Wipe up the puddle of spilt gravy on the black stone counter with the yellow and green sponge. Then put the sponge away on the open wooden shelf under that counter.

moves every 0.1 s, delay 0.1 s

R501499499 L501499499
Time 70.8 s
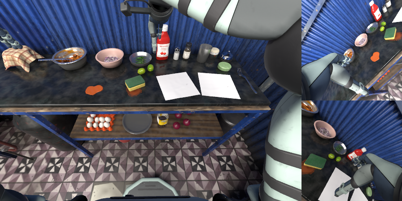C551 R501551358500600501498499600081t513490603i518589604m503590605r489590602e539511273 L404540319500600500502500400081t513510603i518411604m503411605r489410602e450503255

R505496499
R510491498
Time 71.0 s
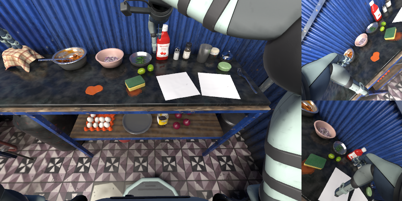C551 R502551358500600500498500600081t513490603i518589604m503590605r489590602e539511273 L404540319500600500502500400081t513510603i518411604m503411605r489410602e449503255

R519482498
R527473498 L502499498
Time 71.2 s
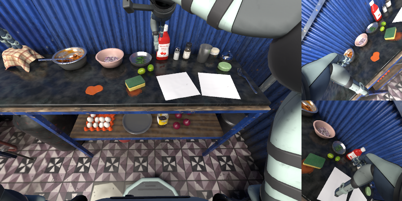C551 R504549358500600500498500600081t513490603i518589604m503590605r489590602e540511273 L404540319500600500502500400081t513510603i518411604m503411605r489410602e450503255

R528473499
R521479499
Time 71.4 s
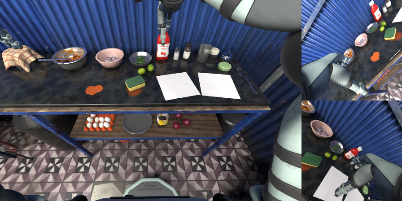C551 R511541358500600501498499600081t513490603i518589604m503590605r489590602e541509271 L404540319500600500502500400081t513510603i518411604m503411605r489410602e449503255

R512488499
R505495499
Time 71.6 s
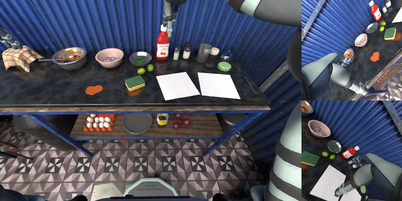C551 R513539358500600501498499600081t513490603i518589604m503590605r489590602e541509270 L404540319500600500502500400081t513510603i518411604m503411605r489410602e449503255

hold
hold
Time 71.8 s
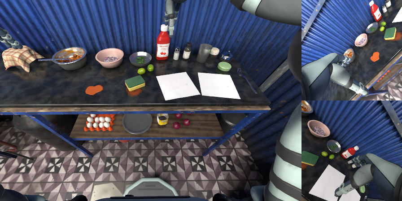C551 R514539358500600500498500600081t513490603i518589604m503590605r489590602e542509270 L404540319500600500502500400081t513510603i518411604m503411605r489410602e450503255

hold
hold
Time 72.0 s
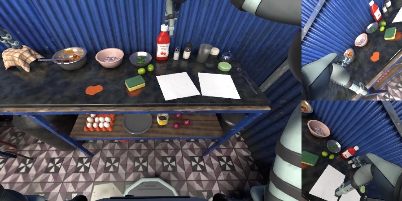C551 R514539358500600500498500600081t513490603i518589604m503590605r489590602e542509270 L404540319500600500502500400081t513510603i518411604m503411605r489410602e449503255

hold
R502499497
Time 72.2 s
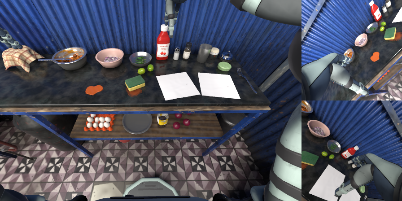C551 R514539358500600501498499600081t513490603i518589604m503590605r489590602e542509270 L404540319500600500502500400081t513510603i518411604m503411605r489410602e449503255

hold
R502499498
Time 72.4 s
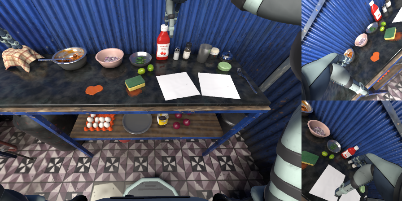C551 R514539358500600501498499600081t513490603i518589604m503590605r489590602e542509270 L404540319500600500502500400081t513510603i518411604m503411605r489410602e449503255

hold
hold
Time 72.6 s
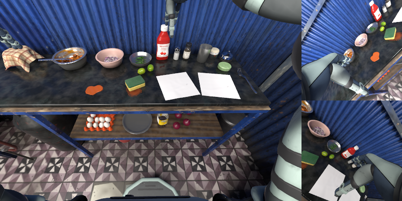C551 R514538358500600501498499600081t513490603i518589604m503590605r489590602e542509270 L404540319500600500502500400081t513510603i518411604m503411605r489410602e449503255

hold
L501500500
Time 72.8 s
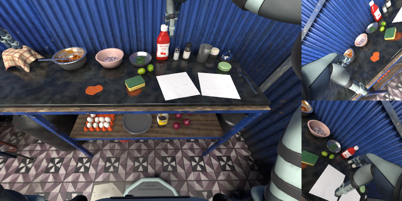C551 R514538358500600501498499600081t513490603i518589604m503590605r489590602e542509270 L404540319500600500502500400081t513510603i518411604m503411605r489410602e449503255

L501501504500500501500
L501503509499499502500e501502505
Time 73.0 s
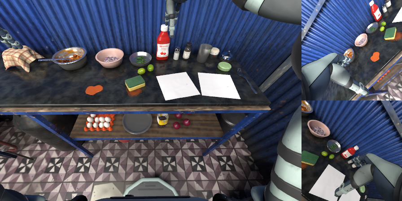C551 R514538358500600501498499600081t513490603i518589604m503590605r489590602e542509270 L404540319500600500502500400081t513510603i518411604m503411605r489410602e449503256

L500506514499498503500e501502506
L500508519498498504500e501503508
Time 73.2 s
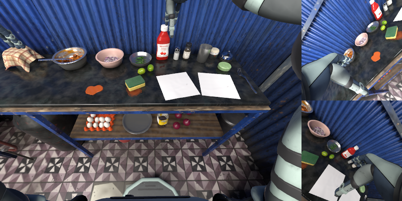C551 R514538358500600501498499600081t513490603i518589604m503590605r489590602e542509270 L403541323497600499503499400081t513510603i518411604m503411605r489410602e450503257

L501510523498498505500e501504511
L503512527498498505500e502505512
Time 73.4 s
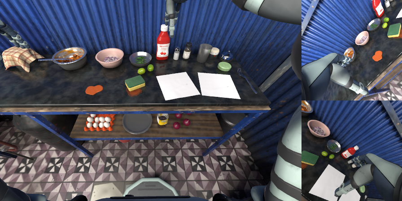C551 R514538358500600501498499600081t513490603i518589604m503590605r489590602e542509270 L403543326495600497504498400081t513510603i518411604m503411605r489410602e450504258

L505514531498497506500e502506514
L506516534498497506500e503506516
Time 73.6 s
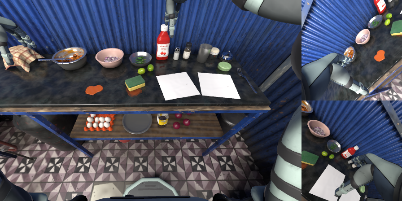C551 R514538358500600501498499600081t513490603i518589604m503590605r489590602e542509270 L404546334491599495507496400081t513510603i518411604m503411605r489410602e450505261

L509518536498497506500e503507517
L512521536498496506500e504508517
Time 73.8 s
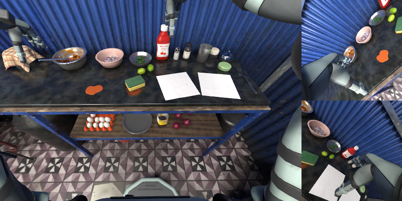C551 R514539358500600501498499600081t513490603i518589604m503590605r489590602e542509270 L405551342487599493509494401081t513510603i518411604m503411605r489410602e451506265

L516523536498496507500e505510518
L520524535498495506500e506511519
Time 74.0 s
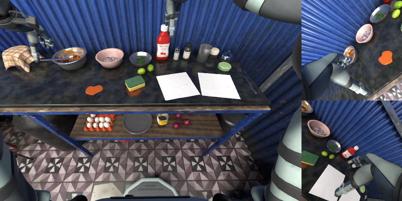C551 R514539358500600501498499600081t513490603i518589604m503590605r489590602e542509270 L408555350482598490513493401081t513510603i518411604m503411605r489410602e452508268

L524525533499495505500e506512519
L528527530499494505500e506513519
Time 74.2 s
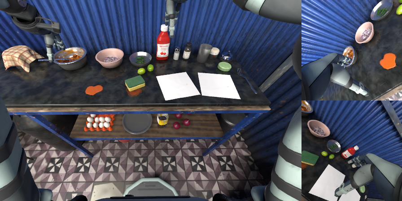C551 R514539358500600501498499600081t513490603i518589604m503590605r489590602e542509270 L411559355480597489516492402081t513510603i518411604m503411605r489410602e452509270

L531528526498494504500e506514519
L535529522499494503500e506514519
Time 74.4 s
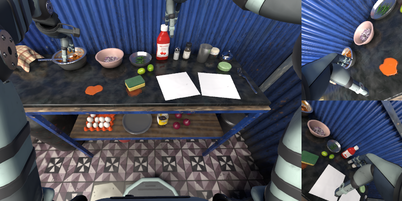C551 R514538358500600501498500600081t513490603i518589604m503590605r489590602e542509270 L418567363477596486521491403081t513510603i518411604m503411605r489410602e454513275

L540530520500494501500e506515519
L546529519502495499500e505516519
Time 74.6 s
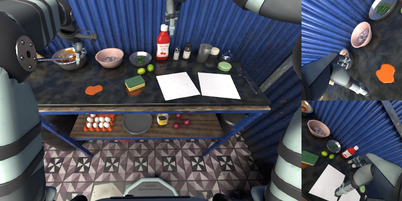C551 R514538358500600501498499600081t513490603i518589604m503590605r489590602e542509270 L424571366477596485524490403081t513510603i518411604m503411605r489410602e455514277

L551526519505496497500e504516518
L552522518508497496500e503515517
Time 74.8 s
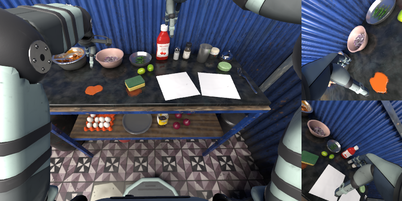C551 R514538358500600501498499600081t513490603i518589604m503590605r489590602e542509270 L434578371479597485527491404081t513510603i518411604m503411605r489410602e456517280

L551518515509497495500e502515515
L548515510508497494500e501515514
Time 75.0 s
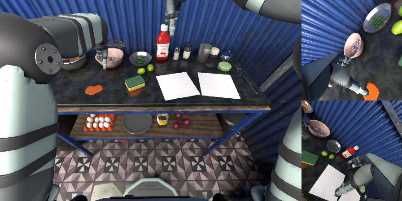C551 R514538357500600501498499600081t513490603i518589604m503590605r489590602e542509269 L448583376483598492529498404081t513510603i518411604m503411605r489410602e456521285

L544512504507496494500e501514513
L538508500506495494500e501513512
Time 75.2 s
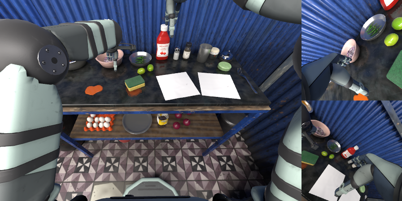C551 R514538357500600500498500600081t513490603i518589604m503590605r489590602e542509269 L455585378487599496531500405081t513510603i518411604m503411605r489410602e456523286

L533506496504494495500e502512511
L528505493503494495500e502512510
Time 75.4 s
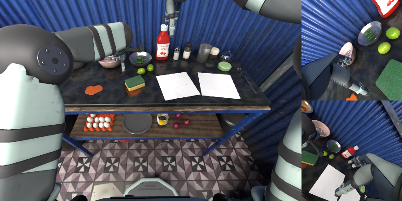C551 R514538357500600501498499600081t513490603i518589604m503590605r489590602e542509269 L465588378492600500536503407081t513510603i518411604m503411605r489410602e456526289

L524504491502494496500e501511509
L520502490501495496500e501511508
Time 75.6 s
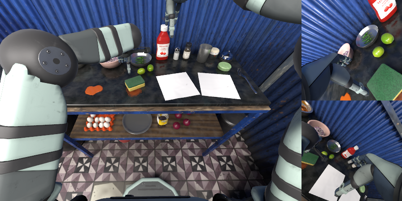C551 R514538357500600501498499600081t513490603i518589604m503590605r489590602e542509269 L470589376495600501540503408081t513510603i518411604m503411605r489410602e456528290

L516501489500495497500e502509507
L512501489500495498500e502508506
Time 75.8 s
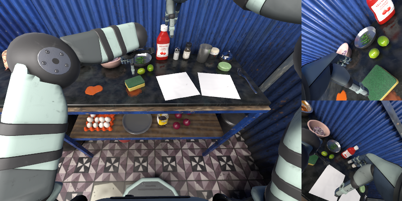C551 R514538357500600500498500600081t513490603i518589604m503590605r489590602e542509269 L474589374497600501543502410081t513510603i518411604m503411605r489410602e456529292

L510500490499496498500e502507505
L507500491499497498500e501507504
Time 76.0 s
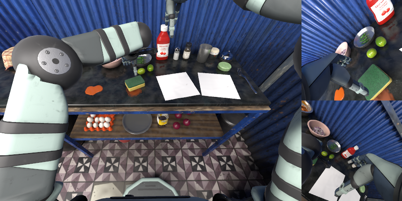C551 R514539357500600501498499600081t513490603i518589604m503590605r489590602e542509269 L476589372499600501546501411081t513510603i518411604m503411605r489410602e456530292

L505500493499498499500e501506503
L503499495e502504503
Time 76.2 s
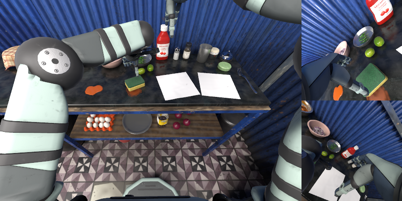C551 R514538357500600500498500600081t513490603i518589604m503590605r489590602e542509269 L477589371500600500548500412081t513510603i518411604m503411605r489410602e456531293

L501499497500499500500
hold
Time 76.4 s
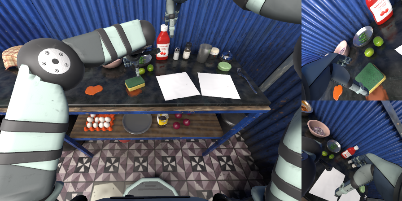C551 R514539357500600501498499600081t513490603i518589604m503590605r489590602e542509269 L478589371500600500548500412081t513510603i518411604m503411605r489410602e456531293

hold
hold
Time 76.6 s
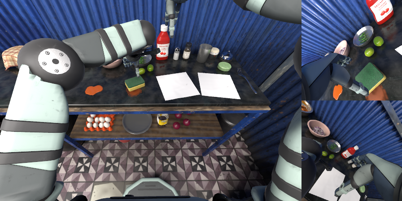C551 R514539357500600501498499600081t513490603i518589604m503590605r489590602e542509269 L478589371500600500548500413081t513510603i518411604m503411605r489410602e456531293

hold
hold
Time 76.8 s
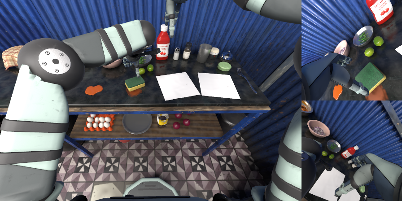C551 R514539357500600500498500600081t513490603i518589604m503590605r489590602e542509269 L478589371500600500548500413081t513510603i518411604m503411605r489410602e456531293

L500499497
hold
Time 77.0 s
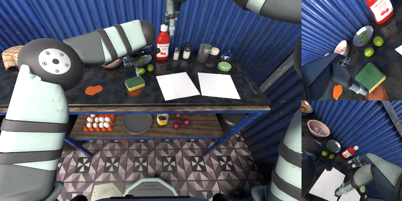C551 R514539357500600500498500600081t513490603i518589604m503590605r489590602e542509269 L478590371500600500548500412081t513510603i518411604m503411605r489410602e456531293

hold
hold
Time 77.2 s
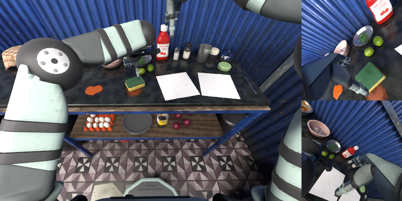C551 R514539357500600501498499600081t513490603i518589604m503590605r489590602e542509269 L478589370500600500548500412081t513510603i518411604m503411605r489410602e456531293

L500504498
L500511497500501499500
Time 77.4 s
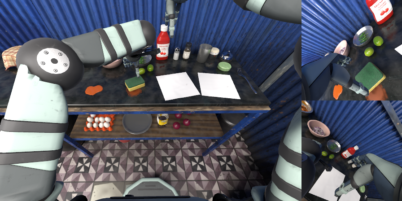C551 R514539357500600501498499600081t513490603i518589604m503590605r489590602e542509270 L478590370500600500548500412081t513510603i518411604m503411605r489410602e456531293

L500522497e497504503
L500529496
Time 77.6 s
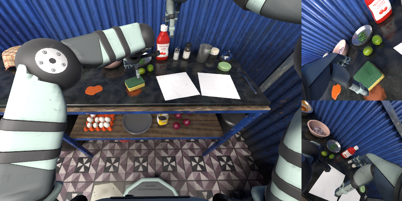C551 R514539357500600501498499600081t513490603i518589604m503590605r489590602e542509270 L478593370500600500548500412081t513510603i518411604m503411605r489410602e455531294

L501531496
L501528498
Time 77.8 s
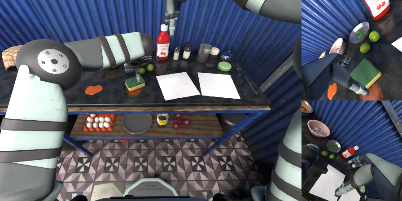C551 R514538357500600501498499600081t513490603i518589604m503590605r489590602e542509270 L478599369500600500548500412081t513510603i518411604m503411605r489410602e455532294

L500522499
L500515498
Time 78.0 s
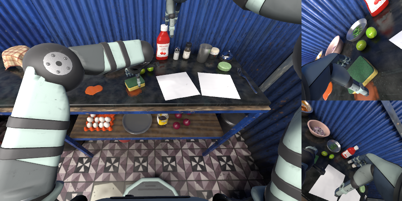C551 R514538357500600500498500600081t513490603i518589604m503590605r489590602e542509269 L478606369500600500548500412081t513510603i518411604m503411605r489410602e454535296

L499508498
hold
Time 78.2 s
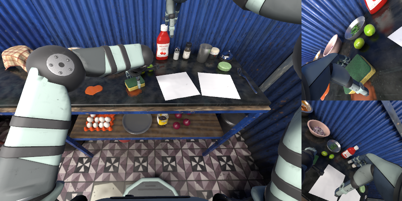C551 R514538357500600500498500600081t513490603i518589604m503590605r489590602e542509269 L478608369500600500548500412081t513510603i518411604m503411605r489410602e454536296

hold
Lt500499501i500502501m500502500r500502500
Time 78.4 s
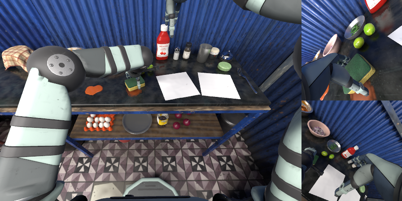C551 R514538357500600501498499600081t513490603i518589604m503590605r489590602e542509269 L478608369500600500548500412081t513510603i518411604m503411605r489410602e454536297

Lt500495501i500505501m500505500r500505500
Lt500492501i500508501m500508500r500509500
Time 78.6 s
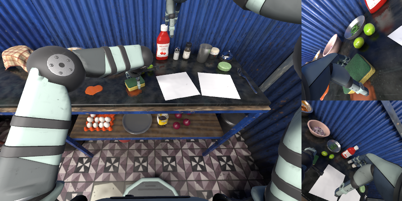C551 R514538357500600501498499600081t513490603i518589604m503590605r489590602e542509269 L478608369500600500548500412081t513510604i518412605m503411605r489411602e454536297

Lt500490501i500510500m500510500r500510500
Lt500489500i500510500m500511500r500511500
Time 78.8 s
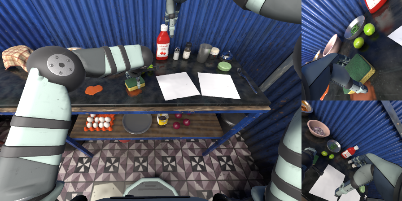C551 R514538357500600501498499600081t513490603i518589604m503590605r489590602e542509269 L478608369500600500548500412071t513503605i518419605m503418605r490418602e454536297

Lt500489500i500510500m500512500r500511500
Lt500499500i500501500m500501500r500506500
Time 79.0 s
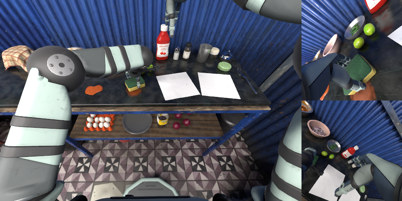C551 R514538357500600501498499600081t513490603i518589604m503590605r489590602e542509269 L478608369500600500548500412062t513498605i518424605m503423605r490423602e454536297

Lt500493500i500505500m500502500r500506500
Lt500492500i500505500m500501500r500505500
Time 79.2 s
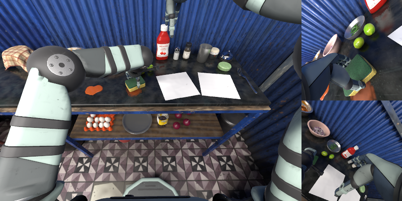C551 R514538357500600500498499600081t513490603i518589604m503590605r489590602e542509269 L478608369500600500548500412060t513498604i518425605m503425605r490427602e454536297

hold
Lm500502500r500504500
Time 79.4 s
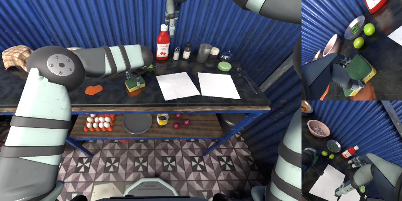C551 R514538357500600500498500600081t513490603i518589604m503590605r489590602e542509269 L478608369500600500548500412055t513495604i518428605m503426605r489429602e454536297

Lt499494500i500504500m500502500r500504500
Lt499494500m500502500r500504500
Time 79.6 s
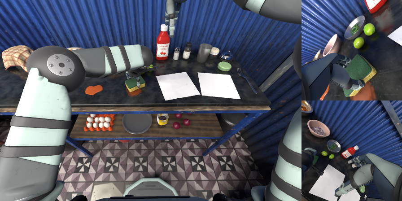C551 R514538357500600501498499600081t513490603i518589604m503590605r489590602e542509269 L478608369500600500548500412054t513494604i518429605m503427605r489430602e454536297

L500498499m500502500
L500493499t500493500i500503500m500502500r500504500
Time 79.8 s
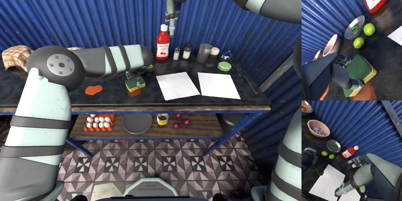C551 R514538357500600501498499600081t513490603i518589604m503590605r489590602e542509269 L478608369500600500548500412053t513494604i517429605m503428605r489431602e454536297

L498486498500501500500i500503500
L489477496
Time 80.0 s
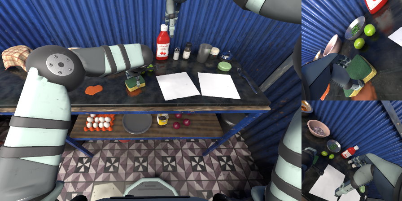C551 R514538357500600500498500600081t513490603i518589604m503590605r489590602e542509269 L478606369500600500547500412052t513493604i517430605m503428605r489431602e454536296

L476473494500502500500i500504500m500502500
L461481491500504500500
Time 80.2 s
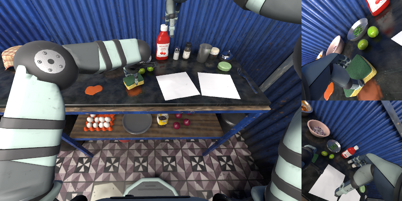C551 R514538357500600500498500600081t513490603i518589604m503590605r489590602e541509269 L475601369500600500547500412051t513493605i517430605m503429605r489432603e452533295

L450492489500505500500r500503500
L445499488500505500500t500493500
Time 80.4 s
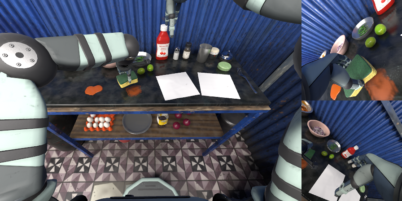C551 R514538357500600501498499600081t513490603i518589604m503590605r489590602e542509270 L463598366500600500543500410050t513493605i517431606m503429606r489432603e439528291

L444499488500505500500
L446499487500506500500e448500482
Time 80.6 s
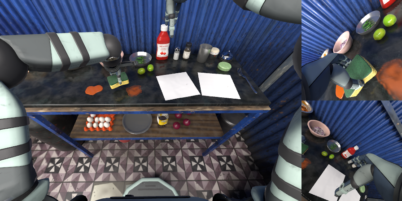C551 R514538357500600500498500600081t513490603i518589604m503590605r489590602e542509270 L454598364500600500540500409050t513493605i517431606m503429606r489433603e434527289

L447499487500506500500m500502500e450504481
L447500488500505500500r500503499e454507479
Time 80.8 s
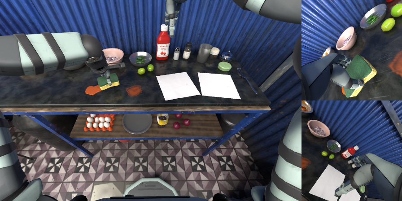C551 R514538358500600500498500600081t513490603i518589604m503590605r489590602e542509270 L443598362500600500536500407049t513492605i517431606m503430606r489433603e422527285

L451503489501505501500
L467512492
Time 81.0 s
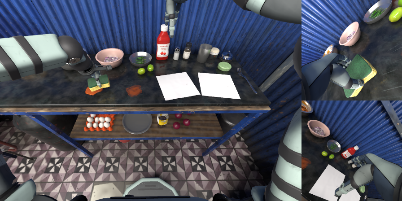C551 R514538358500600501498499600081t513490603i518589604m503590605r489590602e542509270 L430599359500600500532500405049t513492605i517431606m503430606r489433602e408529278

L484520495500501500500i500504500
L496518498
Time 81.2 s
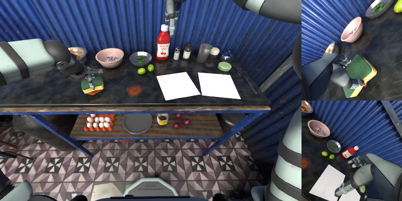C551 R514538358500600501498499600081t513490603i518589604m503590605r489590602e542509270 L426603358500600500531500405049t513492605i517431606m503430606r489433602e405531278

R503500499500500501500 L501511499
L502505499
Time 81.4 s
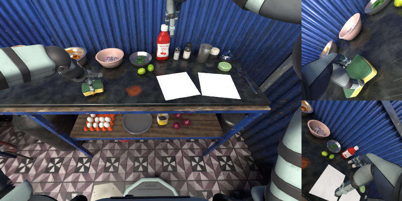C551 R514538358500600500498500600081t513490603i518589604m503590605r489590602e542509270 L425606358500600500531500405048t513492605i517432606m503430606r489433602e405532278

L501503499
L501502499
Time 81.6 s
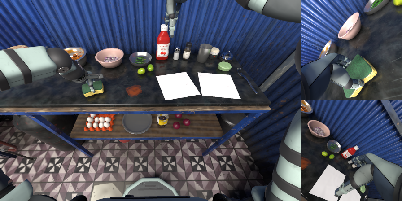C551 R514538357499600500498500600081t513490603i518589604m503590605r489590602e542509270 L425607358500600500531500405048t513492605i517432606m503430606r489433602e404532278

L501502499
L501503499
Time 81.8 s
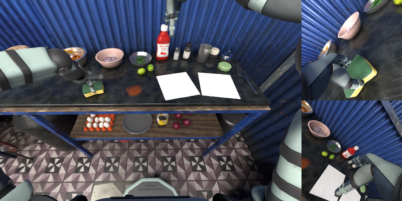C551 R514538357499600501498499600081t513490603i518589604m503590605r489590602e543509270 L426608358500600500531500405048t513492605i517432606m503430606r489433602e404532278

R502500499 L501503499
L501502499
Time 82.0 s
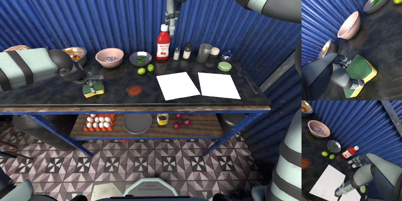C551 R514538357499600500498500600081t513490603i518589604m503590605r489590602e543509270 L425608358500600500531500405048t513492605i517432606m503430606r489433602e404533278

L501501499
L501501499
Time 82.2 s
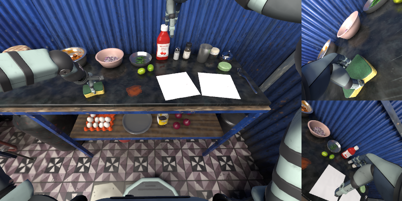C551 R514538357499600500498500600081t513490603i518589604m503590605r489590602e543509270 L425609358500600500531500405048t513492605i517432606m503430606r489433602e404533279

hold
L501501499
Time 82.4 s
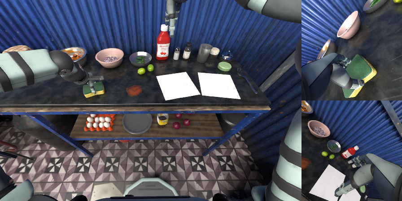C551 R514538358499600500498499600081t513490603i518589604m503590605r489590602e543509270 L425609358500600500531500405048t513492605i517432606m503431606r489433602e404533279

hold
hold
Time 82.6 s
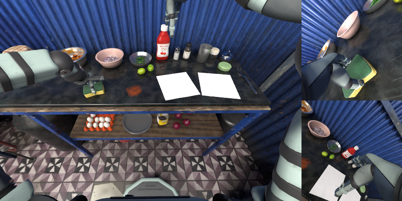C551 R514538358499600500498500600081t513490603i518589604m503590605r489590602e543509270 L425609358500600500531500405048t513492605i517432606m503431606r489433602e404533279

hold
hold
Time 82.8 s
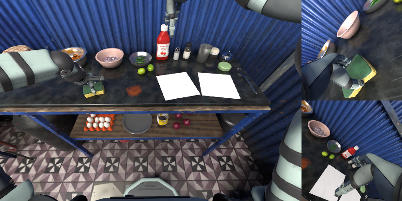C551 R514538358499600500498499600081t513490603i518589604m503590605r489590602e543509270 L425609358500600500531500405048t513492605i517432606m503431606r489433602e404533279

hold
hold
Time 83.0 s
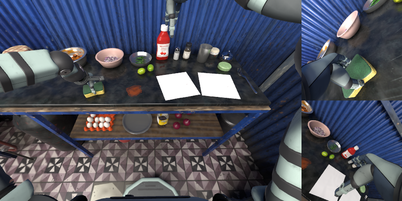C551 R514538358499600500498500600081t513490603i518589604m503590605r489590602e542509270 L425609358500600500531500405048t513492605i517432606m503431606r489433602e404533279

hold
hold
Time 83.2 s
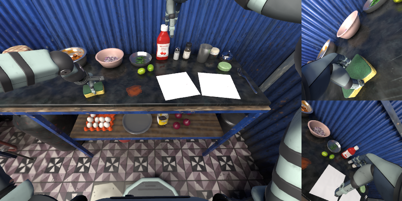C551 R514538358499600500498500600081t513490603i518589604m503590605r489590602e542509270 L425609358500600500531500405048t513492605i517432606m503431606r489433602e404533279

L501494499
L500489500
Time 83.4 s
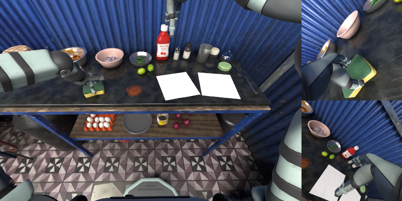C551 R514538358499600500498500600081t513490603i518589604m503590605r489590602e543509270 L425609358500600500531500405048t513492605i517432606m503431606r489433602e404533279

L497488505
L494491510
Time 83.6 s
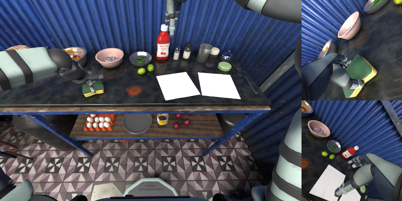C551 R514538358499600500498500600081t513490603i518589604m503590605r489590602e543509270 L425606359500600500531500405048t513492605i517432606m503431606r489433602e405532278

L493497511
L494503510
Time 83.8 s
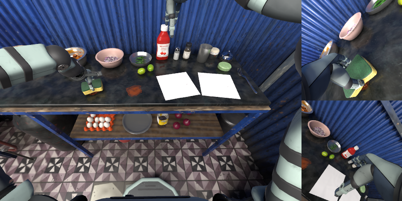C551 R514538357499600501498499600081t513490603i518589604m503590605r489590602e542509270 L423605362500600500531500405048t513492605i517432606m503431606r489433602e405533279

L497505505
L500504501
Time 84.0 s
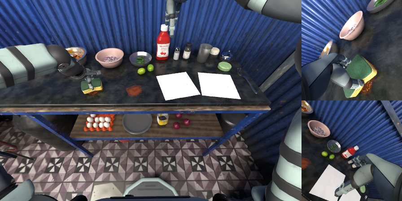C551 R514538357499600500498500600081t513490603i518589604m503590605r489590602e543509270 L422606363500600500531500405048t513492605i517432606m503431606r489433602e405533280

L501503499
L501503498
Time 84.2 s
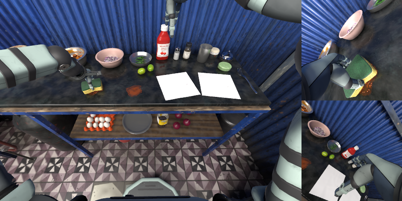C551 R514538357499600500498500600081t513490603i518589604m503590605r489590602e543509270 L422608363500600500531500405048t513492605i517432606m503431606r489433602e406534280

L501503498
L501503499
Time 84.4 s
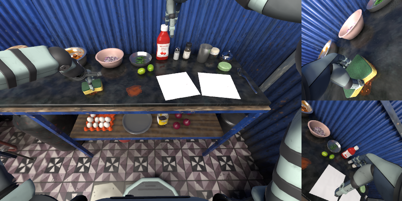C551 R514538357499600501498499600081t513490603i518589604m503590605r489590602e543509270 L422608363500600500531500405048t513492605i517432606m503431606r489433602e405534281

L501503499
L501502499
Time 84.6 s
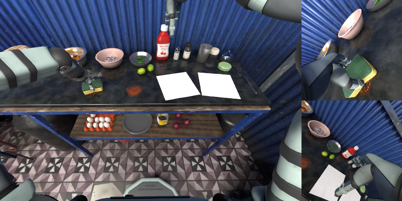C551 R514538357499600500498499600081t513490603i518589604m503590605r489590602e543509270 L422609363500600500531500405048t513492605i517432606m503431606r489433602e405534281

L501502499
hold
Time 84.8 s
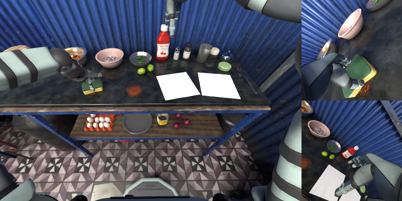C551 R514538358499600501498499600081t513490603i518589604m503590605r489590602e542509270 L422609364500600500531500405048t513492605i517432606m503431606r489433602e405534281

hold
Lt500493500
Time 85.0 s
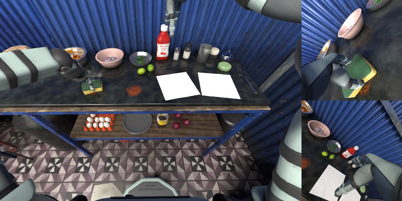C551 R514538358499600501498499600081t513490603i518589604m503590605r489590602e542509270 L422609364500600500531500405048t513492605i517432606m503431606r489433602e405535281

hold
hold
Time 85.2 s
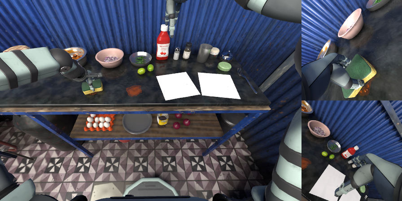C551 R514538358499600500498499600081t513490603i518589604m503590605r489590602e542509270 L422609364500600500531500405048t513492605i517432606m503431606r489433602e405535281

Lr500503500
hold
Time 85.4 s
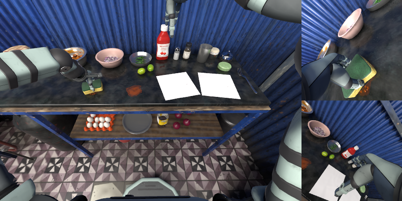C551 R514538358499600500498500600081t513490603i518589604m503590605r489590602e542509270 L422609364500600500531500405048t513492605i517432606m503431606r489433602e405535281

hold
hold
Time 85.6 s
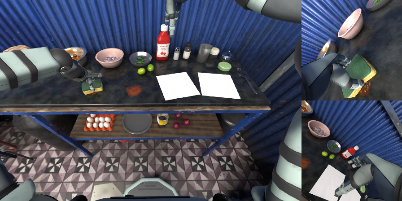C551 R514538358499600500498500600081t513490603i518589604m503590605r489590602e542509270 L422609364500600500531500405048t513492605i517432606m503431606r489434602e405535281

hold
hold
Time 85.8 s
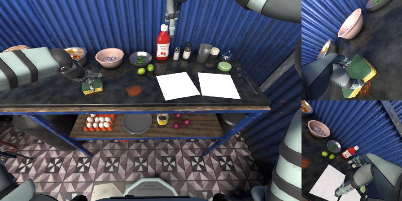C551 R514538358499600500498500600081t513490603i518589604m503590605r489590602e542509270 L422609364500600500531500405048t513492605i517432606m503431606r489434602e405535281

L501501498
L499502495
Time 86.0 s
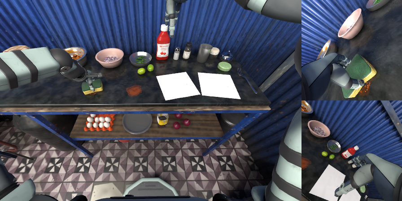C551 R514538358499600500498500600081t513490603i518589604m503590605r489590602e542509270 L422609364500600500531500405048t513492605i517432606m503431606r489434602e405535281

L497503491
L498503487
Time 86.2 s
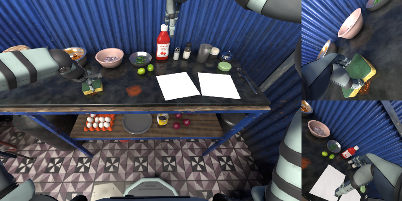C551 R514538358499600500498500600081t513490603i518589604m503590605r489590602e542509270 L422610363500600500531500405048t514492605i517432606m503431606r489434602e405535281

L500502485
L504501484m500502499
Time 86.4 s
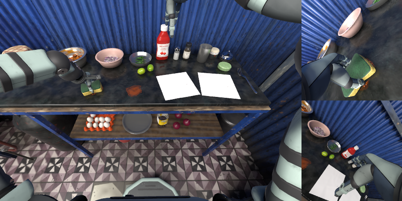C551 R514538357499600500498500600081t513490603i518589604m503590605r489590602e542509270 L421610360500600501531501405047t514491605i517432606m503431606r489434602e403534279

L508501485
L512501488
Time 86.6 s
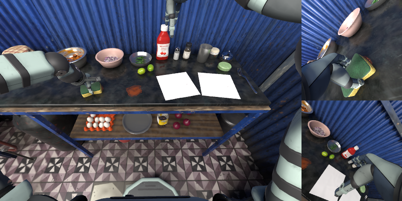C551 R514538357499600500498500600081t513490603i518589604m503590605r489590602e543509270 L422610358500600501531500405047t514491605i517432606m503431605r489434602e402534278

L515501493m500501500
L515501500
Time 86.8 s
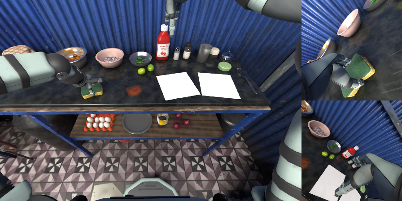C551 R514538358499600501498499600081t513490603i518589604m503590605r489590602e543509270 L425610356500600501531501405047t513491605i517432606m503431605r489434602e403533278

L513501507
L508501513e509505513
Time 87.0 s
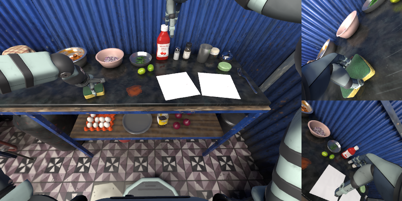C551 R514538358499600501498499600081t513490603i518589604m503590605r489590602e543509270 L428610357500600500531500405047t513491605i517432606m503431605r489434602e405532280

L503501516
L498502516
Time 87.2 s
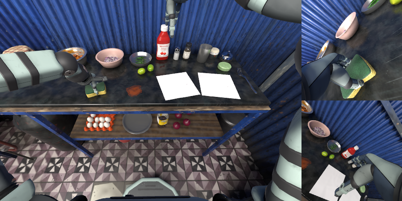C551 R514539358499600501498499600081t513490603i518589604m503590605r489590602e542509270 L428610360500600500531500405047t513492605i517433606m503431605r489434602e406533281

L495501515
L491501513
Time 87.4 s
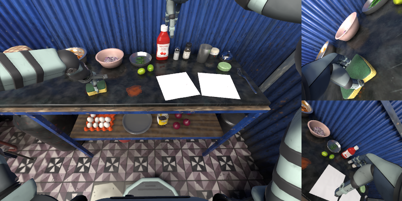C551 R514539358499600501498499600081t513490603i518589604m503590605r489590602e543509270 L427610363500600500531500405047t513492605i517433606m503432605r489434602e407534283

L487501511
L485502505
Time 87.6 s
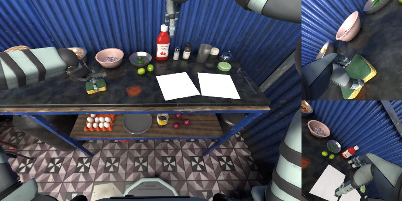C551 R514539358499600501498499600081t513490603i518589604m503590605r489590602e542509270 L425610366500600500531500405047t514492605i517433606m503432605r489435602e408535284

L484501498
L487501490t499492499
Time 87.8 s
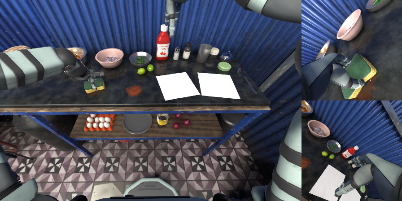C551 R514539358499600500498500600081t513490603i518589604m503590605r489590602e542509270 L422610367500600500531500405047t514492605i517433606m503432605r489435602e407536284

L491501485
L496501482
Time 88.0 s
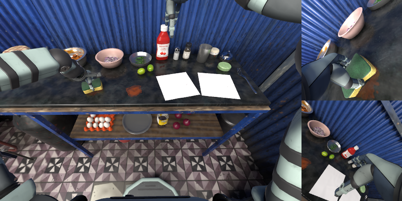C551 R514539358499600500498500600081t513490603i518589604m503590605r489590602e543509270 L420610364500600501531500405046t515491604i517432606m503431605r489434602e404535280

L501501481t498495500r501503500
L505501481t498496500
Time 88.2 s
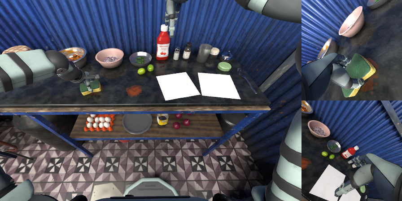C551 R514539357499600500498500600081t513490603i518589604m503590605r489590602e543509270 L420610361500600501531500405046t514490604i517432606m503431605r489434602e403535279

L508501482t499497500
L512501484t499497500i500502500
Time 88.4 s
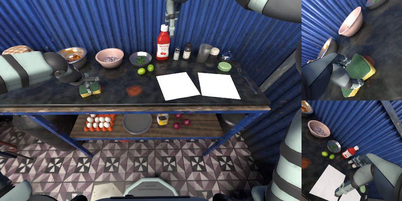C551 R514539357499600500498500600081t513490603i518589604m503590605r489590602e543509270 L421610357500600501531501405047t513491604i517432606m503431605r490434602e401534277

L515501488
L517501495t499497500
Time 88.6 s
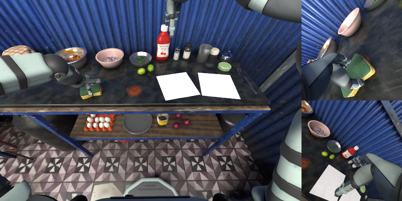C551 R514539357499600500498500600081t513490603i518589604m503590605r489590602e543509270 L423610355500600501531501405047t513491604i517432606m503431605r490434602e401534276

L516501502t500495500i500503500
L513501509t500492500i500504500m500502500
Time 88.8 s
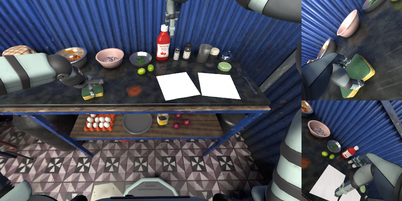C551 R514539358499600501498499600081t513490603i518589604m503590605r489590602e543509270 L427610355500600500531500405048t512493604i517432606m503431605r490434602e404533278

L509501514
L503501516i500504500
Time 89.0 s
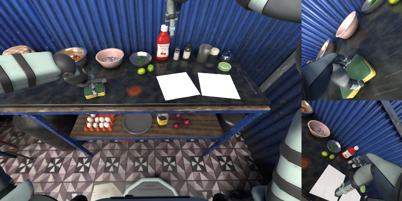C551 R514539358499600501498499600081t513490603i518589604m503590605r489590602e543509270 L428610357500600500531500405048t512492604i517433606m503432605r490435602e405533279

L499501517
L495501516t501493500i500502500
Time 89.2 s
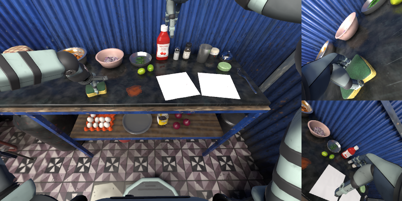C551 R514539358499600501498499600081t513490603i518589604m503590605r489590602e542509270 L428610362500600500531500405046t512492605i517434606m503433605r490435602e408533282

L492501515t500494500i500501500e502509508
L488501511t500495500m500499500
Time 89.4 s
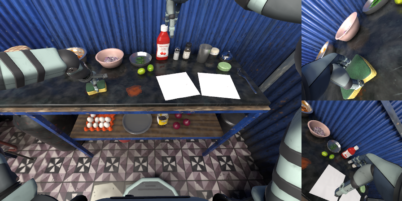C551 R514539358499600501498499600081t513490603i518589604m503590605r489590602e542509270 L426610365500600500531500405047t513493605i517434606m503433605r490435602e408535284

L485501507t500495500i501500500
L485502500t500495500
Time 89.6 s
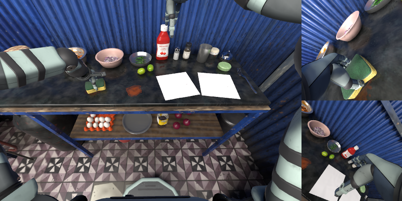C551 R514538358499600500498500600081t513490603i518589604m503590605r489590602e542509270 L423610367500600500531500405048t514493605i517433606m503432605r490435602e407535284

L486500493t499493500i500502500m500501500
L489492486t499491500i500503500
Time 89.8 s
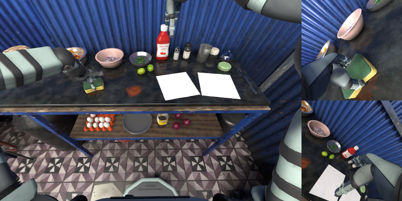C551 R514538358499600500498500600081t513490603i518589604m503590605r489590602e542509270 L422610366501600500531500405049t514493605i518432606m503431605r490435602e406536283

L492484482
L496476480
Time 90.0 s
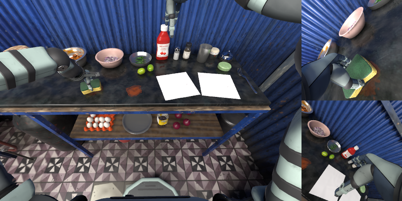C551 R514538357499600500498500600081t513490603i518589604m503590605r489590602e543509269 L419608363500600500531500405048t514492605i518432606m503432605r490435602e404535280

L498474477500501500500i500504499
L500478470500504500500
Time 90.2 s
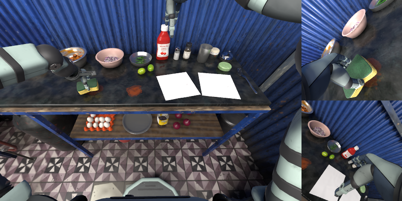C551 R514538357499600500498500600081t513490603i518589604m503590605r489590602e543509269 L419603359501600500531500405047t514492605i518433606m503432605r490435602e402533276

L499485462500507501500i500503500
L498492457500509501500t499494500i500502500
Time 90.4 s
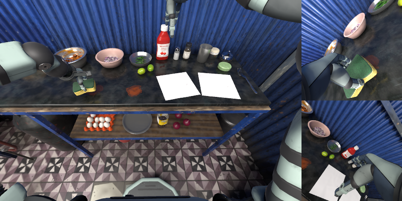C551 R514538357499600500498500600081t513490603i518589604m503590605r489590602e543509269 L418599352500600501527500404046t514491605i518433605m503432605r490435602e399531271

L498496454500510500500t499495500e471511464
L499498452499510500500e469522466
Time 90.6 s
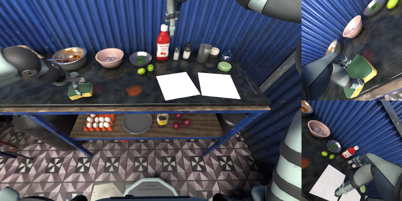C551 R514538358499600500498500600081t513490603i518589604m503590605r489590602e543509270 L418598341500600501519501402047t514492605i518433606m503432605r490435602e390532259

L499498453499510500500t499494500e468533469
L500498455499510500500t499492500i500503500e471541473
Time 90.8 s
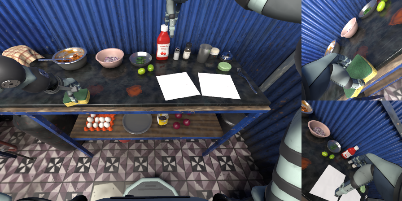C551 R514538358499600500498500600081t513490603i518589604m503590605r489590602e543509270 L418598331500600500512500401047t514492605i518433606m503432605r490435602e384539252

L499498458500509500500t499492499e476542476
L499498467500506501500e485531483
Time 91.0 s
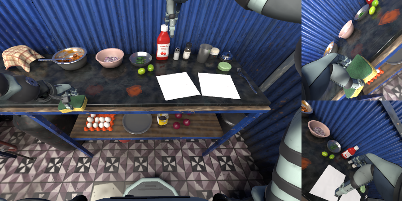C551 R514538358499600500498500600081t513490603i518589604m503590605r489590602e543509270 L418598323500600501505501400047t514492605i518433606m503432605r490435602e378548246

L500498477499504501500
L501499489
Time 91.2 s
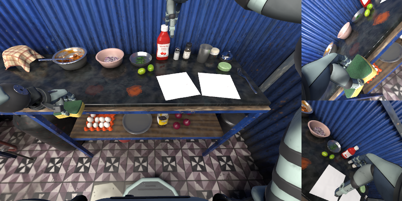C551 R514538358499600500498499600081t513490603i518589604m503590605r489590602e543509270 L417598318500600501502501400046t513491605i518433606m503432605r490435602e376553244

L501499496499501500500t499495500
Lt499496500i500502500r500503500
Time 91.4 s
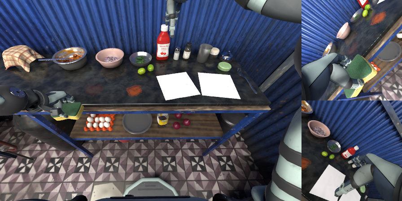C551 R514538358499600500498500600081t513490603i518589604m503590605r489590602e543509270 L417598317500600500501500400046t513491604i518433606m503432605r490435602e376553244

Lm500501500
Lt499496500i500501500
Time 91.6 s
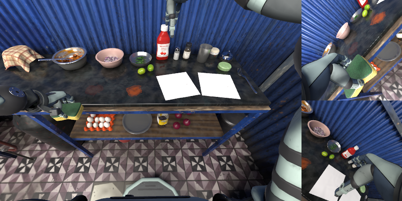C551 R514538358499600500498500600081t513490603i518589604m503590605r489590602e543509270 L417598317500600500501500400047t513492605i518433606m503432605r490435603e376553243

Lt499495500i500502500
L502498499t500493500
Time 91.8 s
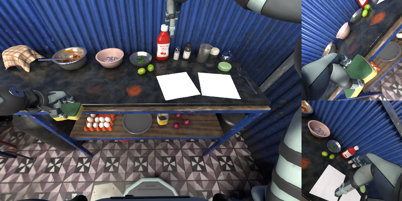C551 R514538358499600500498500600081t513490603i518589604m503590605r489590602e543509270 L417598317500600500501500400048t513493605i518432606m503432605r490435603e376553243

Lt500491499i500504499
hold
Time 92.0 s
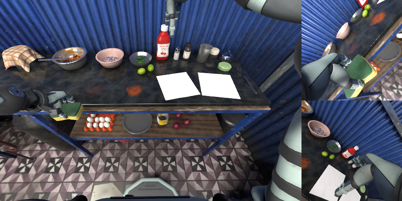C551 R514538358499600500498500600081t513490603i518589604m503590605r489590602e543509270 L417597317500600500501500400048t513492605i518433606m503432605r490435603e376553243

Lm500502499
Lt499493500m500502500
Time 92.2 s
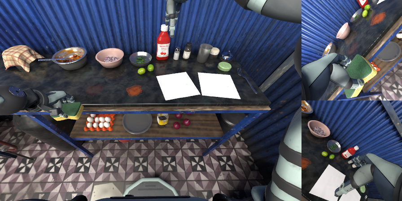C551 R514538358499600500498500600081t513490603i518589604m503590605r489590602e543509270 L417597317500600500501500400046t514491604i518433605m503432605r490435603e376553243

Lt499495500i500502500m500501500
R501502499 L501501499t499496500i500501500
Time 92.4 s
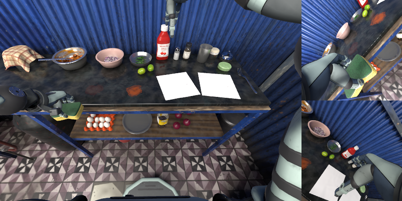C551 R514538358499600500498500600081t513490603i518589604m503590605r489590602e543509270 L417597317500600500501500400046t513492605i518433605m503432605r490435603e376553243

R501508499e499510502 L502508499t499496500e500508501
R502517499e499518502 L502517499t499496500e500517501
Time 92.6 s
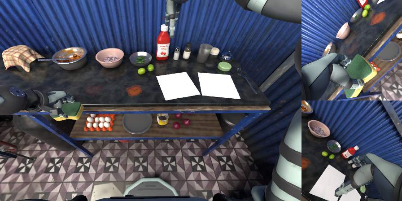C551 R514539358499600501498499600081t513490603i518589604m503590605r489590602e543509270 L417598317500600500501500400047t513492605i518433605m503432605r490435603e376553244

R502524499e500523501 L501523499e500523500
R501526499e502523501 L500525500t500493500i500503500e499524500
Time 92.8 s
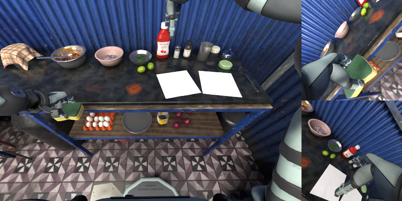C551 R514539358499600500498500600081t513490603i518589604m503590605r489590602e543509270 L418598317500600500501500400048t513493605i518433605m503432605r490436603e376553244

R501524498e501522501 L501524499t500491500i500504500m500502500e500523500
R501520498e498523501 L501519498e500521500
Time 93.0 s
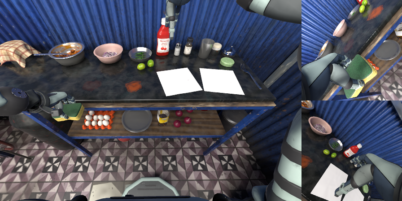C551 R514540358499600501498499600081t513490603i518589604m503590605r489590602e544508270 L417599317500600500501500400048t513493605i518433605m503432605r490436603e376552244

R501511498e494520501 L501510498e501515500
L501503499
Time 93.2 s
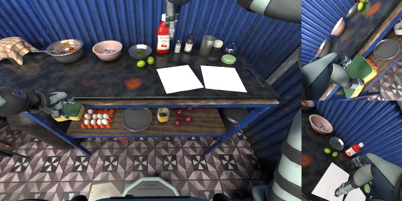C551 R514540358499600500498500600081t513490603i518589604m503590605r489590602e544508270 L417598317500600500501500400046t514492605i518433605m503432606r490436603e376552244

Lt499494500i500502500m500501500
Lt499495500
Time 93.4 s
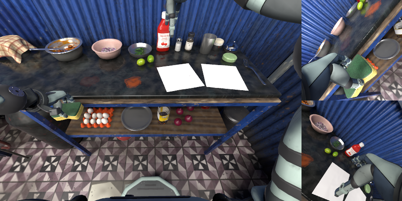C551 R514538358499600501498499600081t513490603i518589604m503590605r489590602e543509270 L417597317500600500501500400046t514491605i518433605m503432606r490436603e376553244

Lt499496500i500501500
hold
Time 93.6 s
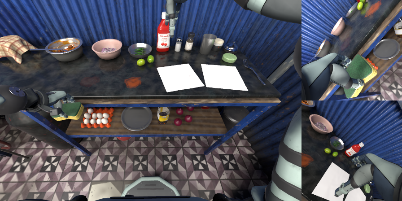C551 R514538358499600501498499600081t513490603i518589604m503590605r489590602e543509270 L417598317500600500501500400047t513492605i518433605m503432606r490436603e376553244

L501502499t499493499i500503499
L502507499t500491499m500501499
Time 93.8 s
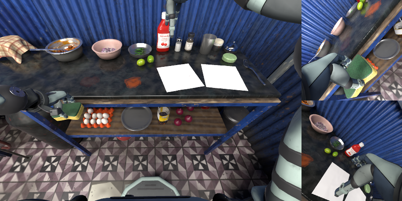C551 R514538358499600500498500600081t513490603i518589604m503590605r489590602e543509270 L417598317500600500501500400048t513493605i518433605m503432606r490436603e376553244

L503516499
L505527500i500503500
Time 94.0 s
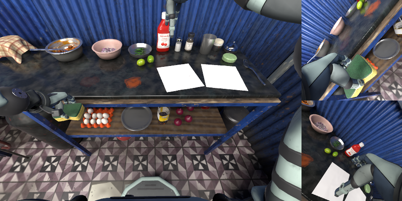C551 R514538358499600500498500600081t513490603i518589604m503590605r489590602e543509270 L418601317500600500501500400046t514491605i518433605m503432605r490436603e376554244

L506538500t499494500i500502500
L507547500t499496500
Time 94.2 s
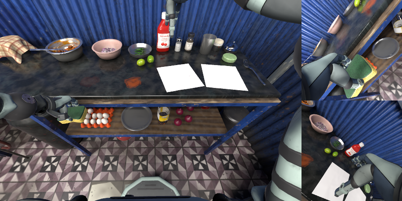C551 R514538358499600500498500600081t513490603i518589604m503590605r489590602e543509270 L419609317500600500501500400046t514491605i518433605m503432605r490436603e375556245

L508552500i500502500
L508553500t499496500
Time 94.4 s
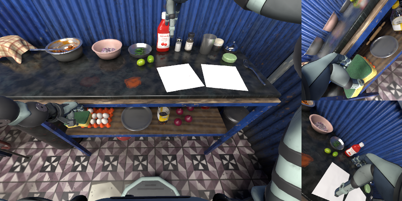C551 R514538358499600500498500600081t513490603i518589604m503590605r489590602e543509270 L420620317500600499501499400047t513492605i518433605m503432605r490436603e375559247

L508552500t499494500m500501500
L508552500t500492499i500503500
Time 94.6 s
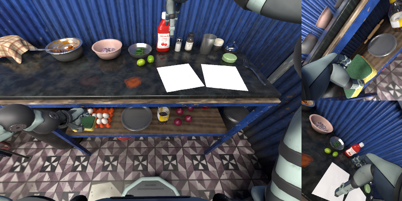C551 R514539358499600501498499600081t513490603i518589604m503590605r489590602e543509270 L422631318500600499501499400048t513493605i518433605m503432605r490436603e375561249

L508552501t500491499i500504500
L509553502m500502500
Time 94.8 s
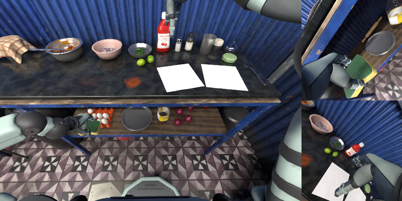C551 R514538358499600501498499600081t513490603i518589604m503590605r489590602e543509270 L424642318500600499501499400046t514491604i518433605m503432605r490436603e376562254

L509552504501501500500t499493500
L509552507501503500500t499495500i500502500m500501500e511517532
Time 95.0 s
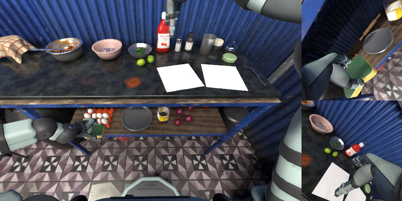C551 R514539358499600501498499600081t513490603i518589604m503590605r489590602e543509270 L425653319500600499500499400045t514491604i518433605m503432605r490436603e378564260

L510552509501505500500e513524533
L511551511501508499500t499496500
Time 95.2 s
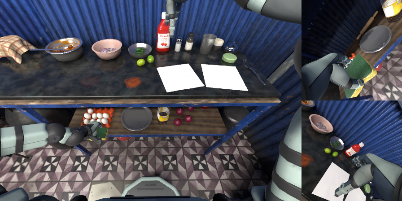C551 R514539358499600501498499600081t513490603i518589604m503590605r489590602e543509270 L426662320499600499498499400046t513492604i518433605m503432605r490436603e379566264

L511550513501509499500i500501500
L511550515501510499500
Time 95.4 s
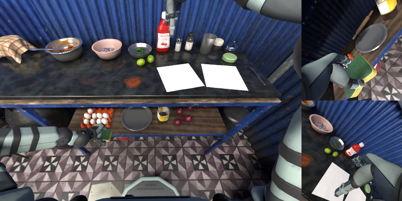C551 R514538358499600500498500600081t513490603i518589604m503590605r489590602e543509270 L428672322500600500492500400047t513492605i518433605m503432605r490436603e383571271

L512548517500511500500
L512547520500512500500t500492500i500503500
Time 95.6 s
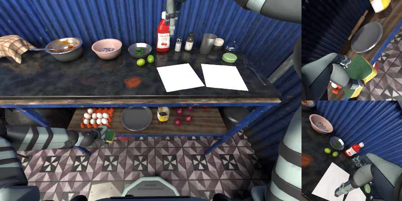C551 R514538358499600501498499600081t513490603i518589604m503590605r489590602e542509270 L430683326500600500485500401048t513493605i517432605m503432605r490436603e387576278

L510540524501510499500t500491500i500504500m500502500
L507532528
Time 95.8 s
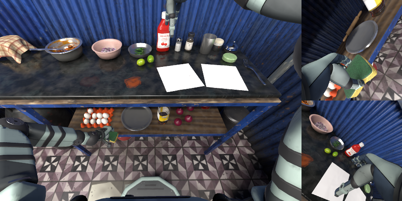C551 R514538358499600500498500600081t513490603i518589604m503590605r489590602e542509270 L432693330500600499477499403048t513492605i517433605m503432605r490436603e393583284

L505522532501502500500e523524512
L503514533t499493500m500501500
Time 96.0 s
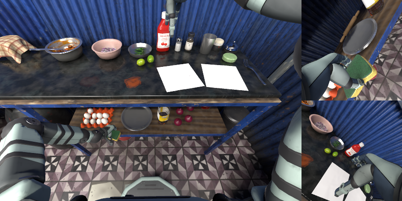C551 R514538358499600500498500600081t513490603i518589604m503590605r489590602e543509270 L434700338500600500474500403046t514491605i517433606m503432605r490436603e401591289

L501508527t499495500i500502500
L500504520
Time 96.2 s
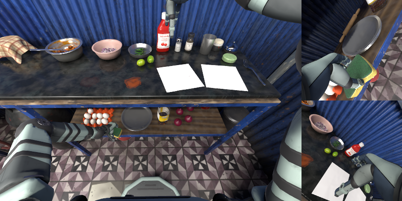C551 R514539358499600500498499600081t513490603i518589604m503590605r489590602e543509270 L434703345500600500474500404046t513492605i517433606m503432606r490436603e405594291

L500501511t499496500i500501500
Li500502500
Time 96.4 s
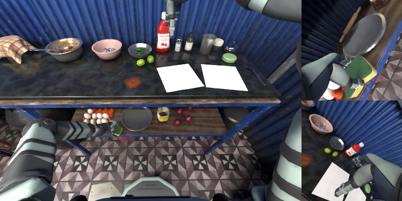C551 R514539358499600500498500600081t513490603i518589604m503590605r489590602e543509270 L434703347500600500474500404047t513492605i517433606m503432606r490436603e407595292

Lt499493499i500503499
Lt500491499i500504499
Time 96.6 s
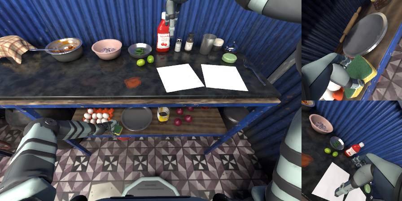C551 R514539358499600500498500600081t513490603i518589604m503590605r489590602e543509270 L434703348500600500474500404048t513493605i517433606m503432606r490436603e407595292

hold
hold
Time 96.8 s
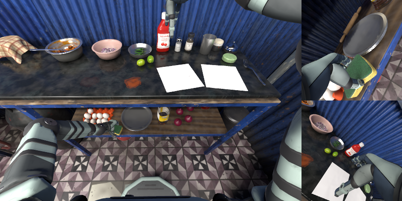C551 R514539358499600500498499600081t513490603i518589604m503590605r489590602e543509270 L434703348500600500474500404046t514491605i517434605m503432606r490436603e407595292

Lt499494500i500502500
L500499500t499495500
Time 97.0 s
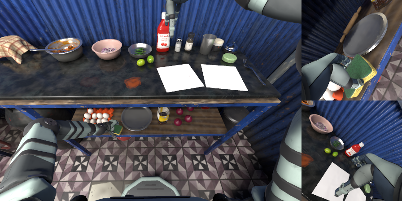C551 R514539358499600500498500600081t513490603i518589604m503590605r489590602e543509270 L434703348500600500474500403045t514491605i517434605m503432606r490436603e407595292

Lt499496500i500501500
L500499500t499496500
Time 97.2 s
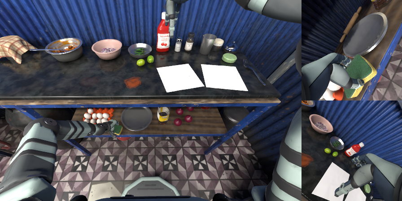C551 R514539358499600500498500600081t513490603i518589604m503590605r489590602e543509270 L434703348500600501474500403047t513492605i517433605m503432606r490436603e407595292

hold
hold
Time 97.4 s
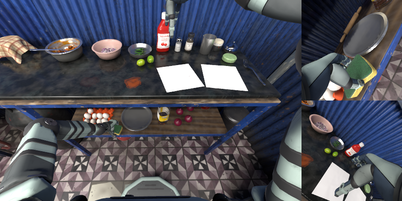C551 R514539358499600500498500600081t513490603i518589604m503590605r489590602e543509270 L434703348500600501474500403048t513493605i517433605m503432606r490436603e407595292

L501502503t500491499i500504500
L501504506500501500500
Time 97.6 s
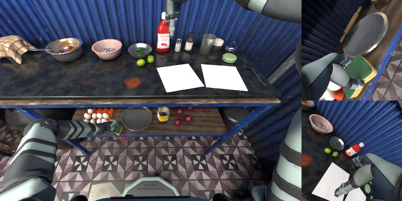C551 R514539358499600500498500600081t513490603i518589604m503590605r489590602e543509270 L434704349500600501474501403048t513493605i517433605m503432606r490436603e407596292

L501508510499502500500
L501510512t499493500i500503500
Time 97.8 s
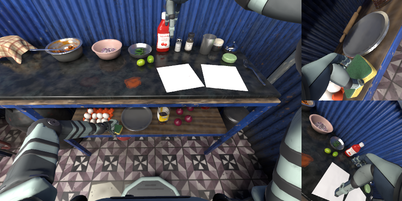C551 R514539358499600500498500600081t513490603i518589604m503590605r489590602e543509270 L434705351500600500473500404045t514491604i517433605m503432606r490436603e409598293

L501511510500501500500t499495500i500502500
L500511505
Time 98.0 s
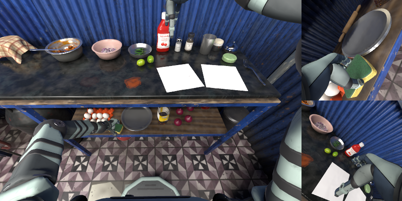C551 R514539358499600500498500600081t513490603i518589604m503590605r489590602e543509270 L434708353500600500472500404046t513491605i517433605m503432606r490436603e412601293

L501510501t499496500
L501507500i500502500
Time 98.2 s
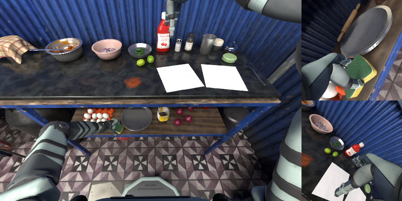C551 R514539358499600500498500600081t513490603i518589604m503590605r489590602e543509270 L434710353500600500472500404047t513492605i517433605m503432606r490436603e413603293

L501504499i500501500
hold
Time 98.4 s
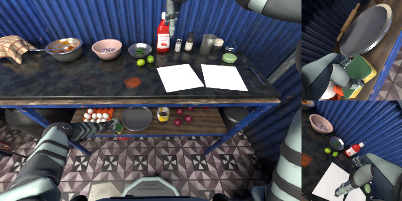C551 R514539358499600501498499600081t513490603i518589604m503590605r489590602e543509270 L434711354500600500472500404048t513493605i517433605m503432606r490436603e415604293

Lt500493500i500503500
Lt500491500
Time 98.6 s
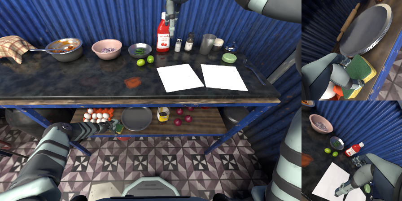C551 R514539358499600501498499600081t513490603i518589604m503590605r489590602e543509270 L434711354500600500472500404048t513493605i517433606m503432606r490436603e415605293

hold
Lt500496500i500499500m500497500r500497500
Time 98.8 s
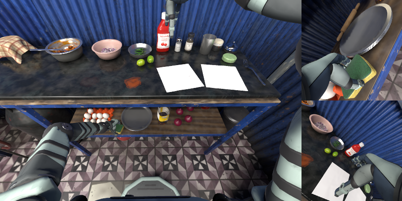C551 R514539358499600500498500600081t513490603i518589604m503590605r489590602e543509270 L434711354500600500472500404047t513492605i517433606m503432606r490436603e415605293

Lt499506500i500490500m500490500r500488500
Lt499512500i500485500m500485500r500483500
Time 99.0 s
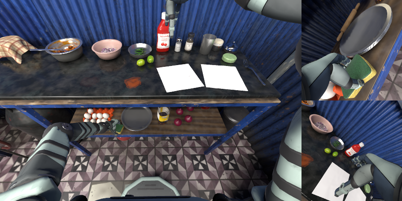C551 R514539358499600500498499600081t513490603i518589604m503590605r489590602e543509270 L434711354500600500472500404052t513494605i517430606m503429606r489431603e415605293

Lt500512500i500485500m500487500r500484499
Lt500509499
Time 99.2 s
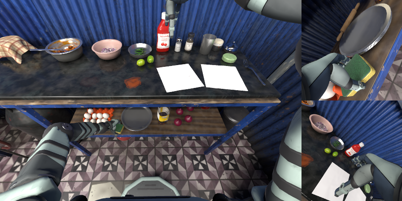C551 R514539358499600500498500600081t513490603i518589604m503590605r489590602e543509270 L434711354500600500472500404067t512501605i517422606m503421606r490422603e415605292

Lt500503499i500497499r500496499
Li500501500r500499500
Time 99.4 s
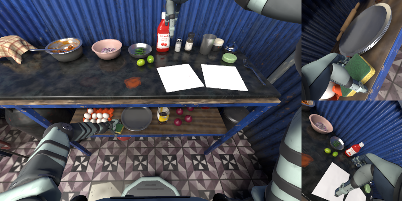C551 R514539358499600500498500600081t513490603i518589604m503590605r489590602e543509270 L434712353500600500472500404078t513506604i517415606m503417606r489416602e415605292

L500498499t500499500
L500497499501500499500
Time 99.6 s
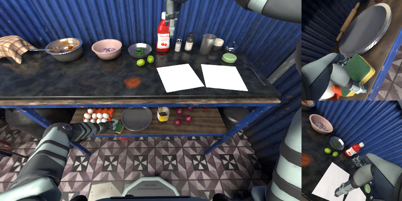C551 R514539358499600500498500600081t513490603i518589604m503590605r489590602e543509270 L434711353500600500472500404077t513506604i517416606m503416606r489416602e415605292

L500496499503500499500
L500494499507500498500
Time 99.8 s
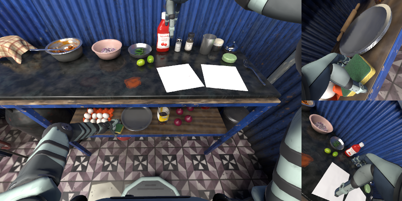C551 R514539357499600500498500600081t513490603i518589604m503590605r489590602e543509270 L434711353501600501472501404076t513505604i517416606m503416606r489416602e414605292

L500492498510500497500
L500490496512500497500
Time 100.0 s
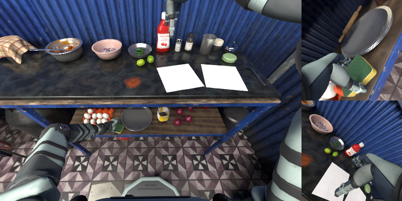C551 R514539358499600500498500600081t513490603i518589604m503590605r489590602e543509270 L434709354503600508472509405076t513505604i517416606m503416606r489416602e412605291

L500488494514500496500
L501487483512500497500
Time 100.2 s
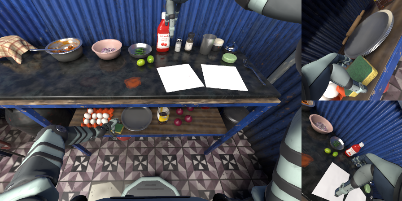C551 R514539358499600500498500600081t513490603i518589604m503590605r489590602e543509270 L434707353506598518472519406076t513505604i517416606m503416606r489416602e409605289

L501488469508500498500
L502489458e477493487
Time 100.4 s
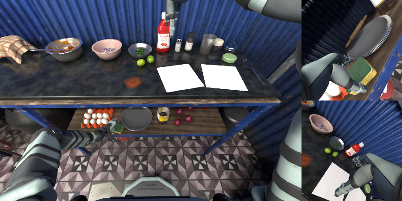C551 R514539358499600500498500600081t513490603i518589604m503590605r489590602e543509270 L434705347507597524472525407076t513505604i517416606m503416606r489416602e405604287

L503490453e477493485
L503490450
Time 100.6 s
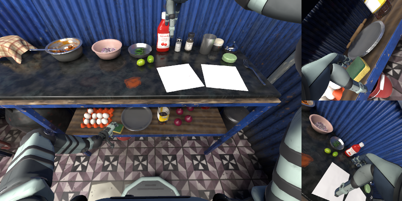C551 R514538358499600500498500600081t513490603i518589604m503590605r489590602e543509270 L434703340507597525473526407076t513505604i517416606m503416606r489416602e402603285

L503490451
R502500499 L503492456
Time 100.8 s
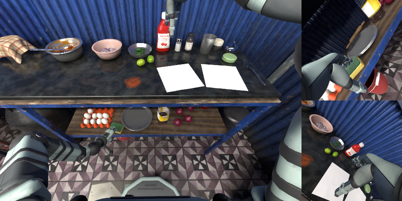C551 R514538358499600500498499600081t513490603i518589604m503590605r489590602e543509270 L435701330507597525473526407076t513505604i517416606m503416606r489416602e398601282

L502494464
L502496475
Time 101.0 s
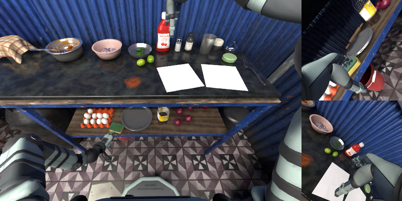C551 R514538358499600500498500600081t513490603i518589604m503590605r489590602e543509270 L436699321507597525473526407076t513505604i517416606m503416606r489416602e395600279

L501497484
L501498492
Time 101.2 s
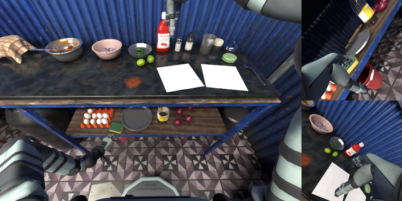C551 R514538358499600500498500600081t513490603i518589604m503590605r489590602e543509270 L436699316507597525473526407076t513505604i517416606m503416606r489416602e394601277

hold
hold
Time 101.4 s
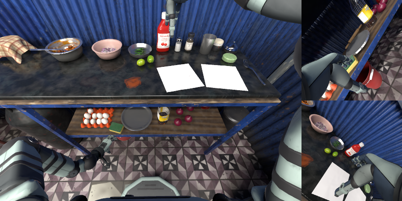C551 R514539358499600500498500600081t513490603i518589604m503590605r489590602e543509270 L436699315508596525473526407076t513505604i517416606m503416606r489416602e393601277

hold
hold
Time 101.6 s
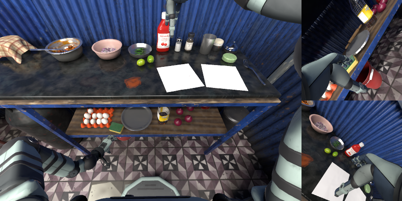C551 R514539358499600500498500600081t513490603i518589604m503590605r489590602e543509270 L436699315508597525473526407076t513505604i517416606m503416606r489416602e393601277

hold
hold
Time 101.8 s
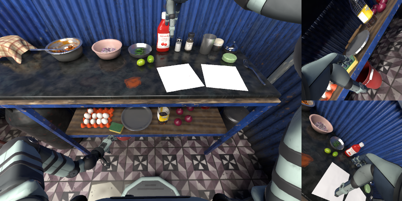C551 R514539358499600500498500600081t513490603i518589604m503590605r489590602e543509270 L436699315508597525473526407076t513505604i517416606m503416606r489416602e393601277

hold
hold
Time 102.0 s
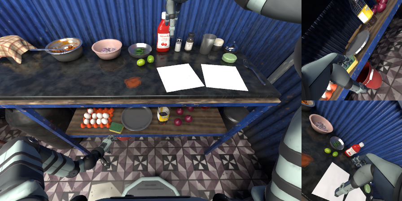C551 R514539358499600500498500600081t513490603i518589604m503590605r489590602e543509270 L436699316508597525473526407076t513505604i517416606m503416606r489416602e393601277

hold
hold
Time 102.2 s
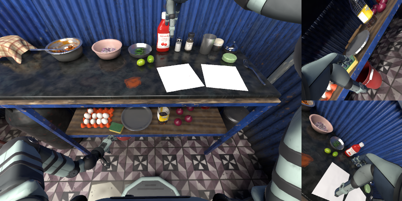C551 R514539358499600500498500600081t513490603i518589604m503590605r489590602e543509270 L436699316508597525473526407076t513505604i517416606m503416606r489416602e393601277

hold
hold
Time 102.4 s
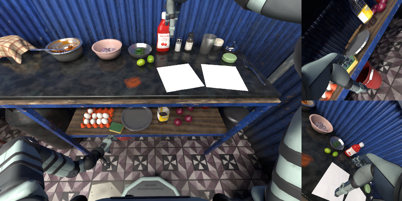C551 R514539358499600500498500600081t513490603i518589604m503590605r489590602e543509270 L436699316508597525473526407076t513505604i517416606m503416606r489416602e393601277

hold
hold
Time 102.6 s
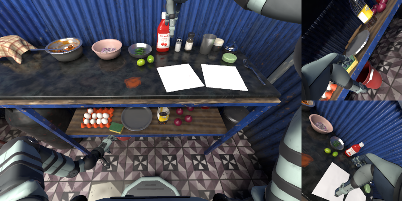C551 R514539358499600500498500600081t513490603i518589604m503590605r489590602e543509270 L436699316508597525473526407076t513505604i517416606m503416606r489416602e393601277

hold
hold
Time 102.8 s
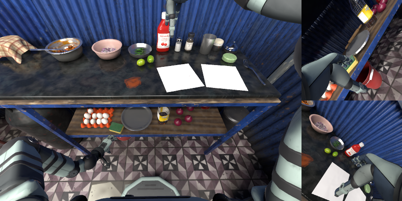C551 R514539358499600500498500600081t513490603i518589604m503590605r489590602e543509270 L436699316508597525473526407076t513505604i517416606m503416606r489416602e393601277

done
